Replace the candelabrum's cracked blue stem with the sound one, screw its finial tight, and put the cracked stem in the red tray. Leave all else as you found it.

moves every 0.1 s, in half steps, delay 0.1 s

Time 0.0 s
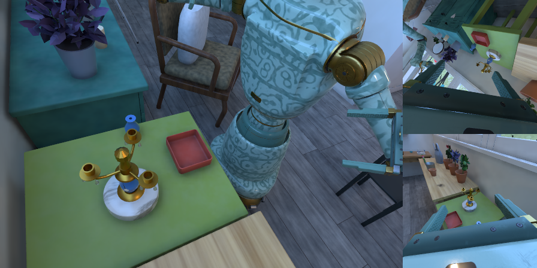C549 R485556405487532406404471504110e472588505 L590591334418542539478539410110e663625347

hold
B501500500
B505501500
R500500500 L500500500 B509503500
B513505499
B518506499
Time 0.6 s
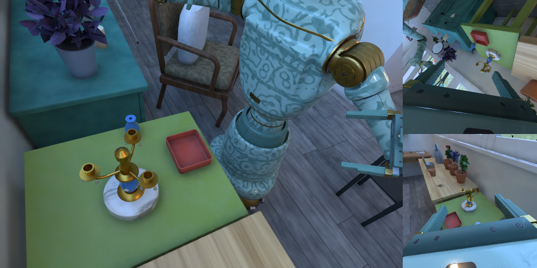C549 R483556403486532406404471504110e470588504 L588591332418542538478538410110e662625345

B521506499
B524507499
B526508499
B527509499
B527509499
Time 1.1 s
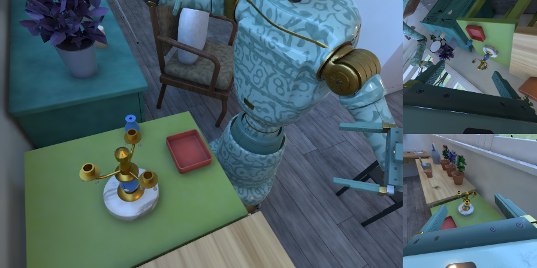C549 R475556393486532406404471504110e463588494 L579591321418542539477539411110e654625335

B527509498
B526508498
B524507499
B521506499
B517506499
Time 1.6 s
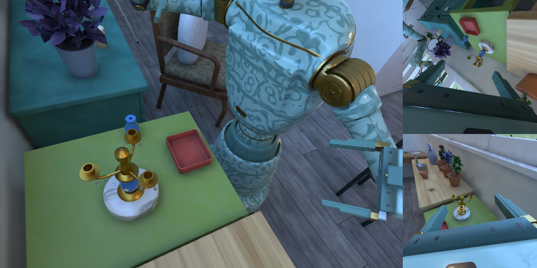C549 R466556382486532406404471505110e454588483 L570591310418542539477539411110e644625323

B513505500
B509503500
B505501500
hold
hold
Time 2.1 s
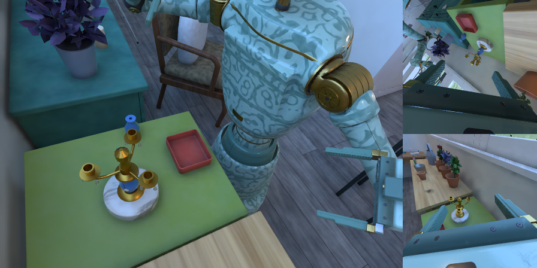C549 R462556378486532406404471505110e450588478 L566591305418542539477539411110e640625318

hold
hold
hold
hold
R509522495507502496500 L486490514491512505500
R518548488516506494460 L466480531482528512500
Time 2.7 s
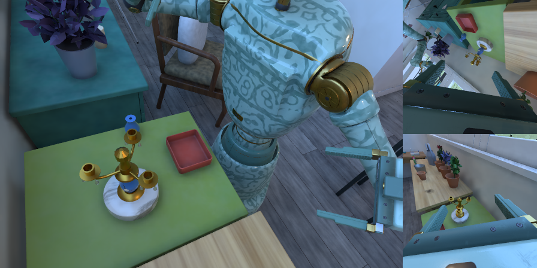C549 R463556378485532407404471505110e450588478 L566591306419542540476538411110e640625318

R523576478525508490460 L437472544470542517500
R527590473531508487460 L423470548462548520500
R519564482522504492466 L447480533473532514500e461472459
L485492513e459512485
L501496504e459530495
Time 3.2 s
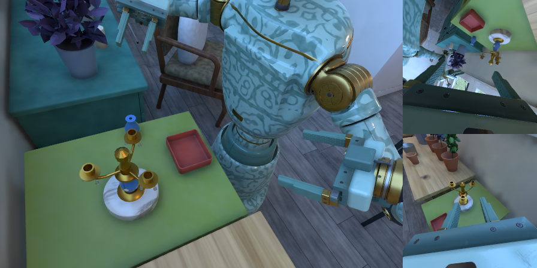C549 R468573373484551415403478505046e450586472 L552586315429544554445512417110e633616307

R501498502 L500498503500500503460e458528496
R502526490511500494500 L472496510488512505460e455500480
R509568480525502487500 L431492526468530508460e453454456
R508592472534502482500 L406492533456540510500e449422444
R504594471536500481500 L402498529455540506500e436418447
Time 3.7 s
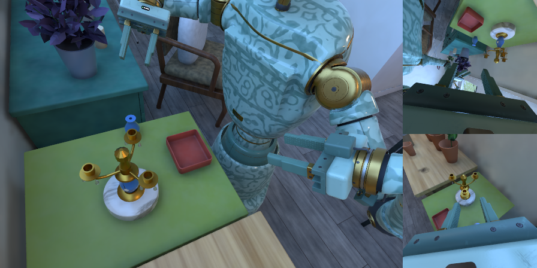C549 R469583370487562423401483503046e449587469 L542584319435550557433497426056e621616301

R501588473536498481500 L405502523457536504500e406434458
R499574480532498482500 L402506519454534501500e382444470
R494556484523498484500 L395510517451536497500e370434480
R495532491512498490500 L391514512447538489500e367420493
L384518510442540486500
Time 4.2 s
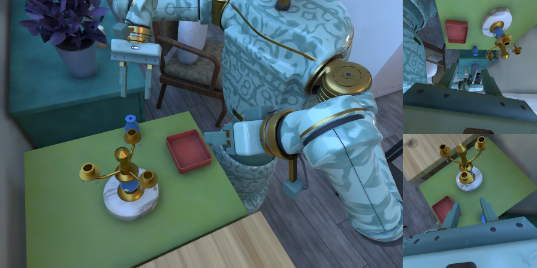C549 R469603364500582443400499499046e450589458 L515586324457575550411474462056e594597291

R501500502 L383520505442540483500
R501498502500500500500 L383522503445540480500
L383524500448538478500
R501498502 L381524497451538475500
L400520494461532480500
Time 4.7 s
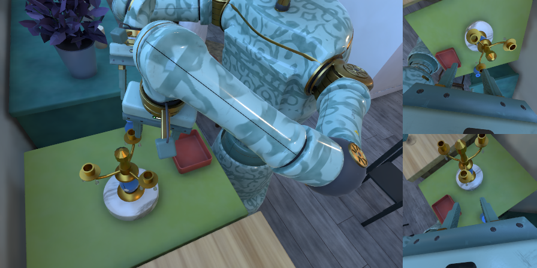C549 R469604363501583444400500499046e450589457 L483593325489598517401487511056e558570300

L424514495471524487500
L456508497482514494500
hold
hold
hold
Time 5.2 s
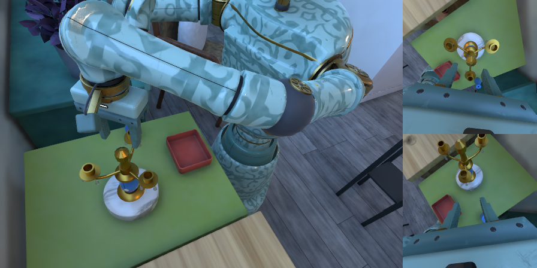C549 R469604364501583444400500499046e450589457 L469596324500600500404500527056e539559320

L497516497500514500500
L495530497500526500500
L495536497498528501500
L496536498498524501485
L500536500500514500500
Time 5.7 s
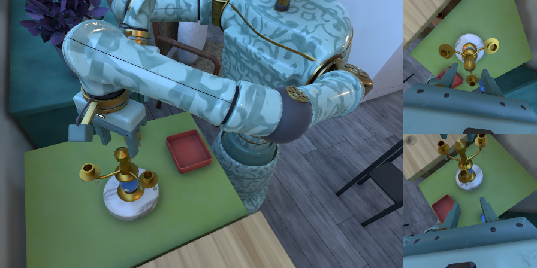C549 R469604364501583444400500499046e450589457 L468601323500600500409500541056e539562318

L500536500
L500536500e498532491
L500530500500500500500
L500518500
hold
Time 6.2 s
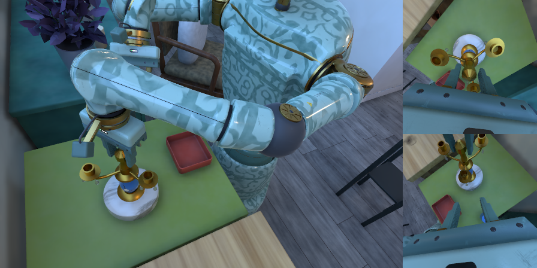C549 R469604364501583444400500499046e450589457 L468611323500600500412500547041e539569316

hold
L503498500500500500483
hold
L501498502
hold
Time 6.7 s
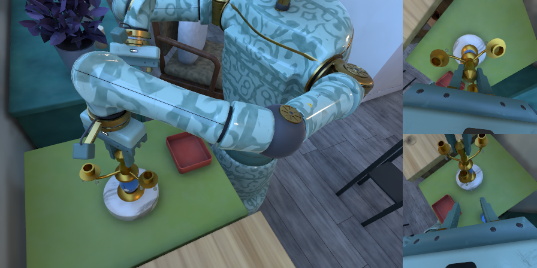C549 R469604364501583444400500499046e450589457 L468612323500600500412500547029e539569316

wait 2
L501498502500450500490
L501498502500400500500
L500498503500382500500
L498498501500382500500
L498498501500378500500
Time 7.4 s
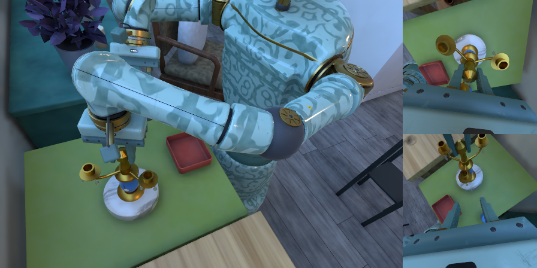C549 R469604364501583444400500499046e450589457 L469612323500600500400500491029e539571316

L497498503500380500500
L496498501500380500500e498502504
L496498501501380502500
L496498501500380503500e502500499
L496498498500380503500
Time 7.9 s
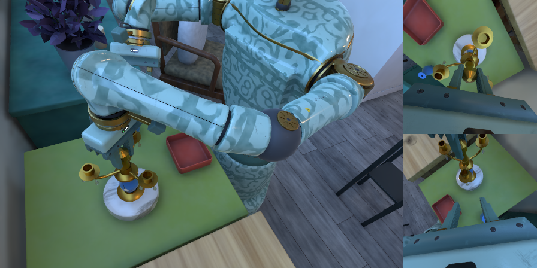C549 R469604364501583444400500499046e450589457 L469612323501600500455500411029e538573316

L496498498500380500500e501496502
L496498498500378500500
L496498498498380501500e501496502
L496498498498378501500
L496498495500378503500e502496499
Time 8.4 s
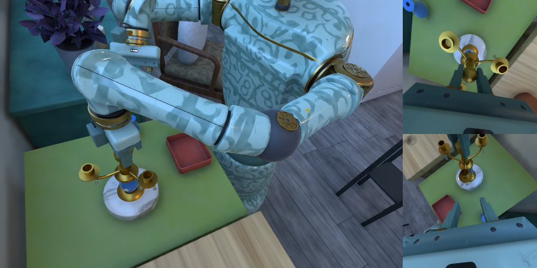C549 R469604364501583444400500499046e450589457 L469611324501600500569499428029e538572316

L496498495501380502500
L498498494500380500500
L498498494500378500500e501498502
L498498494498380501500
L499496493500378500500e503496500
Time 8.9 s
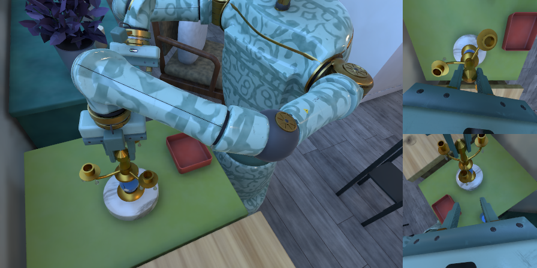C549 R469604364501583444400500499046e450589457 L468612324500600500595500531029e538573316

L501496494500378500500e504494499
L501496494500380500500
L502496496500378500500e500500500
L502496496500388500500
L503496497500428500500
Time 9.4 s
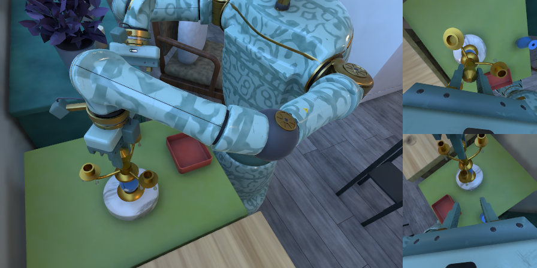C549 R469604364501583444400500499046e450589457 L468611324500600500513500599029e538573317

L503496497500472500500
hold
hold
L503498500
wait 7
L503498500500508500510
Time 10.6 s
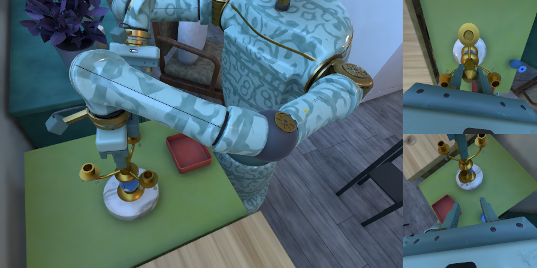C549 R469604364501583444400500499046e450589457 L468611324500600500481500598029e538573317

L502498499500550500509
L502498499500596500500
L502498499498616501500
L503498500498618501500
L503498500500620500500
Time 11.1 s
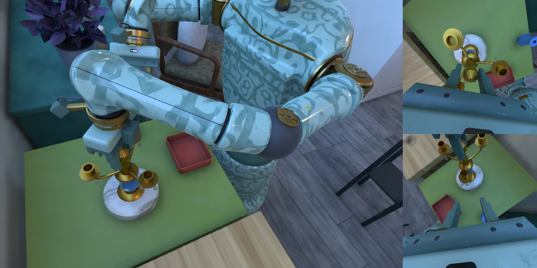C549 R469604364501583444400500499046e450589457 L468611323500600499539500592038e539571316

L500498500500620500500
L500498500500620500500
L501498502500618500500
L501498502500618500500
L501498502498618501500
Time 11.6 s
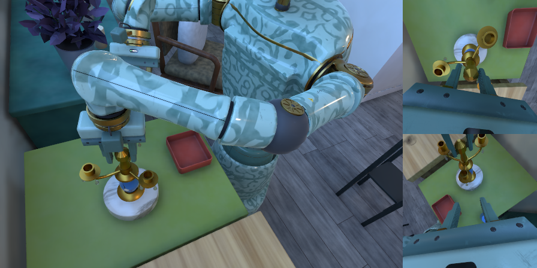C549 R469604364501583444400500499046e450589457 L468611323500600500600500505038e540566316

L501498502498620501500
L502498499500620500500
L500498500500620500500
L500498500500618500500e501496502
L501498502500618500500
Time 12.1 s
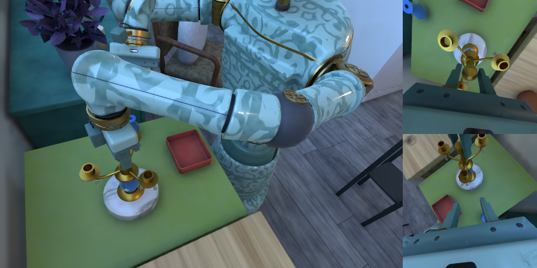C549 R469604364501583444400500499046e450589457 L468611323500600500547500412038e540563317

L501500502500618500500
L501498502498620501500
L501498502498618501500
L502498499500620500500
L502498499500620500500
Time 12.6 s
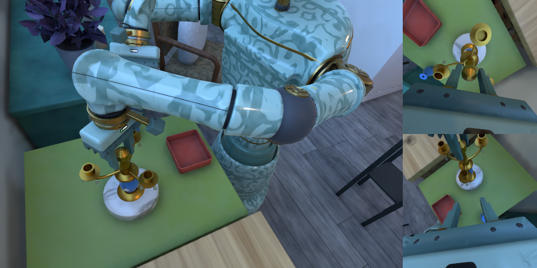C549 R469604364501583444400500499046e450589457 L468611323500600499442499419038e540561317

L500498500500618500500
L501498502500620500500
L501498502500618500500
L501500502500602500485
L501500502500520500500
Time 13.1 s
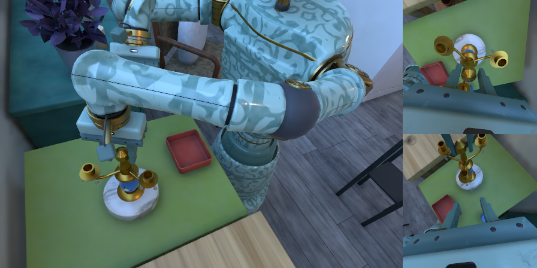C549 R469604364501583444400500499046e450589457 L468611323500600500402500518038e541559318

L501498502500430500500
L498498501500388500500
L498498501500378500500e497514497
L498498501500378500500
L498498501500378500500
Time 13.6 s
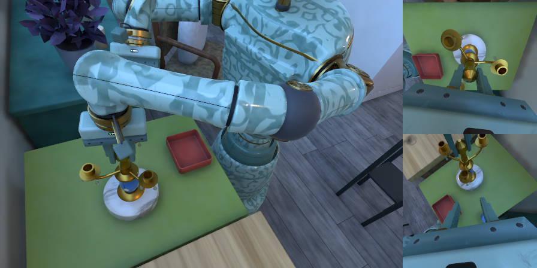C549 R469604364501583444400500499046e450589457 L469611323500600500405500469029e541560318

L496498501500378500500
L496498501501380502500
L496498501501380502500
L496498498501378502500
L496498498501378502500
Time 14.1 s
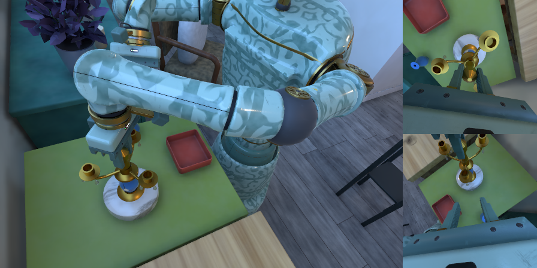C549 R469604364501583444400500499046e450589457 L469611324501600500486500401029e540562317

L496498498498376501500
L496498498498378501500
L495498497500380503500
L496498495501378502500e497516497
L496498495500378500500
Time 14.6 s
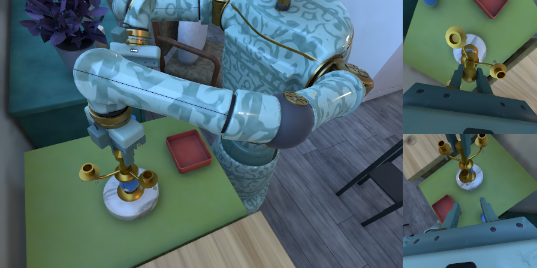C549 R469604364501583444400500499046e450589457 L469611324501600500577499436029e540564317

L496498495498378501500
L498498494498378501500
L498498494500380500500
L498498494501378502500
L501498494501378502500e499520496
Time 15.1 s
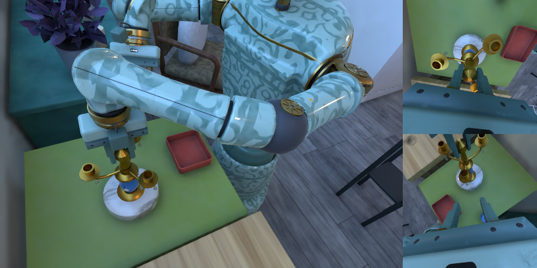C549 R469604364501583444400500499046e450589457 L468611324501600500586500551029e539568317

L501498494500378500500
L502498496500376500500
L502498496500386500500
L500498497500428500500
hold
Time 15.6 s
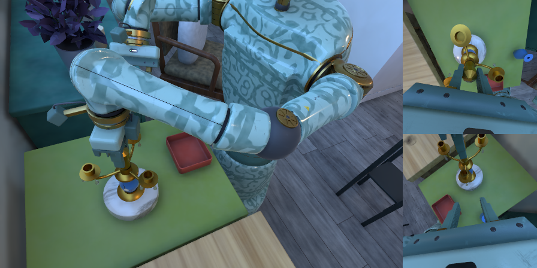C549 R469604364501583444400500499046e450589457 L468611324500600500493500600029e538572316

hold
hold
L502498499500548500510
L502498499500598500509
L503498497500618500500
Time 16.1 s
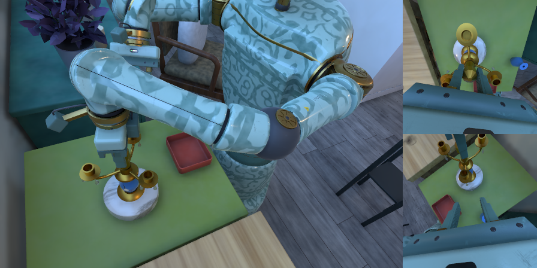C549 R469604364501583444400500499046e450589457 L468611324500600500486500599029e538572317

L502498499500620500500
L501498502500618500500
L501498502498620501500
L502498499498620501500e503494497
L502498499500620500500
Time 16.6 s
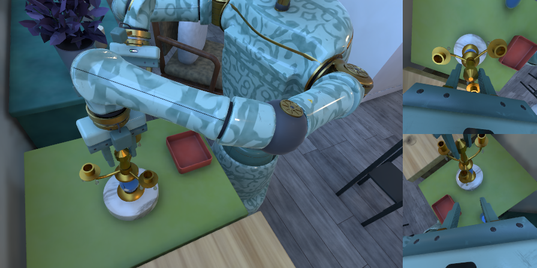C549 R469604364501583444400500499046e450589457 L468611323500600499588500548038e539567316

L501500502500620500500
L500498503500618500500
L501498502500620500500
L500498500500620500500
L502498499498620501500
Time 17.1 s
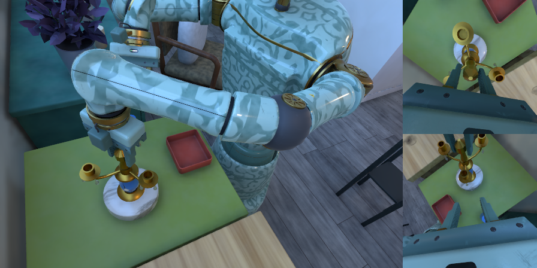C549 R469604364501583444400500499046e450589457 L468611323500600500581500442038e540564317

L501498502498620501500
L501498502500620500500
L501498502500620500500
L500498500500618500500
L502498499500618500500
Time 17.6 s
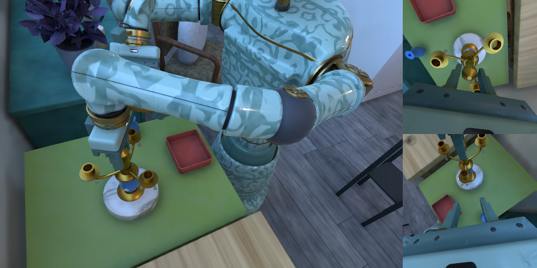C549 R469604364501583444400500499046e450589457 L468611323500600500482500402038e540561317

L501498502500620500500
L501498502500618500500
L501498502500620500500
L501498502500618500500
L500500500498620501500
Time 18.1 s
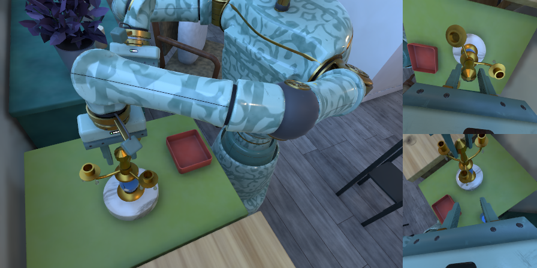C549 R469604364501583444400500499046e450589457 L468611323500600500404500473038e540559318

L500500500500604500485
L503498500500518500500
L501498502500432500500e500506497
L500498503500388500500
L498498501500380500500
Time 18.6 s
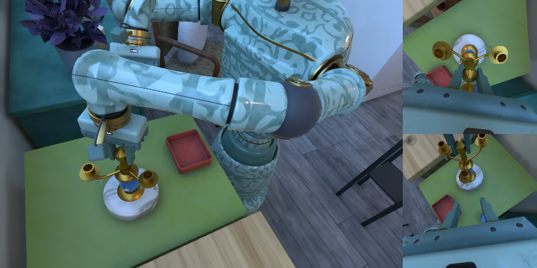C549 R469604364501583444400500499046e450589457 L468611323500600500401500513029e541559318

L498498501500378500500
L498498501500378500500
L496498501501378502500
L496498501501380502500e497514497
L496498501501378502500
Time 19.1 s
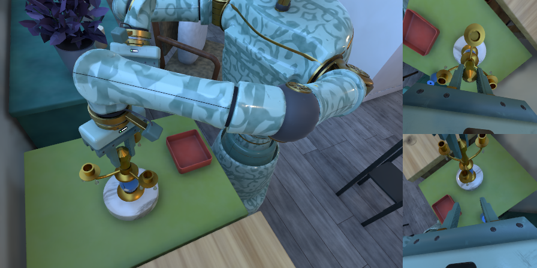C549 R469604364501583444400500499046e450589457 L469611323501600499436500423029e541560318

L496498498501378502500
L496498498500380500500
L496498498498378501500
L496498498498380501500
L497498497500378503500
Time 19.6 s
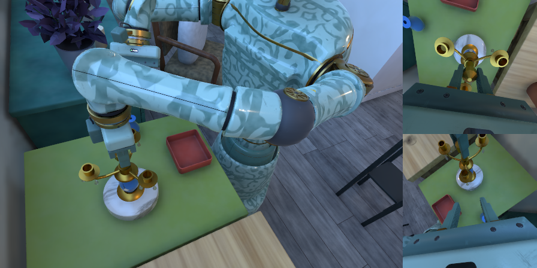C549 R469604364501583444400500499046e450589457 L469611324501600500552499414029e540563317

L496498495500378503500e496520495
L496498495501378502500
L496498495501378502500
L498498494500378500500
L498498494500380500500
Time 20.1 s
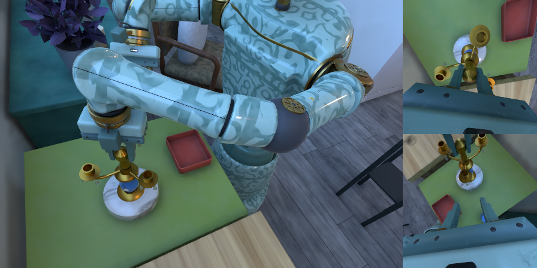C549 R469604364501583444400500499046e450589457 L468611324500600500600500510029e539567316

L499498496500378500500
L501498494500378500500
L501498494500376500500
L502498496500378500500
L502498496500388500500
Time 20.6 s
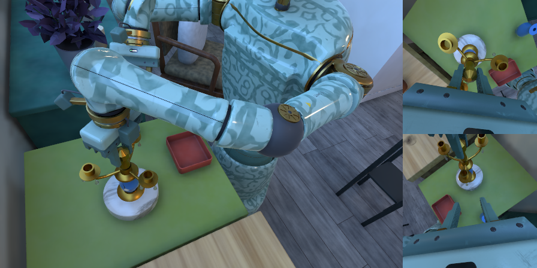C549 R469604364501583444400500499046e450589457 L468611324500600500534500594029e539570317

L503498497500428500500
L502498499
hold
hold
L502498499500548500510
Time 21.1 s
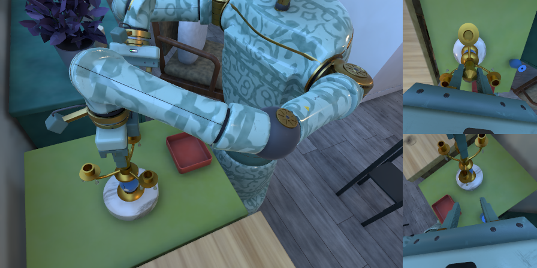C549 R469604364501583444400500499046e450589457 L468611324500600500481500598029e538572317

L502498499500598500509
L502498499500618500500
L503498500500620500500
L501498502500620500500e504494499
L501498502500620500500
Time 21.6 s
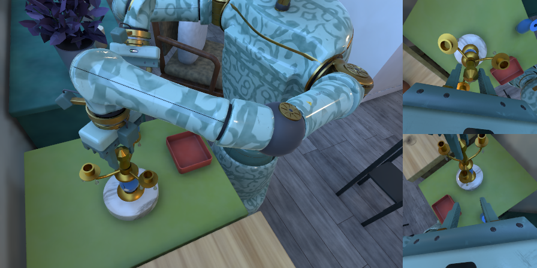C549 R469604364501583444400500499046e450589457 L468611323501600500558500581038e539568317

L500500500500618500500
L500498500498620501500
L501498502498618501500
L503498500500620500500
L503498500500618500500
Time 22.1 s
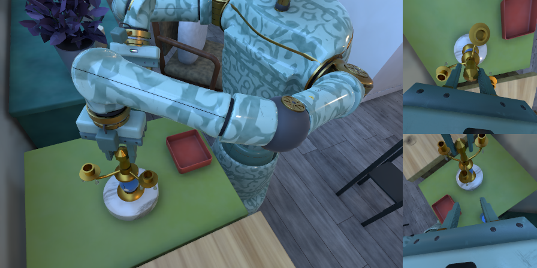C549 R469604364501583444400500499046e450589457 L468611323500600499598500483038e540565317

L500498500500618500500
L501498502500618500500
L501498502500620500500
L501498502500620500500
L500498500500618500500
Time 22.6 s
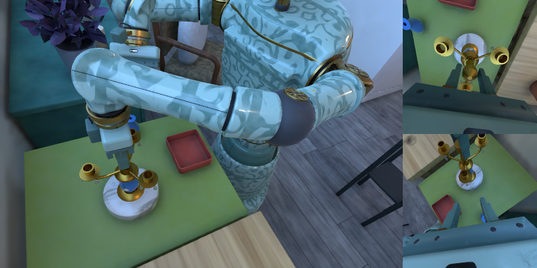C549 R469604364501583444400500499046e450589457 L468611323500600500538500407038e540562317

L500498500500620500500
L501498502500622500500
L501498502500620500500
L501498502500618500500
L500498500498620501500
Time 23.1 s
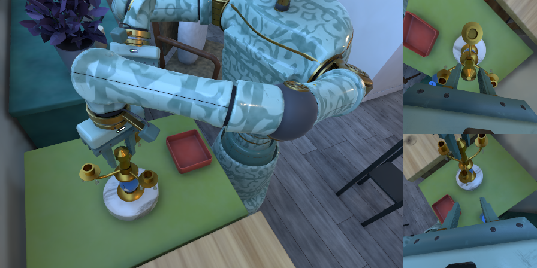C549 R469604364501583444400500499046e450589457 L468611323501600500425500434038e540559318

L501498502500618500500
L503500500500618500500
L501500502500604500485
L500498500500520500500
L500498500500430500500e500510497
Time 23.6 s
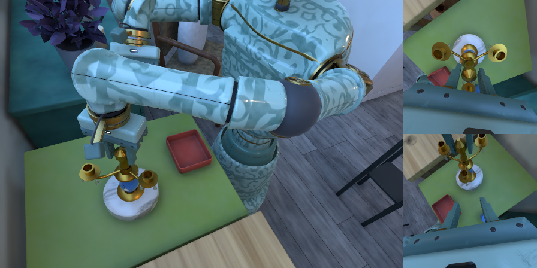C549 R469604364501583444400500499046e450589457 L468611323500600500406500535029e541558319

L500498500500388500500
L498498501500378500500
L498498501501376502500
L498498501501378502500
L497498500501380502500
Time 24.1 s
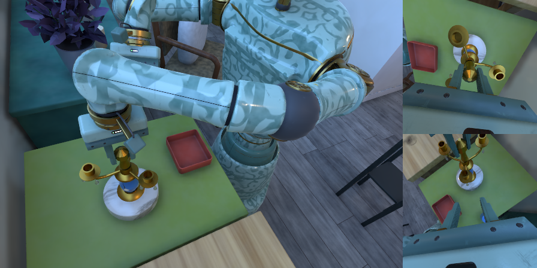C549 R469604364501583444400500499046e450589457 L469611323500600499414500448029e541560318

L497498500501378502500
L497498500501376502500
L496498498501378502500
L496498498501378502500
L496498498500378500500e494518499
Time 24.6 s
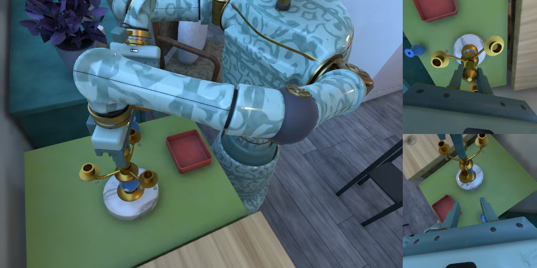C549 R469604364501583444400500499046e450589457 L469611324500600500509500400029e540561317

L496498498500378500500
L496498498500378503500
L497498497500376503500
L496498495501378502500
L496498495501376502500
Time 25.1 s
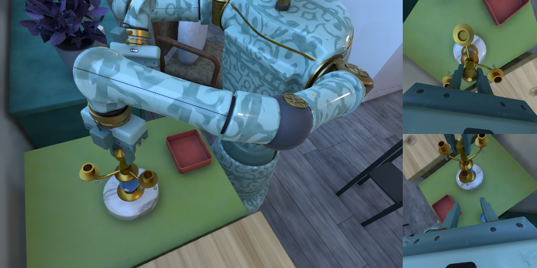C549 R469604364501583444400500499046e450589457 L469611324501600500593499465029e540565317

L499498496498380501500
L499498496498380501500
L499498496500376500500
L499498496500378500500
L499498496500378500500
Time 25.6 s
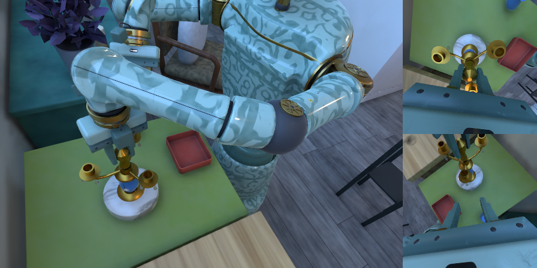C549 R469604364501583444400500499046e450589457 L468611324501600500572500569029e539568317

L500498497498378501500
L500496497498384501500e497520500
L500498497501428502500
L502498499501474502500
hold
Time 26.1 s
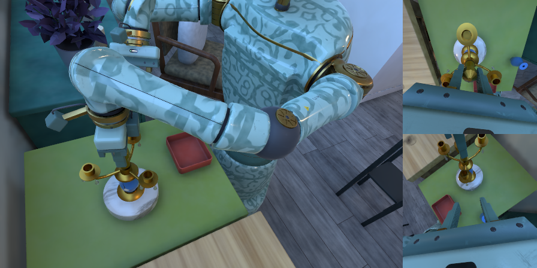C549 R469604364501583444400500499046e450589457 L468611324501600500483501599029e538572317

hold
L502498499500550500510
L502498499500600500509
L502498499500618500500
L500498500500620500500
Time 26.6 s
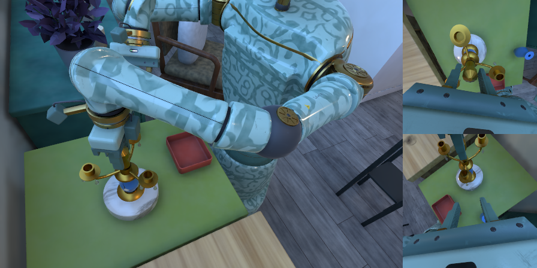C549 R469604364501583444400500499046e450589457 L468611323501600499517500599038e538570317

L501498502500620500500
L501498502500618500500
L502498499500618500500
L500498500500618500500
L501498502500620500500
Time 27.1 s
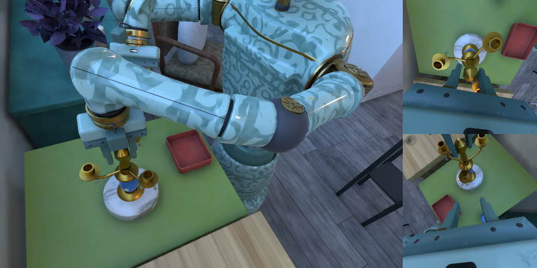C549 R469604364501583444400500499046e450589457 L468611323501600499596500527038e539566317

L501498502500622503500
L501498502500620500500
L503498500500620500500
L501498502500618500500
L501498502500618500500
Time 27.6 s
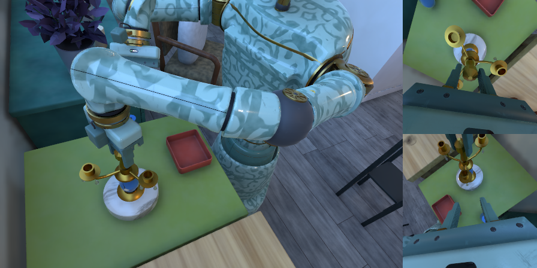C549 R469604364501583444400500499046e450589457 L468610323500600500566499425038e540562317

L500498500500618500500
L500498500500618500500
L501500502500620500500
L501500502500620500500e502502499
L501498502500618500500
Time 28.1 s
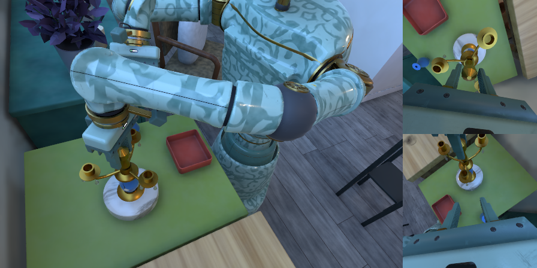C549 R469604364501583444400500499046e450589457 L468611323501600499461500408038e540560318

L500498500500620500500
L500498500500620500500
L501498502500618500500
L503498500500620500500
L503498500500604500485
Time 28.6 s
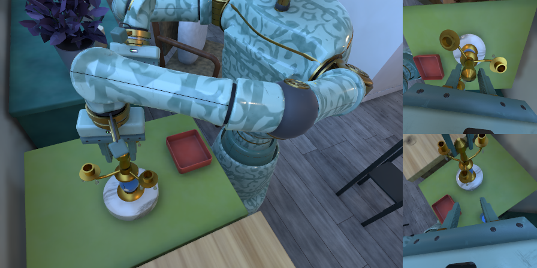C549 R469604364501583444400500499046e450589457 L468611323500600499400500495038e540559319

L501498502500520500500
L498498501500430500500
L498498501500390500500
L498496501501380502500
L498496501501376502500
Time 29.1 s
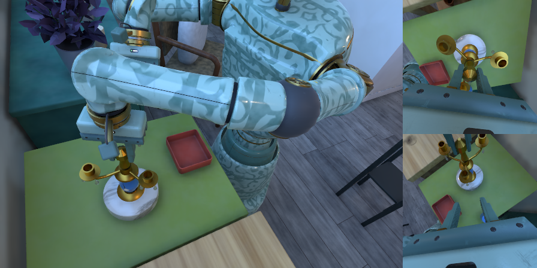C549 R469604364501583444400500499046e450589457 L468610323501600499400500492029e540559319

L498496501500378500500
L497496500500378500500
L497496500501380502500
L497494500500378503500e501512494
L497494500498378501500
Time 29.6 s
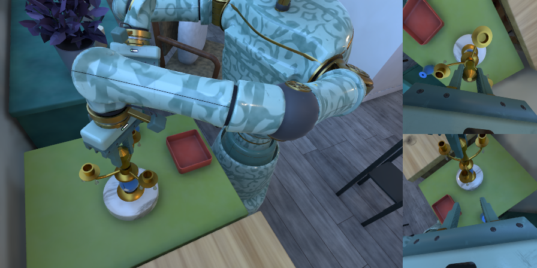C549 R469604364501583444400500499046e450589457 L469610324501600500465500406029e540560318

L496494498501378502500
L496494498500378503500
L496494498498378501500
L497492497500378503500
L497492497500376503500
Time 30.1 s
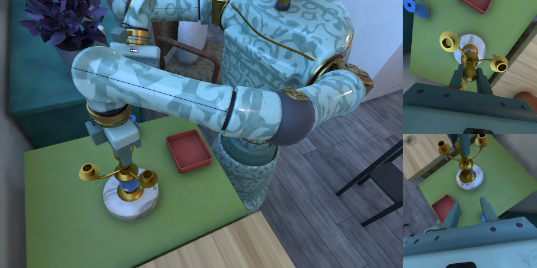C549 R469604364501583444400500499046e450589457 L468610324501600500569499427029e540563317

L497492497498378501500
L497492497498378501500e497514500
L499492496500378503500
L499490496500378503500
L499490496500380500500
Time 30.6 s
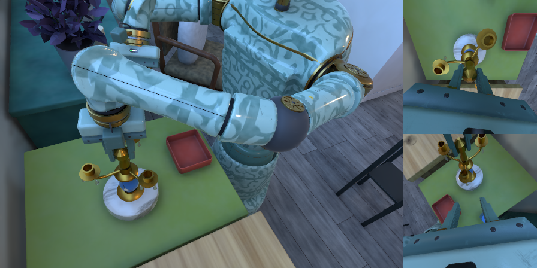C549 R469604364501583444400500499046e450589457 L468610324501600500595500532029e539566317

L499490496500378500500
L502490496498378501500
L502488496498378501500
L502496499500386500500
L502498499500428500500
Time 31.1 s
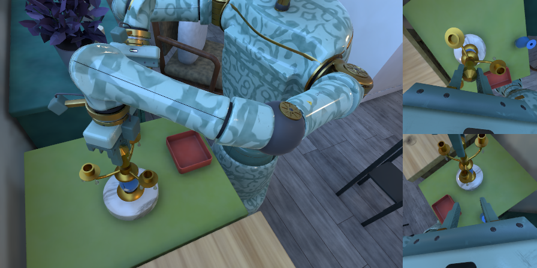C549 R469604364501583444400500499046e450589457 L468609324500600499513501599029e539569317

hold
hold
hold
L502472499500510500500
L504448499498520501500
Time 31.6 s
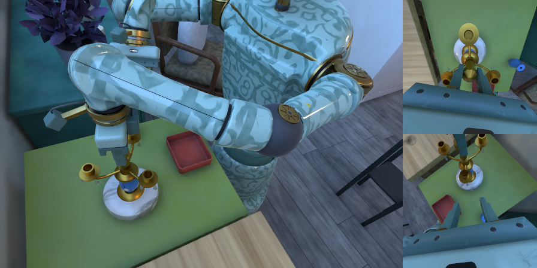C549 R469604364501583444400500499046e450589457 L468609324500600500481500598029e538570317

L516440500498526507500
R503498497 L532448497496528511500
R501498479501500502500 L549468491495524519500e560510438
R500498456 L564486489495520525500
R501500432503498500500 L574498486494516531500
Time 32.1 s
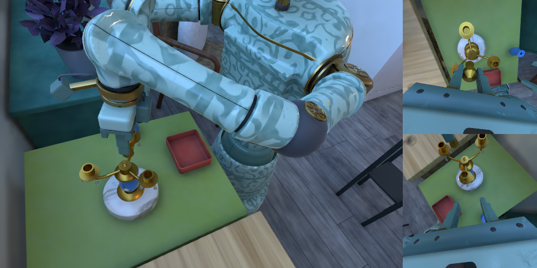C549 R469604362501583444400500499046e450589455 L474597323491600497503503600029e546565310

R500500418 L575500488494516531500
R499496410501500502500 L575500490493516529500
R499496410501500502500 L575500490493516529500
R501496419 L574500489494518528500
R501498432 L570498491494516528500
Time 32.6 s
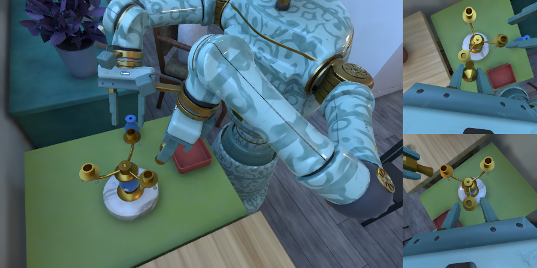C549 R468604342502584446400500497046e456584435 L491597320465593494515512598029e572577293

R501498450501500502500 L555498494495512522500
R498498466 L539498497497510515500
R499498483498500501500 L520500499
R499498496
L500498503498500501500
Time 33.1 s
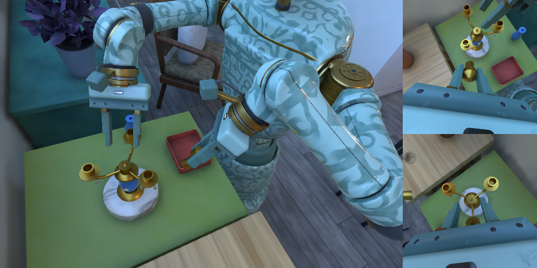C549 R469604328502585448400500497046e462581424 L506597317446584496523520595029e592584289

hold
L501498502500500500500
hold
L500498500
R501498502
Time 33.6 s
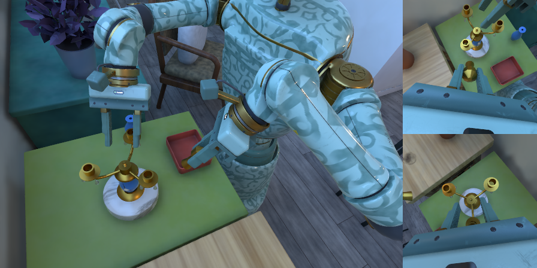C549 R468604328502585447400500497046e462582424 L506597318446584495523521595029e592584289

R501496502
hold
hold
hold
R503522497
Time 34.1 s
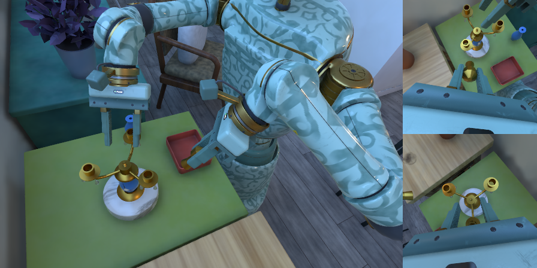C549 R468604328502585447400500497046e462581424 L506597317446584495523521595029e592584289

R503544495500502500500
R502548493
R501540492500502500500
R502534490
R502528490
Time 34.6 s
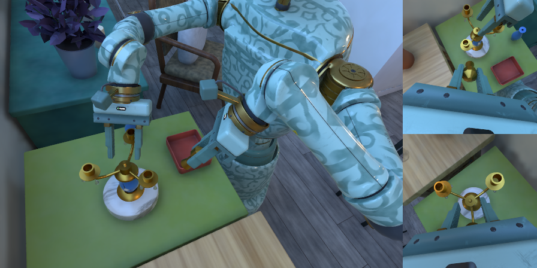C549 R469614326501585447400500498046e462587424 L506597317446584495523521595029e592584289

R500526490
R500522490
R502512496
R502504499e502512499
hold
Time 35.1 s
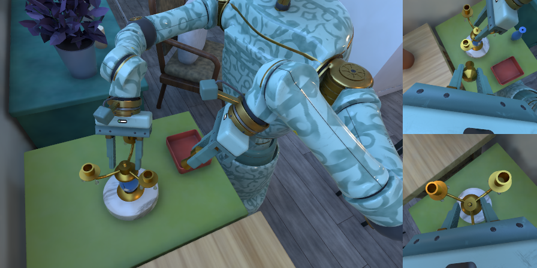C549 R469620323501585447400500498046e464590422 L506597317446584495523521595029e592584289

R501498502500500500460
R501496502500500500460
R501498502500500500474
hold
hold
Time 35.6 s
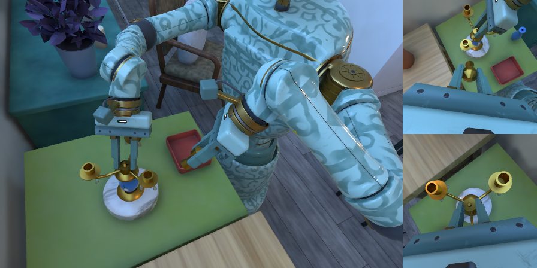C549 R469620323501585447400500498026e464591422 L506596317446584495523521595029e591585289

hold
R501478502
R501458502
R501446502
R501444502
R495440504
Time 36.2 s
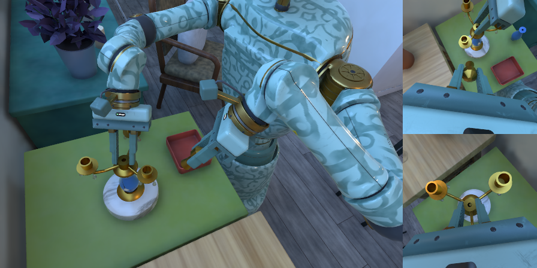C549 R469613323501585447400500498026e464587421 L506597317446584495523521595029e591585289

R488440510498502501500
R462462523498514501500
R437488536500526500500
R419508546499532498500
R413516551499534498500 L501498502
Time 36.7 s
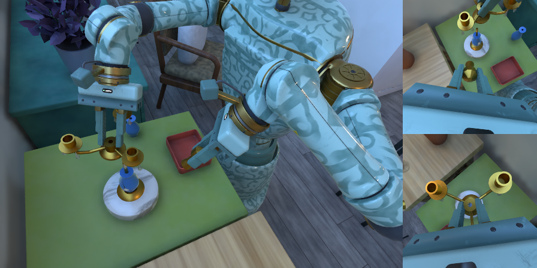C549 R461603328495585447400500509026e461580425 L506597317446584495523520595029e592585289

R412522554500534500500
R417528550500534500500e482524538
R427544544500528500500
R440560537500518500500
R455578527501510502500
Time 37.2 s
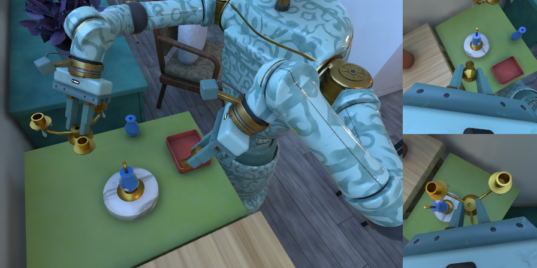C549 R438611340481585451407501538026e456586436 L506596317446584495523521595029e592585289

R470586520
R479586515
R486574511
R491556508
R494536505
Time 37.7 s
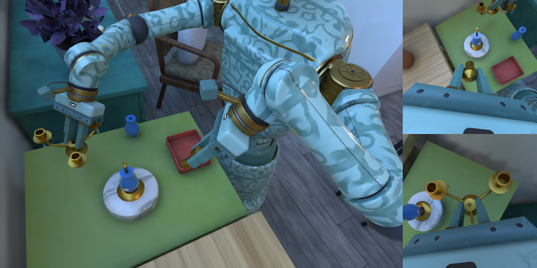C549 R429633345478585452409500542026e455598442 L506597317446584495523520595029e592585289

R498516504
hold
hold
R501496502
R501500502
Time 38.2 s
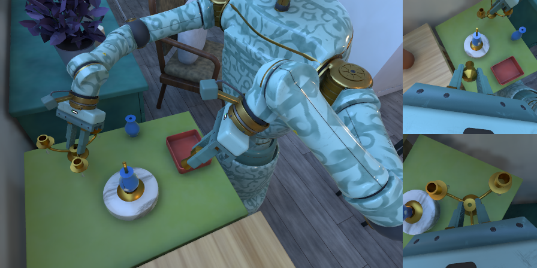C549 R428639346478585452409500542026e456601442 L506597317446584495523521595029e592585289

R501520502
R500542500
R502546499
R502536499
R503528500498500501500
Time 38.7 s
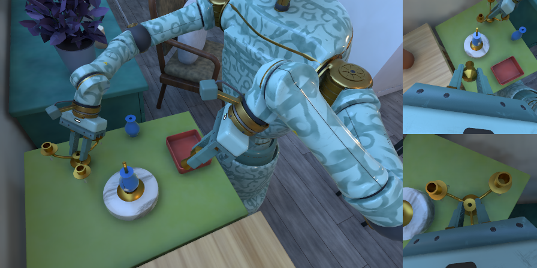C549 R428647346478585452409500542026e457605442 L506597317446584495523520595029e592585289

R501520502
R501510502
R501500502
hold
hold
R501502502500500500519
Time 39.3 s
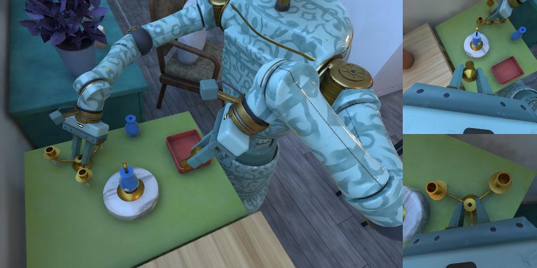C549 R428651346478585452409500542026e458608442 L506597317446584495523521595029e592585289

hold
hold
hold
R502484506
R505464512
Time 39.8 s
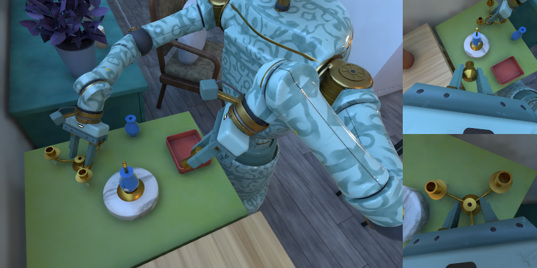C549 R428652346478585452409500542045e458608442 L506597317446584495523521595029e592585289

R514440517
R525422521
R542420517500492500525
R566430505497480500500e491480515
R583442494496472501500
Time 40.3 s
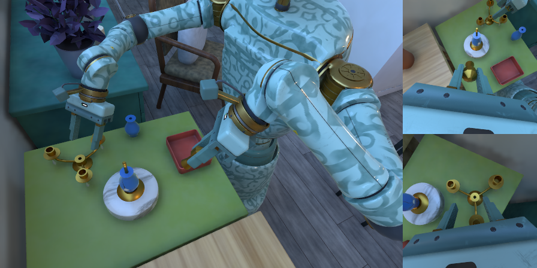C549 R435634350479584450408500538070e454601447 L506596317446584495523520595029e592585289

R593452484496470501500
R595462474496472501500
R593470465497476500500
R585476459497482500500
R571484454
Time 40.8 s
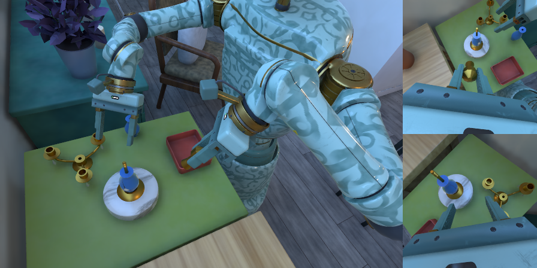C549 R459623343491582443401500515070e454598444 L506597317446584495523521595029e592585289

R557492459
R540496467
R522496479
hold
hold
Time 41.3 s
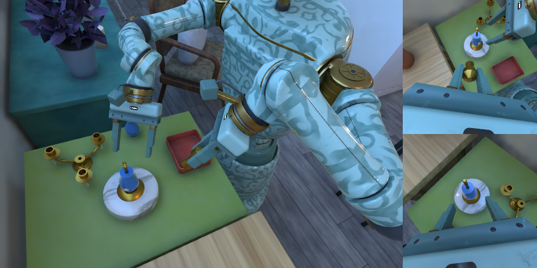C549 R470622335492582443401500513070e458596434 L506597317446584495523521595029e592585289

hold
R500516487
R496532473
R495542465500498500500
R495542465
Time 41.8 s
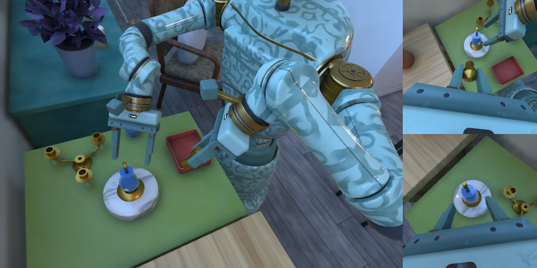C549 R470626331493582443401500513070e459598431 L506597317446584495523521595029e592585289

R496536473
R498530478
R499528486
R498524488
R498522488
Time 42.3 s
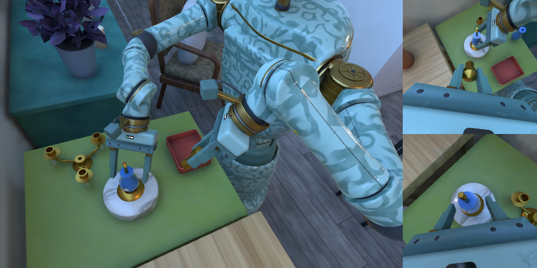C549 R469636324493582443401500512070e464603426 L506597317446584495523521595029e592585289

R500520490
R501512494
hold
hold
R501498502500500500468
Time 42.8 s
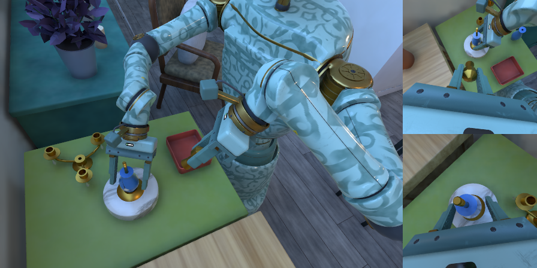C549 R468639322493582443401500512070e465605425 L506596317446584495523521595029e592585289

hold
hold
hold
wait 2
R501476502
R501452502
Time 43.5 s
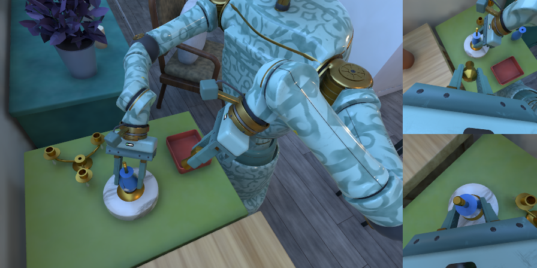C549 R468639322493582443401500512047e465605425 L506597317446584495523521595029e592585289

R500436500
R498432501
R500428503e496464493
R501428502
R501430502
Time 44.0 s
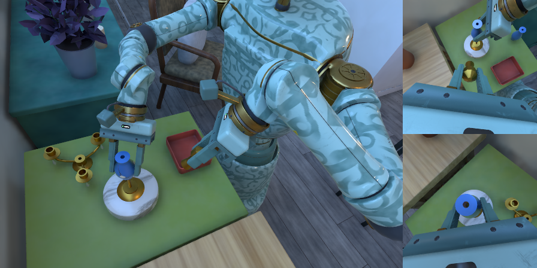C549 R468622322493582443401500512047e464596424 L506597317446584495523521595029e592585289

R501430502
R503428503
R509434511
R528464534500490500500
R548498556500478500500
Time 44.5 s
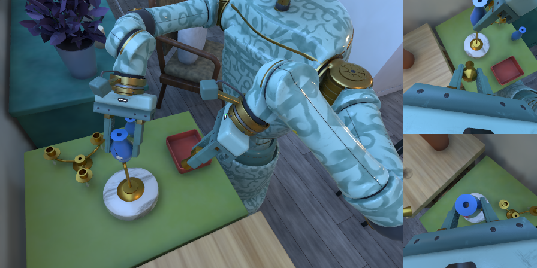C549 R469605323493582443401500512047e463584422 L506597317446584495523520595029e592585289

R560522570500472500500
R565530573502470499500
R569536575502470499500e481542549
R568536576502470499500e485544548
R567540575502470499500
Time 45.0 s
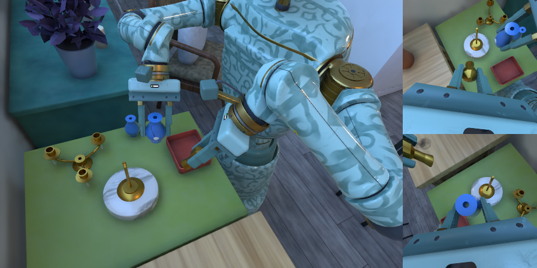C549 R484610341506581442401499488047e456591435 L506596317446584495523520595029e592585289

R565546573502470499500
R560560567502470499500
R551570559502472499500
R541574547502476499500
R531568534500480500500
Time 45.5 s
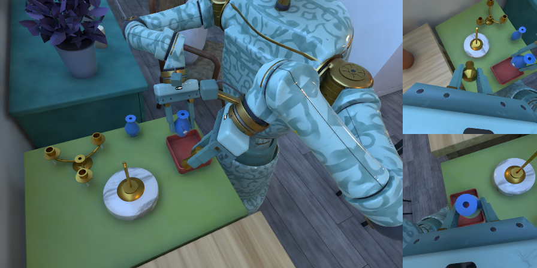C549 R501626360523582447408500461047e455603448 L506597317446584495523520595029e592584289

R522554523500486500500
R513538515500490500500
R506520508
hold
hold
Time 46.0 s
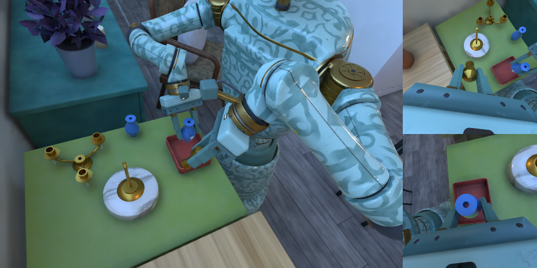C549 R505637365528582449412500452047e456610453 L506596317446584495523521595029e592584289

hold
R505516493
R507534486
R509544482
R507544484
R505536488
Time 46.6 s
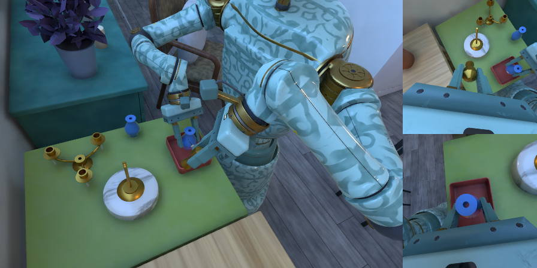C549 R506644361528582450412500452047e458614452 L506597317446584495523521595029e592584289

R503526495
R503518497
R503516500
R501510502
hold
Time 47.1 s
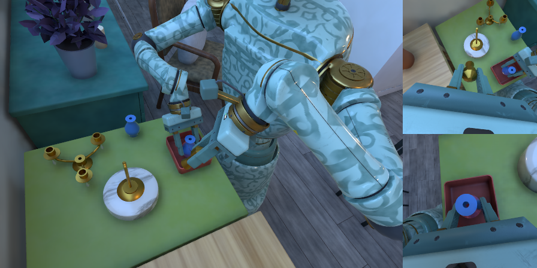C549 R507650360528581449412500452047e460618451 L506596318446584495523521595029e592584289

hold
R500498500500500500500
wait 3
R501500502500500500517
hold
hold
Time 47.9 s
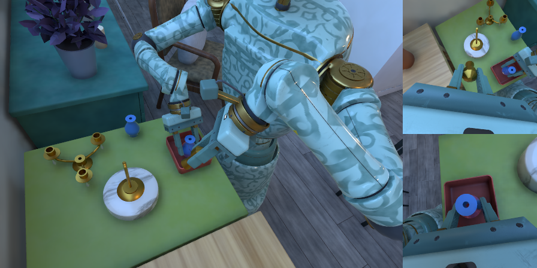C549 R507651360528581449412500452061e460618452 L506596317446584495523521595029e592584289

hold
R500496500
R500478500
R501454502
R500426503
R497406503
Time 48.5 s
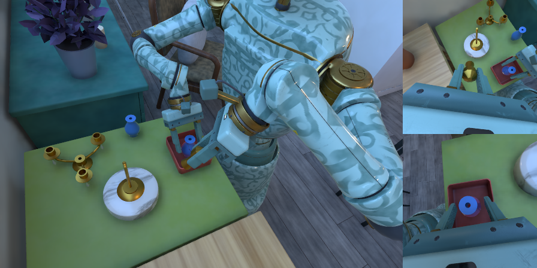C549 R507644360528581449412500452064e459616451 L506597317446584495523521595029e592584289

R483416511503506500500
R465434521502514499508
R444462530500524500500
R425486538500532500500
R415498544500536500500
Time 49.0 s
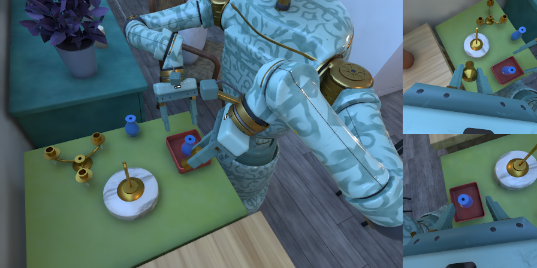C549 R497627365521582446407500464072e454604453 L506597317446584495523520595029e592584289

R411502550500538500500
R411504550500538500500
R411504550500538500500
R416502546500536500500
R422502543500534500500
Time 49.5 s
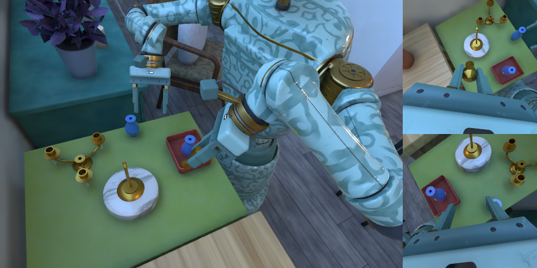C549 R473628378501582442400501499072e453603474 L506596317446584495523520595029e592585289

R438502535500526500500
R456502526501518502500
R476500515501510502500
hold
hold
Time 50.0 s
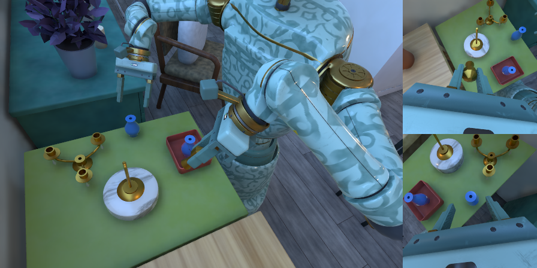C549 R460628385491582443401500516072e454602485 L506596317446584495523521595029e592584289

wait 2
R500520497
R499544496
R498558491
R498560488
R497556484498502501500
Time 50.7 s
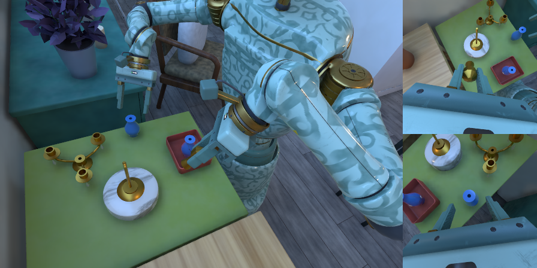C549 R460634384491582443401500516072e455606485 L506596318446584495523521595029e592584289

R498548481
R498538481
R499530483
R499524486
R498520488
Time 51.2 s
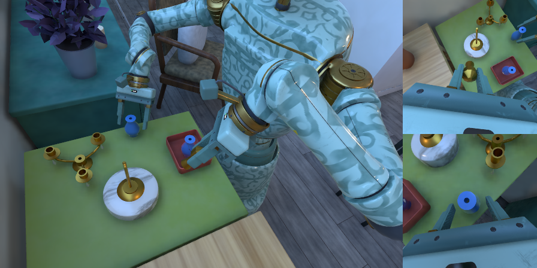C549 R459649379490582443401500517072e457613481 L506596317446584495523521595029e592584289

hold
R502502499
hold
R501498502500500500467
hold
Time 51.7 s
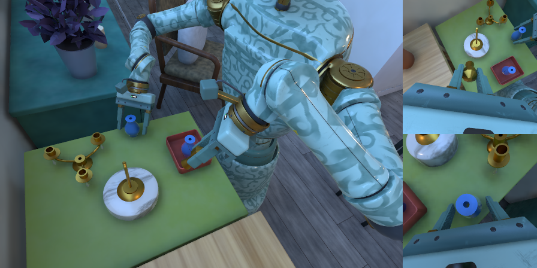C549 R459652377490581443401500517072e458614480 L506596318446584495523521595029e592584289

hold
hold
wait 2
R500474500
R500446500
R503422495
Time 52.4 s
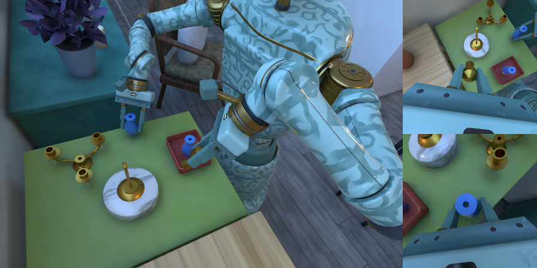C549 R459648377490581443401500517047e457614480 L506597317446584495523521595029e592584289

R504406489
R506400479500498500500
R510402468
R511406460500498500500
R512412451500498500500
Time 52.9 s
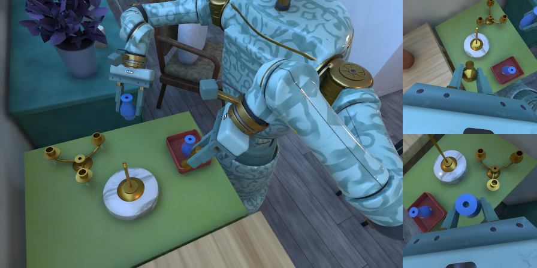C549 R460623371491581443401500516047e452602472 L506597318446584495523521595029e592584289

R513424437500498500500
R517440424
R520458414498498501500
R520470408
R520484414498498501500
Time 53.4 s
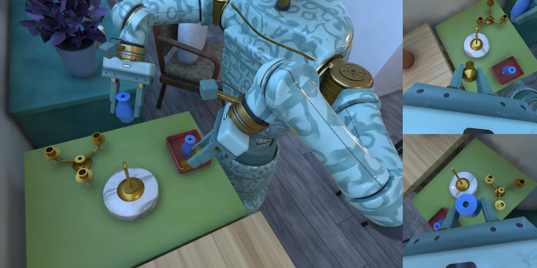C549 R464607352492582443401500514047e452590450 L506597317446584495523521595029e592584289

R519494425
R513496443
R510498461
R505498481
hold
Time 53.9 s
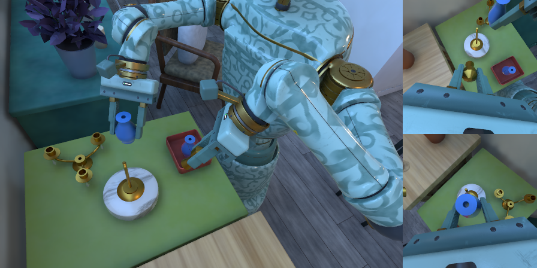C549 R468606335492582443401500513047e457586433 L506597317446584495523521595029e592584289

hold
R501500502
hold
R501498502500498500500
R501498492
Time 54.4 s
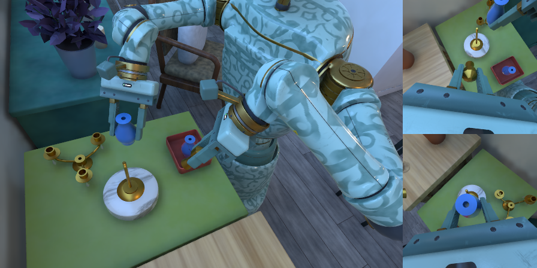C549 R468606335492582443401500514047e457586432 L506597317446584495523521595029e592584289

R502500470
R502500455
R501500448
R502502455
R503508472
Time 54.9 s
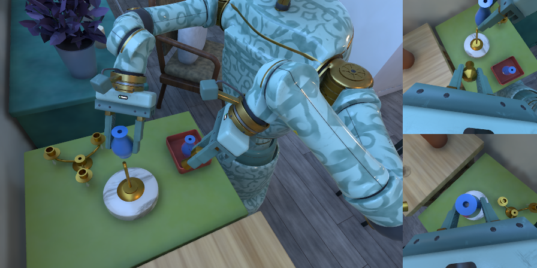C549 R468607325493582443401500513047e461585425 L506597317446584495523521595029e592584289

R501512486
R502514496
R500514500e502518499
R500512503
R501508502
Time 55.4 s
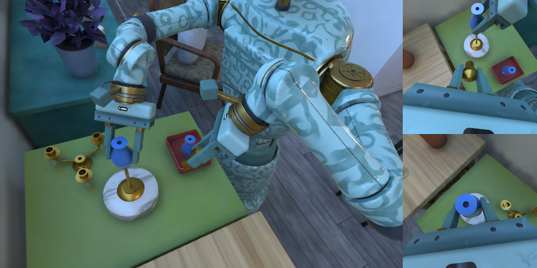C549 R469611322493582443401500513047e464587422 L506597317446584495523520595029e592585289

R501502502
hold
hold
R501516502
R501536502
R501548502
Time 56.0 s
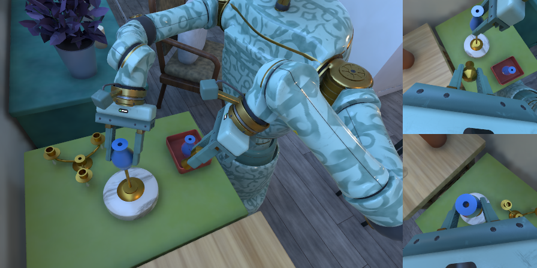C549 R469613322493582443401500513047e464589422 L506596317446584495523521595029e592584289

R501552502
R501552502
R501552502
R503552500
R503550500
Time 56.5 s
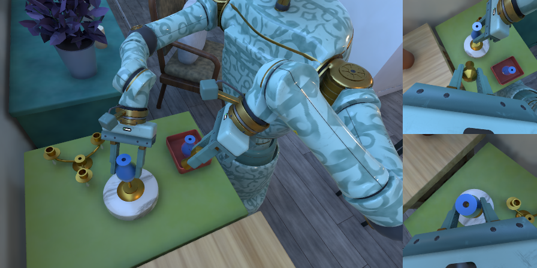C549 R469626322493582443401500513047e464598424 L506597317446584495523521595029e592585289

R501544502
R501534502
R501524502e501506504
R503518500e500498503
Re498498501
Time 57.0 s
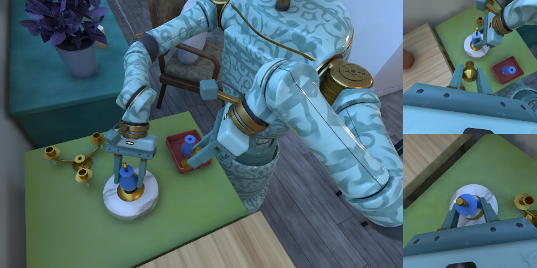C549 R469638322493582443401500513047e465604425 L506596317446584495523521595029e592584289

hold
R501502502
hold
R501498502
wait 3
R501498502500500500519
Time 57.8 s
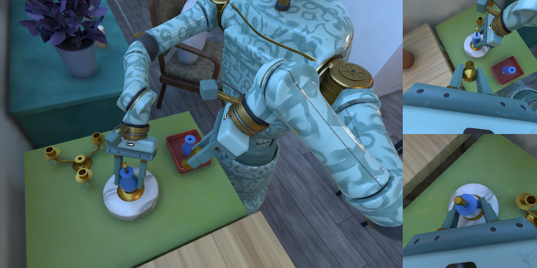C549 R469639322493582443401500513047e465603425 L506597317446584495523521595029e592585289

hold
hold
hold
hold
R502484512
R504464527
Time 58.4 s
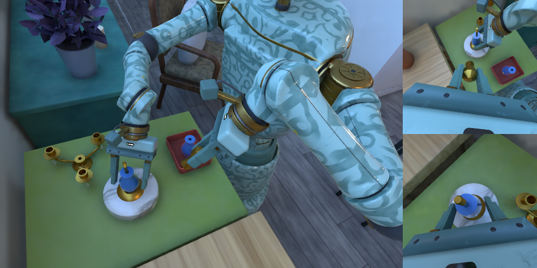C549 R469639323493582443401500513066e465603425 L506597317446584495523521595029e592584289

R506440545
R503426557
R478440565502510499500
R446466567504520499500
R424490565506526498500
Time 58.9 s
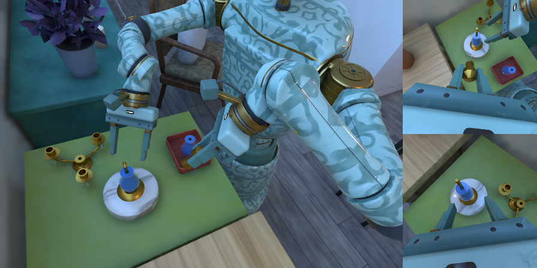C549 R466624336490582443402500518066e458596435 L506596317446584495523520595029e592585289

R413504561506530498500
R407516550506528498500
R405526539506524498479
R413534523504516499500
R422538509
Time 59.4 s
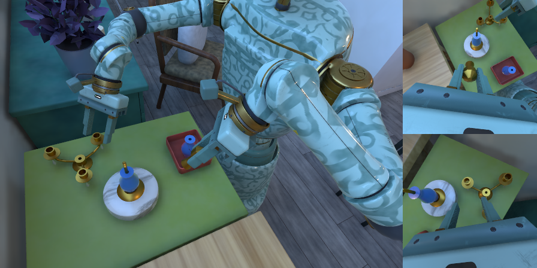C549 R441628349479585451409501541045e453595447 L506596317446584495523521595029e592584289

R442532499
R461522496
R479512497
hold
R500498500
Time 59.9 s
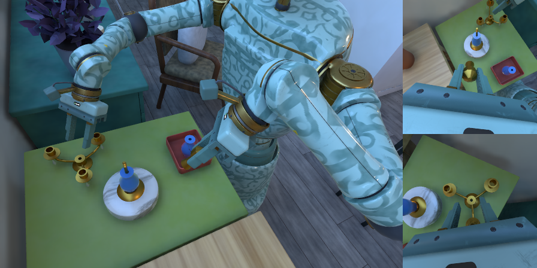C549 R430635349478585452409500542045e454598446 L506596317446584495523521595029e592584289

hold
R500500500
R500516500
R500538497
R498546494
R499544493498500501500
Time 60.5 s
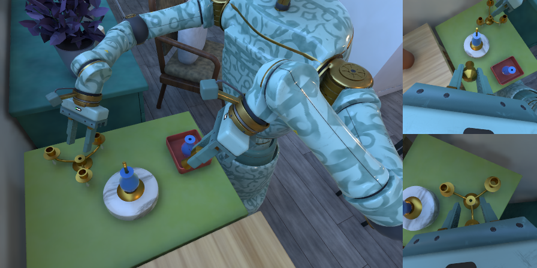C549 R429640349478585452409500542045e454600446 L506597318446584495523521595029e592584289

R498534491
R496528493
R496526493
R498524491
R498514494
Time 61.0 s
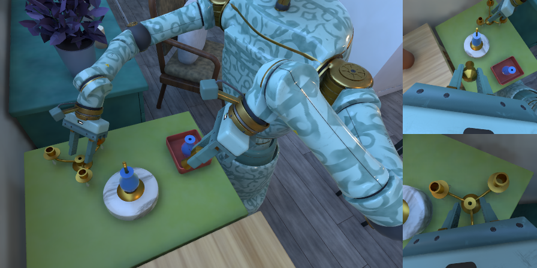C549 R428650346478585452409500542045e456605444 L506596317446584495523521595029e592584289

R499504498
hold
R501498502500502500460
R501498502500502500460
R500498500500500500470
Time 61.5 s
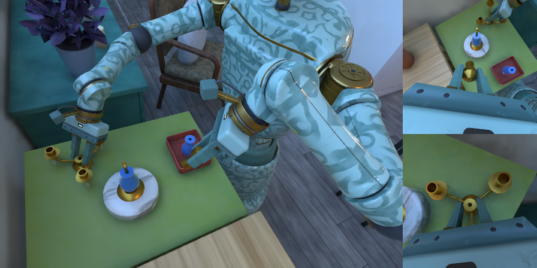C549 R428651346477585452410500543026e457606443 L506596317446584495523521595029e592584289

hold
hold
hold
R501470502
R503440500
R509412498500496500500
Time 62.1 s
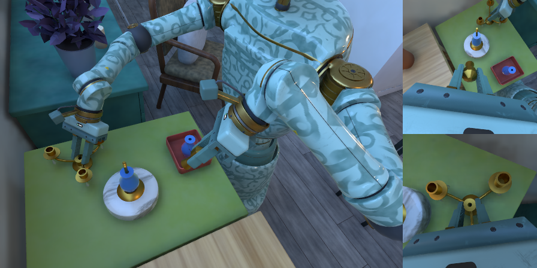C549 R428649346478585452409500542026e457605443 L506597317446584495523520595029e592585289

R516396497500492500500
R525390495500486500500e492450496
R534392491500480500500
R545398486500476500500
R557404484498476501500
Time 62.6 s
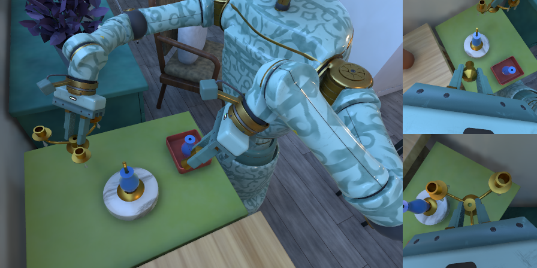C549 R433624344483585450406500533026e454592441 L506597317446584495523521595029e592584289

R574424480498472501500
R586446476500470500500
R589466473500470500500
R585480474500472500500
R567490481500478500500
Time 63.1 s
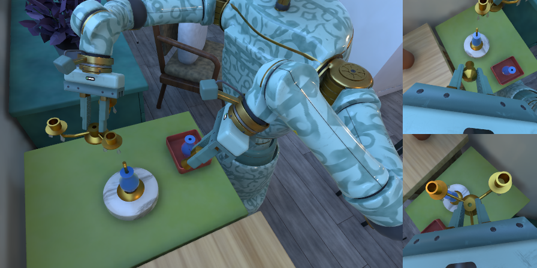C549 R452606338496585447400500508026e456582436 L506597317446584495523521595029e592584289

R548496489500486500500
R525496495500494500500
hold
hold
hold
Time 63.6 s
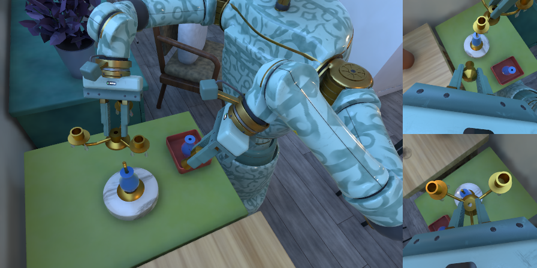C549 R463605335502585447400500496026e457581432 L506597317446584495523521595029e592584289

R509498482
R519500464
R524500454
R523500455
R517504468
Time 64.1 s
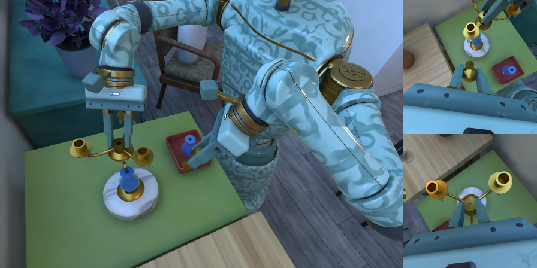C549 R467606327502585448400500496026e461581426 L506597317446584495523521595029e592584289

R510510481
R505514493
R502512499
R501510502
R501508502
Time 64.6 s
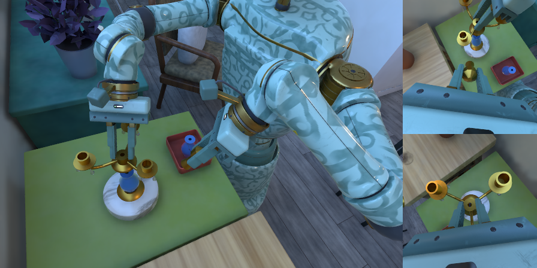C549 R469609323502585447400500496026e464582422 L506597317446584495523520595029e592584289

R501504502
hold
hold
hold
R501514502
R501532502
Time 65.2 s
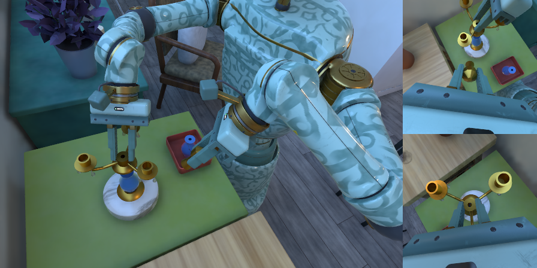C549 R469611323502585447400500496026e463583422 L506597317446584495523521595029e592584289

R500534500
R501526502
R501520502
R501516502
R501508502
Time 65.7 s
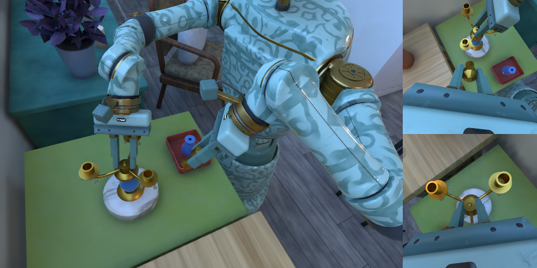C549 R469618323502585447400500496026e463588423 L506597317446584495523520595029e592584289

hold
hold
R501496502500500500500
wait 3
R501498502500500500519
hold
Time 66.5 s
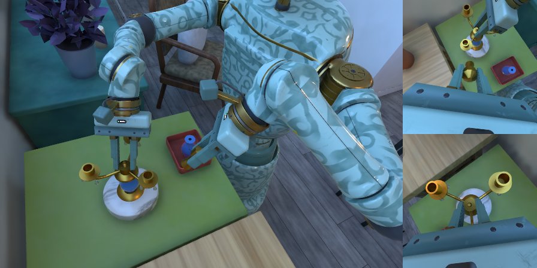C549 R469620323502585447400500496026e463589423 L506597317446584495523520595029e592584289

hold
R500500500
R501492504 L494498502500498497500
R503474513 L473498504504490489500
R500452526 L454498507508482481500
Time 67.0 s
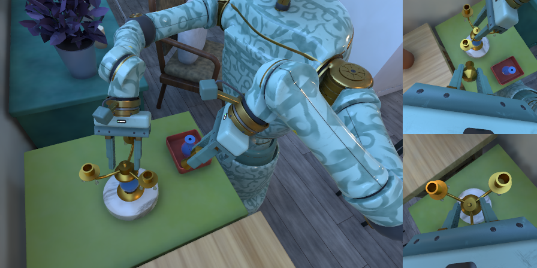C549 R469619323502585447400500496045e463588423 L505597317446584495523520595029e591584289

R497434541 L442498511508478475500
R500430557 L438498512507476474500
R501448577 L435496512507476474500
R501470592497500500500 L435496512508476475500
R500488601 L435496512510476474500
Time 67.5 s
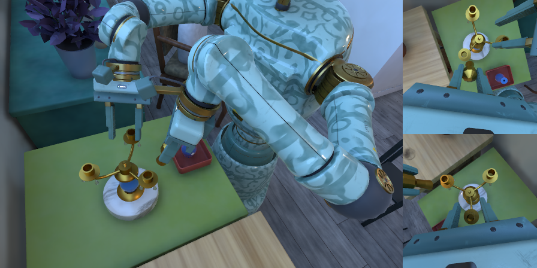C549 R468604336501584446400499497045e457581433 L490597319468595494507509599029e567575295

R499496597499498498500 L436498514510478474500
R500498585499498498500 L438498512508478475500
R500498572499500498500 L442504511507478476500
R502498553 L454516510505482481500
R502500534 L468528505503488487500
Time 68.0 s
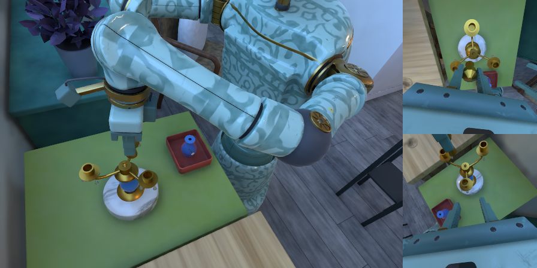C549 R468602360501583444400499497045e450583455 L473597323494600498486501599029e544565312

R503500516 L483536501502494496500
L494532499
L500518500
hold
L501498502
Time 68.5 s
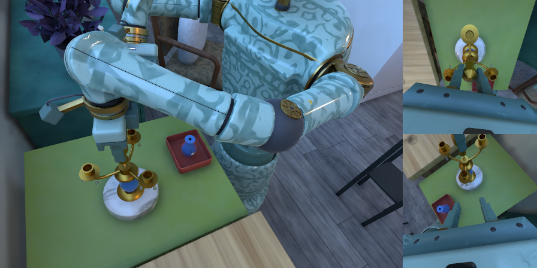C549 R468603364502583444400500496045e450584460 L468605323500600499481500598029e538568318

hold
hold
hold
L503496500
hold
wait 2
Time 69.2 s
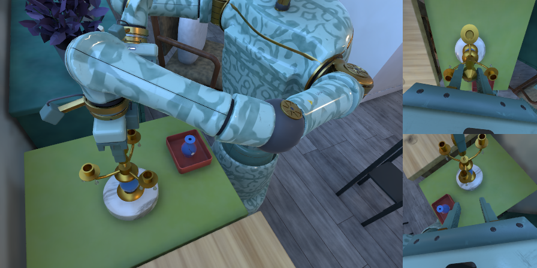C549 R468603364502583444400500496045e450584459 L468605323500600500481500598029e538568317

L501508504
L499518506
L500518503
L501512502
L503510500
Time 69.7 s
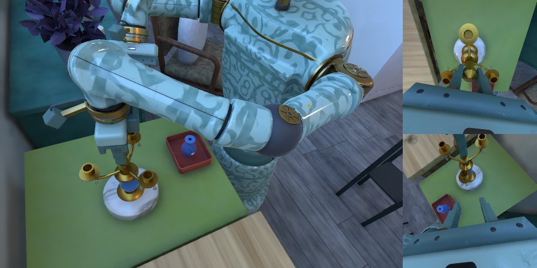C549 R468603364502583444400500496045e450584459 L468608324500600499481501598029e538570317

L503510500500508500500
L500506500500546500500
L500500500499586498500
L503498500500608500500
L502498499499618498500
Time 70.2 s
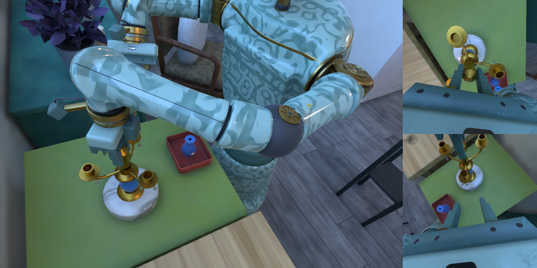C549 R468602364502583444400500496045e450584459 L468610324500600500524500597029e539570317

L502498499499622498500
L502498499500620500500
L502498499500618500500
L500498497498618501500
L500498497498618501500
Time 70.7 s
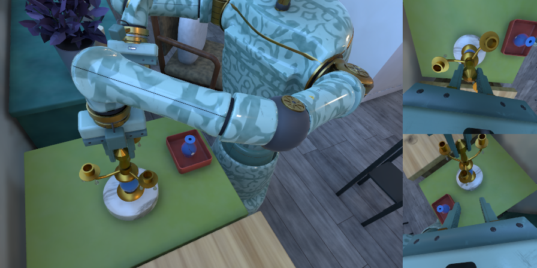C549 R468602364502583444400500496045e450584459 L468610324500600500598500520029e539566317

L500498497498620501500
L499498496498620501500
L497498497498620501500
L497498497498618501500
L497498497498620501500
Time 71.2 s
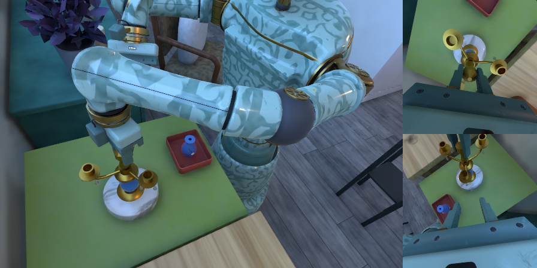C549 R468602364502583444400500496045e450584459 L469610324501600500561499421029e540562317

L496498498500620503500e500496500
L496498498500620503500
L497498500500620503500
L497498500500620500500
L497498500500622500500
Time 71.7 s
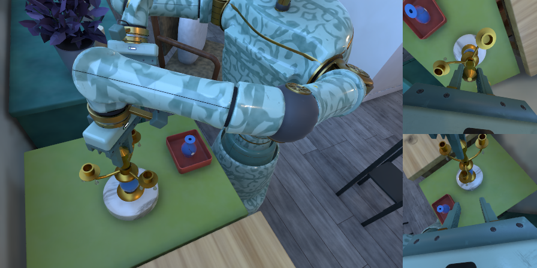C549 R468602364502583444400500496045e450584459 L469610324501600500454500411029e540560318

L497498503501620502500
L497498503501620502500
L497498503500620500500
L497498503500620500500
L500498503500610500500
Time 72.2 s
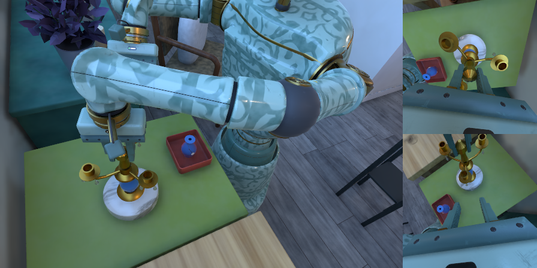C549 R468602364502583444400500496045e450584459 L468610323501600500400501503029e540558319

L500498503500570500500
L500498503500524500500
hold
hold
L500498503500450500510
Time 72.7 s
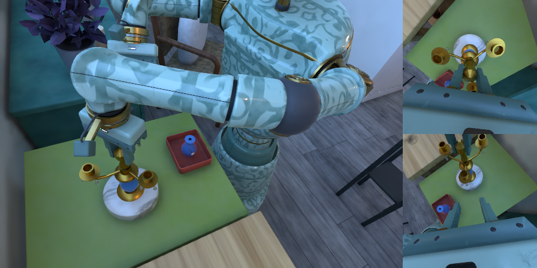C549 R468603364502583444400500496045e450584459 L468611323501600499410501544029e540557319

L500498503500400500509
L501498502500382500500
L502500499500382500500e503510495
L502500499498380501500
L501500502500380500500
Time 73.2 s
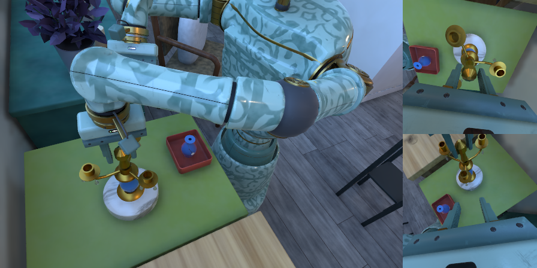C549 R468602364502583444400500496045e450584459 L468610324501600500406501466038e540559319

L501498502500380500500
L501498502500382500500
L501498502498382501500e501514494
L501498502498380501500
L502500499500382500500
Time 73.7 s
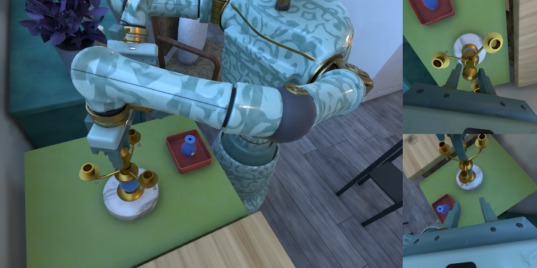C549 R468602364502583444400500496045e450584459 L468610324500600499501499400038e540561318

L502500499500380500500
L501500502500382500500
L501498502500382500500
L502498499500382500500
L501498502500380500500
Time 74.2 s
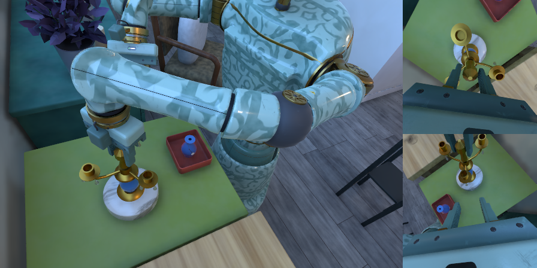C549 R468603364502583444400500496045e450584459 L468610324501600500590499457038e540563317

L501500502500382500500
L501500502500382500500
L503498500500380500500
L501498502500382500500e496518498
L501500502500382500500
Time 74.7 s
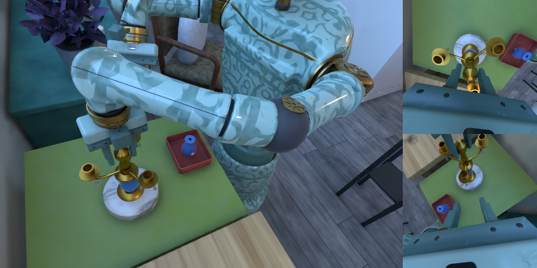C549 R468603364502583444400500496045e450584459 L468610324500600500578500563038e539566317

L500500500500382500500
L501498502500382500500
L501498502500396500485
L501500502500480500500
L502500499500570500500
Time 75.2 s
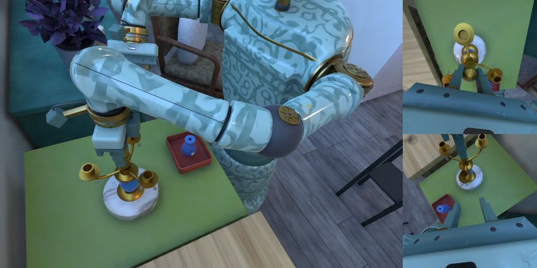C549 R468602364502583444400500496045e450584459 L468610324500600499492501600029e539570316

L502500499500612500500
L502500499500620500500
L502500499500620500500
L502500499500620500500
L502500499499620498500
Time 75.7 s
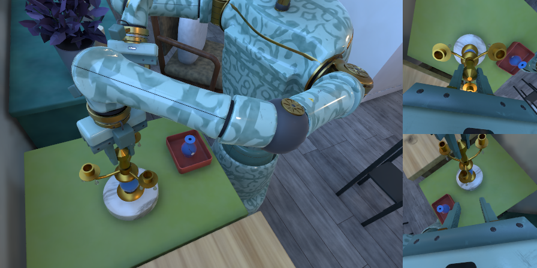C549 R468602364502583444400500496045e450584459 L468610324500600500582500558029e539567316

L500500497499620498500
L500500497500618500500
L500500497498618501500
L499500498498620501500e498496501
L499500498498620501500
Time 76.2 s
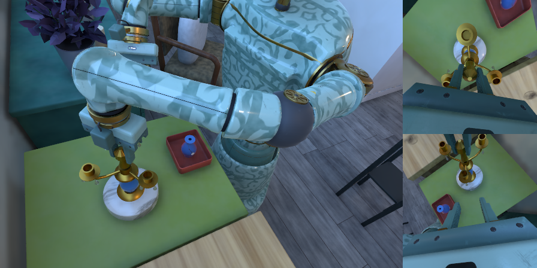C549 R468602364502583444400500496045e450584459 L468610324501600500588500452029e540563317

L499500498498620501500
L499500498498620501500
L499500498498620501500
L499500498500620500500
L497500500500620500500
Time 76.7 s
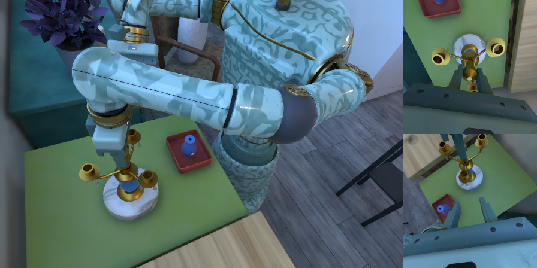C549 R468602364502583444400500496045e450584459 L469610324501600500494500400029e540561318

L497500500498620501500
L497500500500620500500
L498500501500620500500
L498500501501620502500
L498500501500620500500
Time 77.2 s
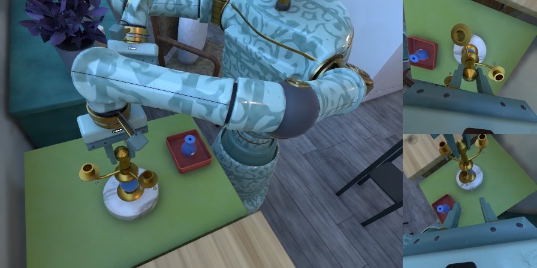C549 R468602364502583444400500496045e450584459 L468611324501600499407501463029e540559319

L498500501500618500500
L498500501500612500500
L498500501500570500500
L500500500500526500500
hold
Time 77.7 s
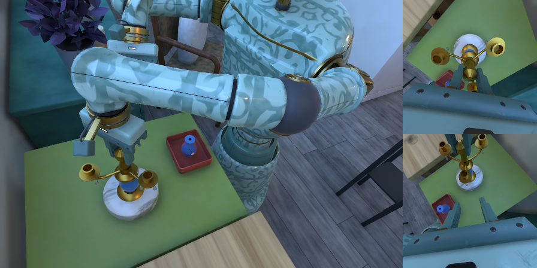C549 R468602364502583444400500496045e450584459 L468611324501600499411501546029e540557319

hold
L501500502500450500510
L501500502500400500509
L501498502500382500500
L501498502500380500500e499512496
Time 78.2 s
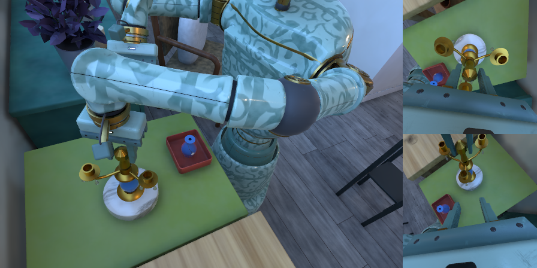C549 R468603364502583444400500496045e450584459 L468611324501600500400501502038e540558319

L500500500498380501500
L500500500500380500500
L501498502501380502500
L501498502498380501500
L501498502500380500500
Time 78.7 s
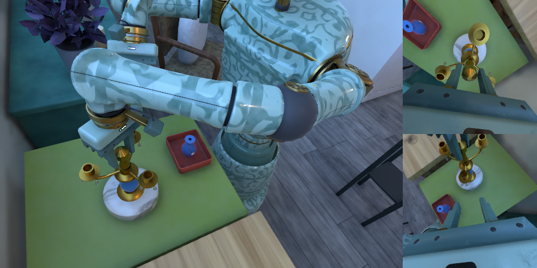C549 R468602364502583444400500496045e450584459 L468611324500600500456500410038e540560318

L501500502500382500500
L502500499500382500500
L502498499500378500500
L501498502500378500500e497516497
L501500502500382500500
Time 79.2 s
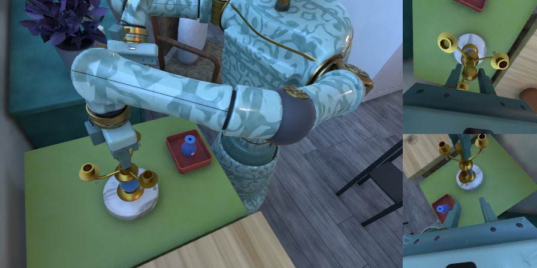C549 R468602364502583444400500496045e450584459 L468611324500600500562500422038e540562317

L501500502500382500500
L501498502500382500500
L501500502500382500500
L502500499500380500500
L503498500500380500500
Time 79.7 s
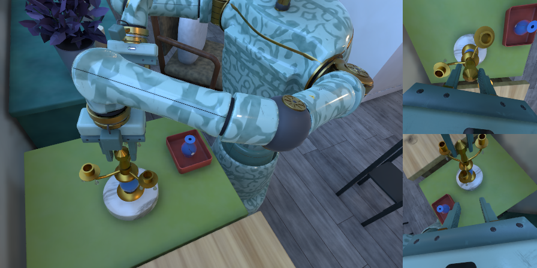C549 R468603364502583444400500496045e450584459 L468611324500600500599500510038e540565317

L501498502500380500500
L501500502500382500500
L501500502500382500500
L501500502502380499500e494520502
L501498502500398500485
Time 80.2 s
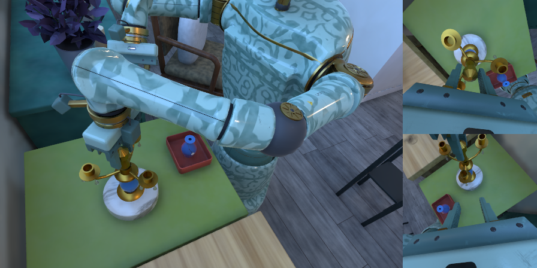C549 R468602364502583444400500496045e450584459 L468611324500600499523501597038e539568316

L500498500500482500500
L500500500500570500500
L502500499500612500500
L502500499500618500500
L502500499500618500500
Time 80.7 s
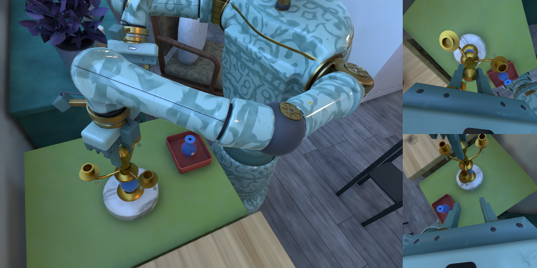C549 R468602364502583444400500496045e450583460 L468611324500600500549500587029e539569317

L502500499500620500500
L502500499500622500500
L500500500500620500500
L500500500498620501500
L499500498498620501500
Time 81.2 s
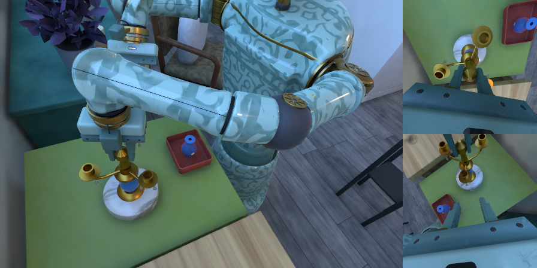C549 R468602364502583444400500496045e450584460 L468611324500600500600500495029e540565317

L499500498500620500500
L499500498498622501500
L499500498498622501500
L499500498500620500500
L499500498498620501500
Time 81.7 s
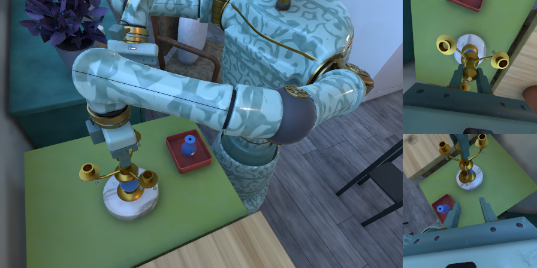C549 R468602364502583444400500496045e450584459 L468611324501600500548499412029e540562318

L499500498498620501500e502498499
L499500498500620500500
L498500501500620500500
L498500501500618500500
L498500501500618500500
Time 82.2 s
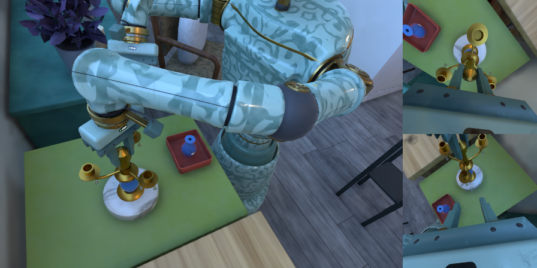C549 R468602364502583444400500496045e450584459 L468611324501600499433500426029e540560318

L498500501500620500500
L498500501500622500500
L498500501500620500500
L498500501500612500500
L500500500500570500500
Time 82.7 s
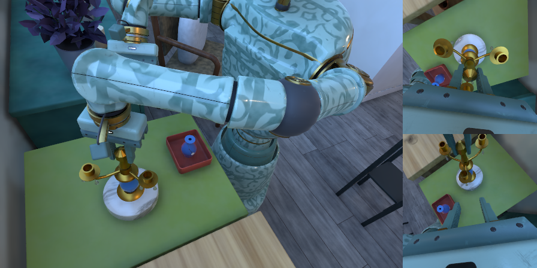C549 R468602364502583444400500496045e450584459 L468611324500600499404501527029e540558319

hold
hold
L501498502500500500500
hold
L501498502500492500510
L501498502500450500509
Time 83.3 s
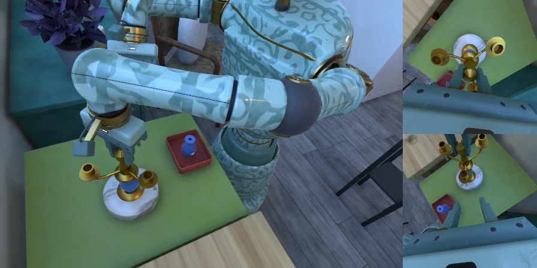C549 R468603364502583444400500496045e450584459 L468611324500600499411501546034e541557319

L501500502500406500500
L500500500500384500500
L500500500500380500500
L501498502500380500500
L501498502500382500500e501516494
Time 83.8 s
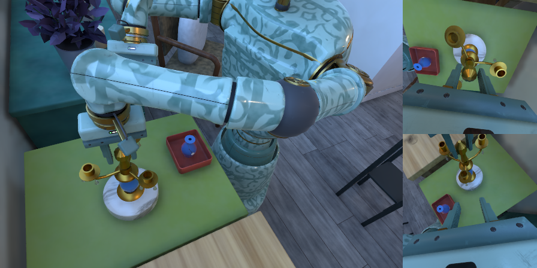C549 R468603364502583444400500496045e450584459 L468611324501600499409501458038e540558319

L501500502500380500500
L500500500498380501500
L500500500498380501500
L503498500500382500500
L503498500500380500500
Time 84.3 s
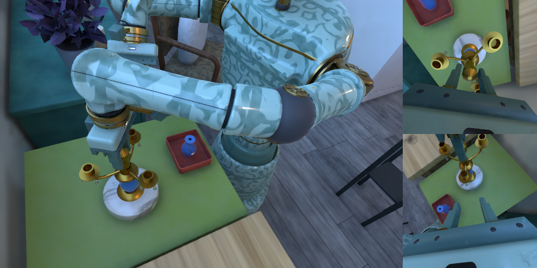C549 R468603364502583444400500496045e450584459 L468611324501600499499499400038e540561318

L500498500500380500500
L501500502500380500500
L501500502500380500500
L501498502498382501500
L502498499498380501500
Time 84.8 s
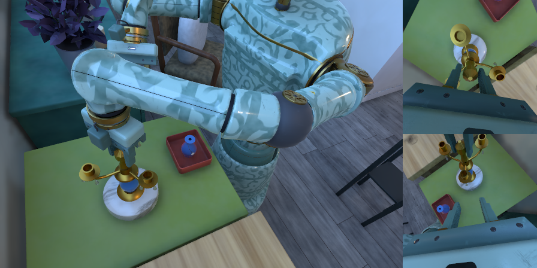C549 R468603364502583444400500496045e450584459 L468611324500600500590500455038e540563317

L503500500500380500500
L501500502502378499500
L501498502500380500500
L501498502500382500500e496518498
L502500499500380500500
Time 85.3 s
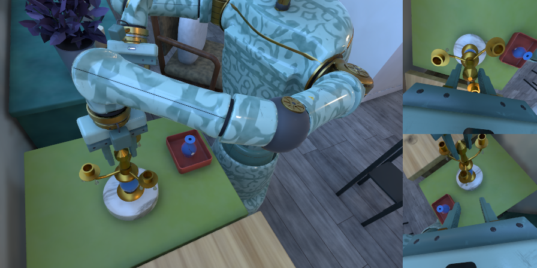C549 R468603364502583444400500496045e450584459 L468611324500600499579500562038e540566317

L500500500500380500500
L501500502500380500500
L501498502500398500485
L503498500500480500500
L502500499500570500500
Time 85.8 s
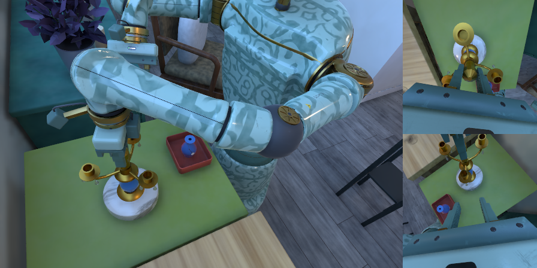C549 R468602364502583444400500496045e450584459 L468611324500600500492500600029e539570316

L502500499500612500500
L502500499500620500500
L502500499500620500500
L502500499500618500500
L502500499500620500500
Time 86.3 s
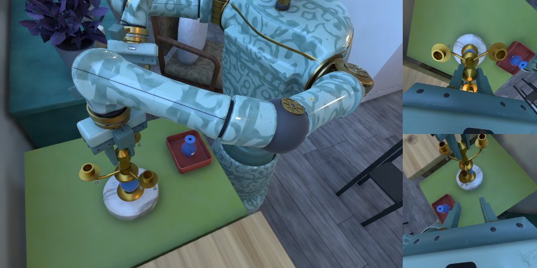C549 R468602364502583444400500496045e450584459 L468611324500600500582500558029e539567317

L502500499498620501500
L500500500498618501500
L499500498498618501500
L499500498498620501500
L499500498498620501500
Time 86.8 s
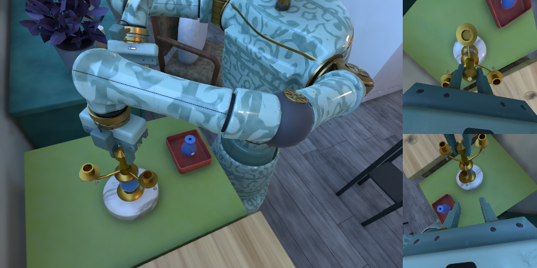C549 R468602364502583444400500496045e450584459 L468611324501600500588499452029e540563317

L499500498500620500500e501498502
L499500498500622500500
L499500498500622500500
L499500498500620500500
L499500498500620500500
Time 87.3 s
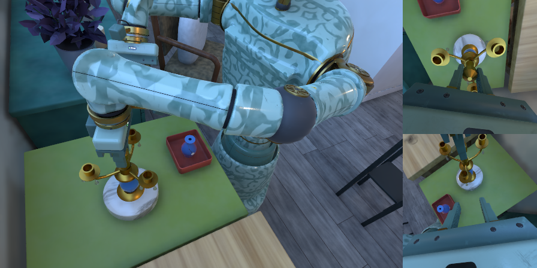C549 R468602364502583444400500496045e450584459 L469611324501600500494500400029e540561318

L498500501500620500500
L498500501500620500500
L498500501500618500500
L498500501500622500500
L498500501500620500500
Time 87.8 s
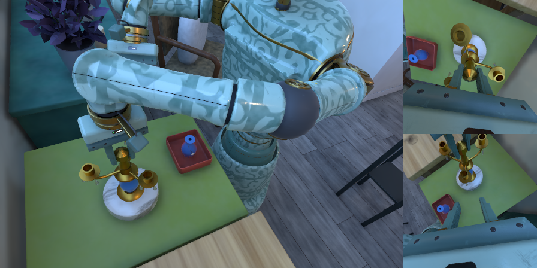C549 R468602364502583444400500496045e450584459 L468611324501600499408500462029e540559318

L498500501500620500500
L498500501500612500500
L501500502500570500500
L501498502500526500500
hold
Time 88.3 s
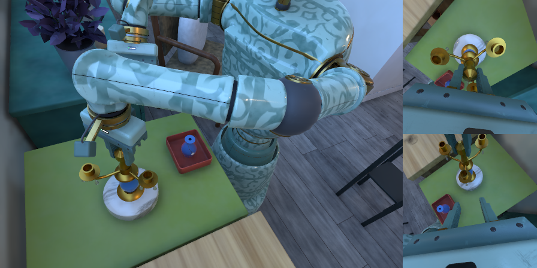C549 R468602364502583444400500496045e450584460 L468611324500600499411501545029e541557319

hold
L501498502500450500510
L501498502500400500509
L500500500500382500500
L500500500500380500500
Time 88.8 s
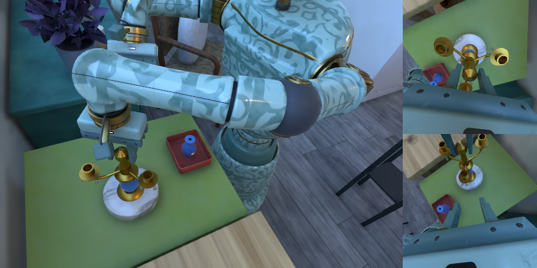C549 R468602364502583444400500496045e450583459 L468611324500600499400500501038e541558319

L501500502500380500500e499512496
L501498502501380502500
L501500502500380500500
L501498502500382500500
L501498502500382500500
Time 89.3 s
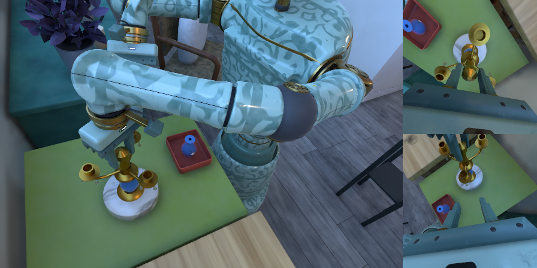C549 R468602364502583444400500496045e450584459 L468611324501600500456500410038e540560318

L502498499500380500500
L502500499500378500500
L501500502500382500500
L501498502498382501500e495514497
L501498502500380500500
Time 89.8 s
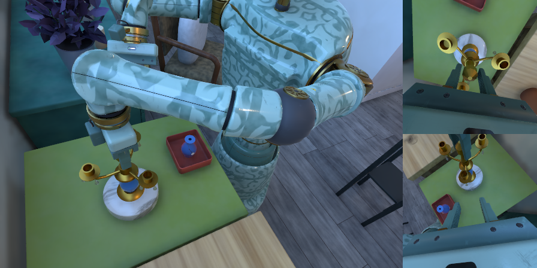C549 R468602364502583444400500496045e450584459 L468611324500600500561500421038e540562317

L502500499500378500500
L502500499500380500500
L501500502500382500500
L501498502500382500500
L501498502500380500500
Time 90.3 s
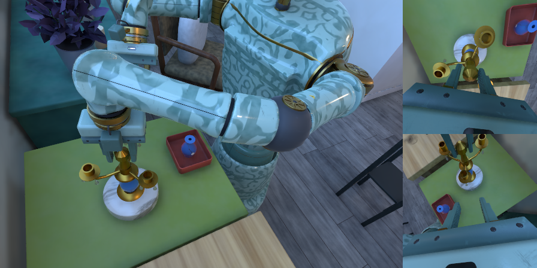C549 R468603364502583444400500496045e450584459 L468611324500600500598500521038e540565316

L501500502500380500500
L501500502500382500500
L501498502500380500500
L501498502500382500500e497520500
L502500499500398500484
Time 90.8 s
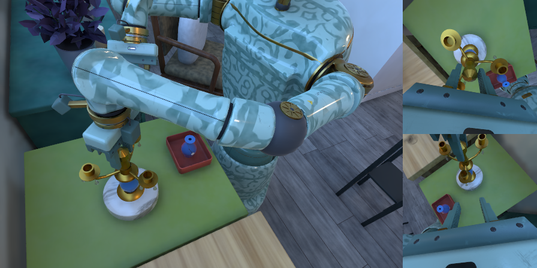C549 R468602364502583444400500496045e450584459 L468611324500600499523501597038e539568316

L502500499500476500500
L501500502500564500500
L500500500500604500500
L500500500500612500500
L502500499500610500500
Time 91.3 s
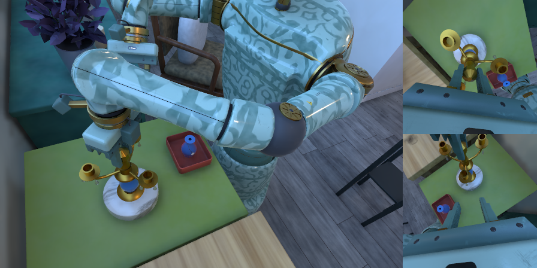C549 R468602364502583444400500496045e450584459 L468611324500600500544500590029e539569316

L502500499500612500504
L502498499500610500500
L502498499500612500500
L500498500500612500500
L499498498500610500500
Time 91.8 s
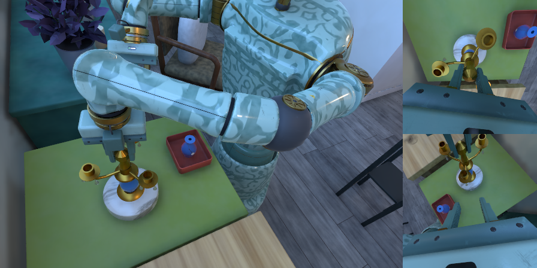C549 R468603364502583444400500496045e450584459 L468611324500600500600500507029e540565317

L499498498498612501500
L499498498498612501500
L499498498498610501500
L499498498498610501500
L499498498498610501500
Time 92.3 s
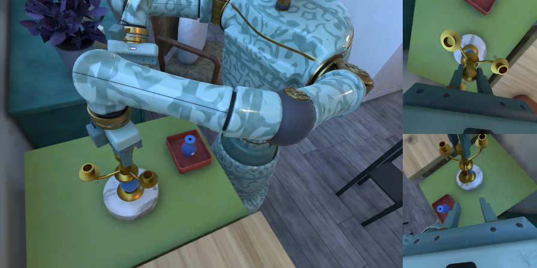C549 R468602364502583444400500496045e450584459 L468611324501600500557500418029e540562317

L499498498498612501500
L497498500498612501500
L497498500498612501500
L497498500500612500500
L498498501500612500500
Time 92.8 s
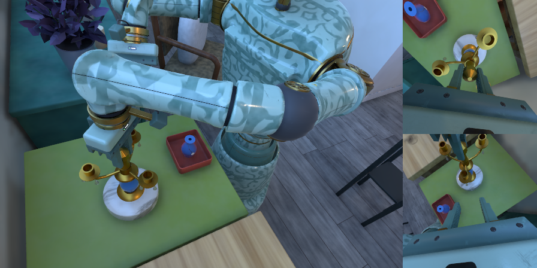C549 R468602364502583444400500496045e450584459 L469611324501600500457500410029e540560318

L498498501501612502500
L498498501500612500500
L498498501500612500500
L498498501500606500500
L498498501500566500500
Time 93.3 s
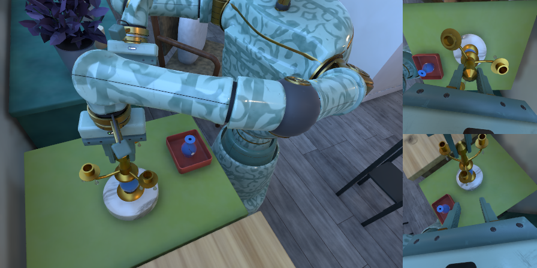C549 R468602364502583444400500496045e450584459 L468612324501600499400501490030e540558319

hold
hold
hold
L500500500500500500500
hold
hold
hold
L500500500500500500521
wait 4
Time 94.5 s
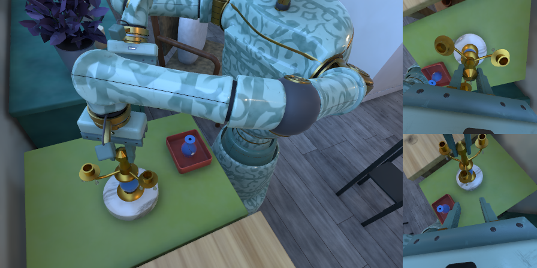C549 R468602364502583444400500496045e450584459 L468612324501600500400501509029e540558319

hold
L501498502
hold
L501488502500498500500
L501462502498494501500
L504438502500486503500
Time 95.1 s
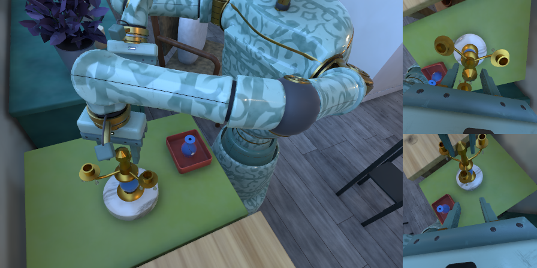C549 R468603364502583444400500496045e450584459 L468611324501600500400501509050e540557319

L513428500501480504500
L527438496502480509520
L548464492502482519500
L566486490503482529500
L576496489502482534500
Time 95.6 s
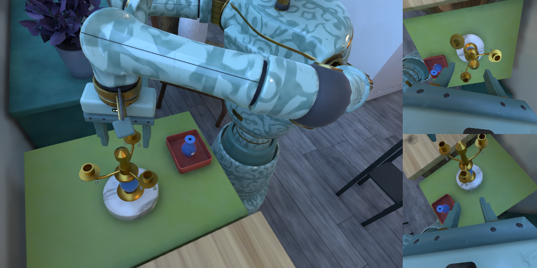C549 R468603364502583444400500496045e450584459 L474596323493600500401493493070e550549314

L580500491502484534500
L580502491504484533500
L579502489505484532500
L578502488504484530500
L571502489503486529500
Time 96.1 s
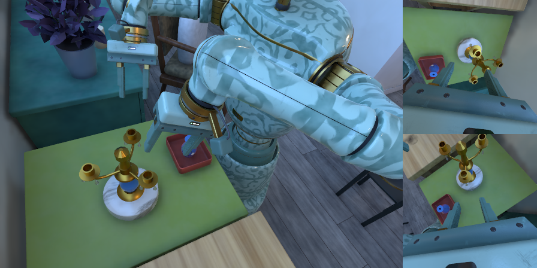C549 R468602364502583444400500496045e450584460 L492596320464593498409465479070e582557295

L553500492502490522500
L533500496501492514500
L516500500
L506500501
hold
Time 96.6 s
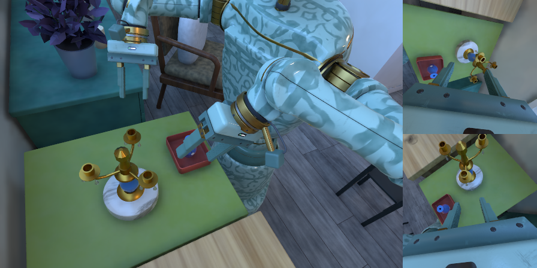C549 R468602364502583444400500496045e450584460 L507596318445584495421447469070e601564292

hold
hold
hold
hold
hold
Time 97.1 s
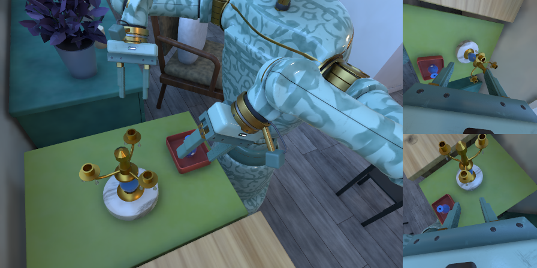C549 R468602364502583444400500496045e450584459 L507596318446584495421447469070e601564292

hold
hold
hold
hold
hold
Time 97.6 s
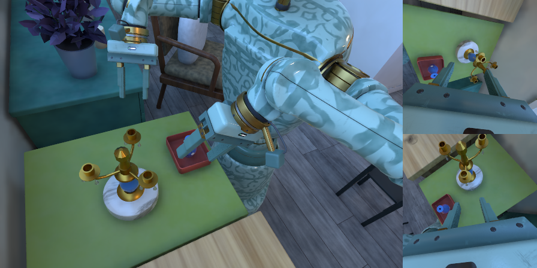C549 R468602364502583444400500496045e450584459 L507596318446584495421447469070e601564292

done
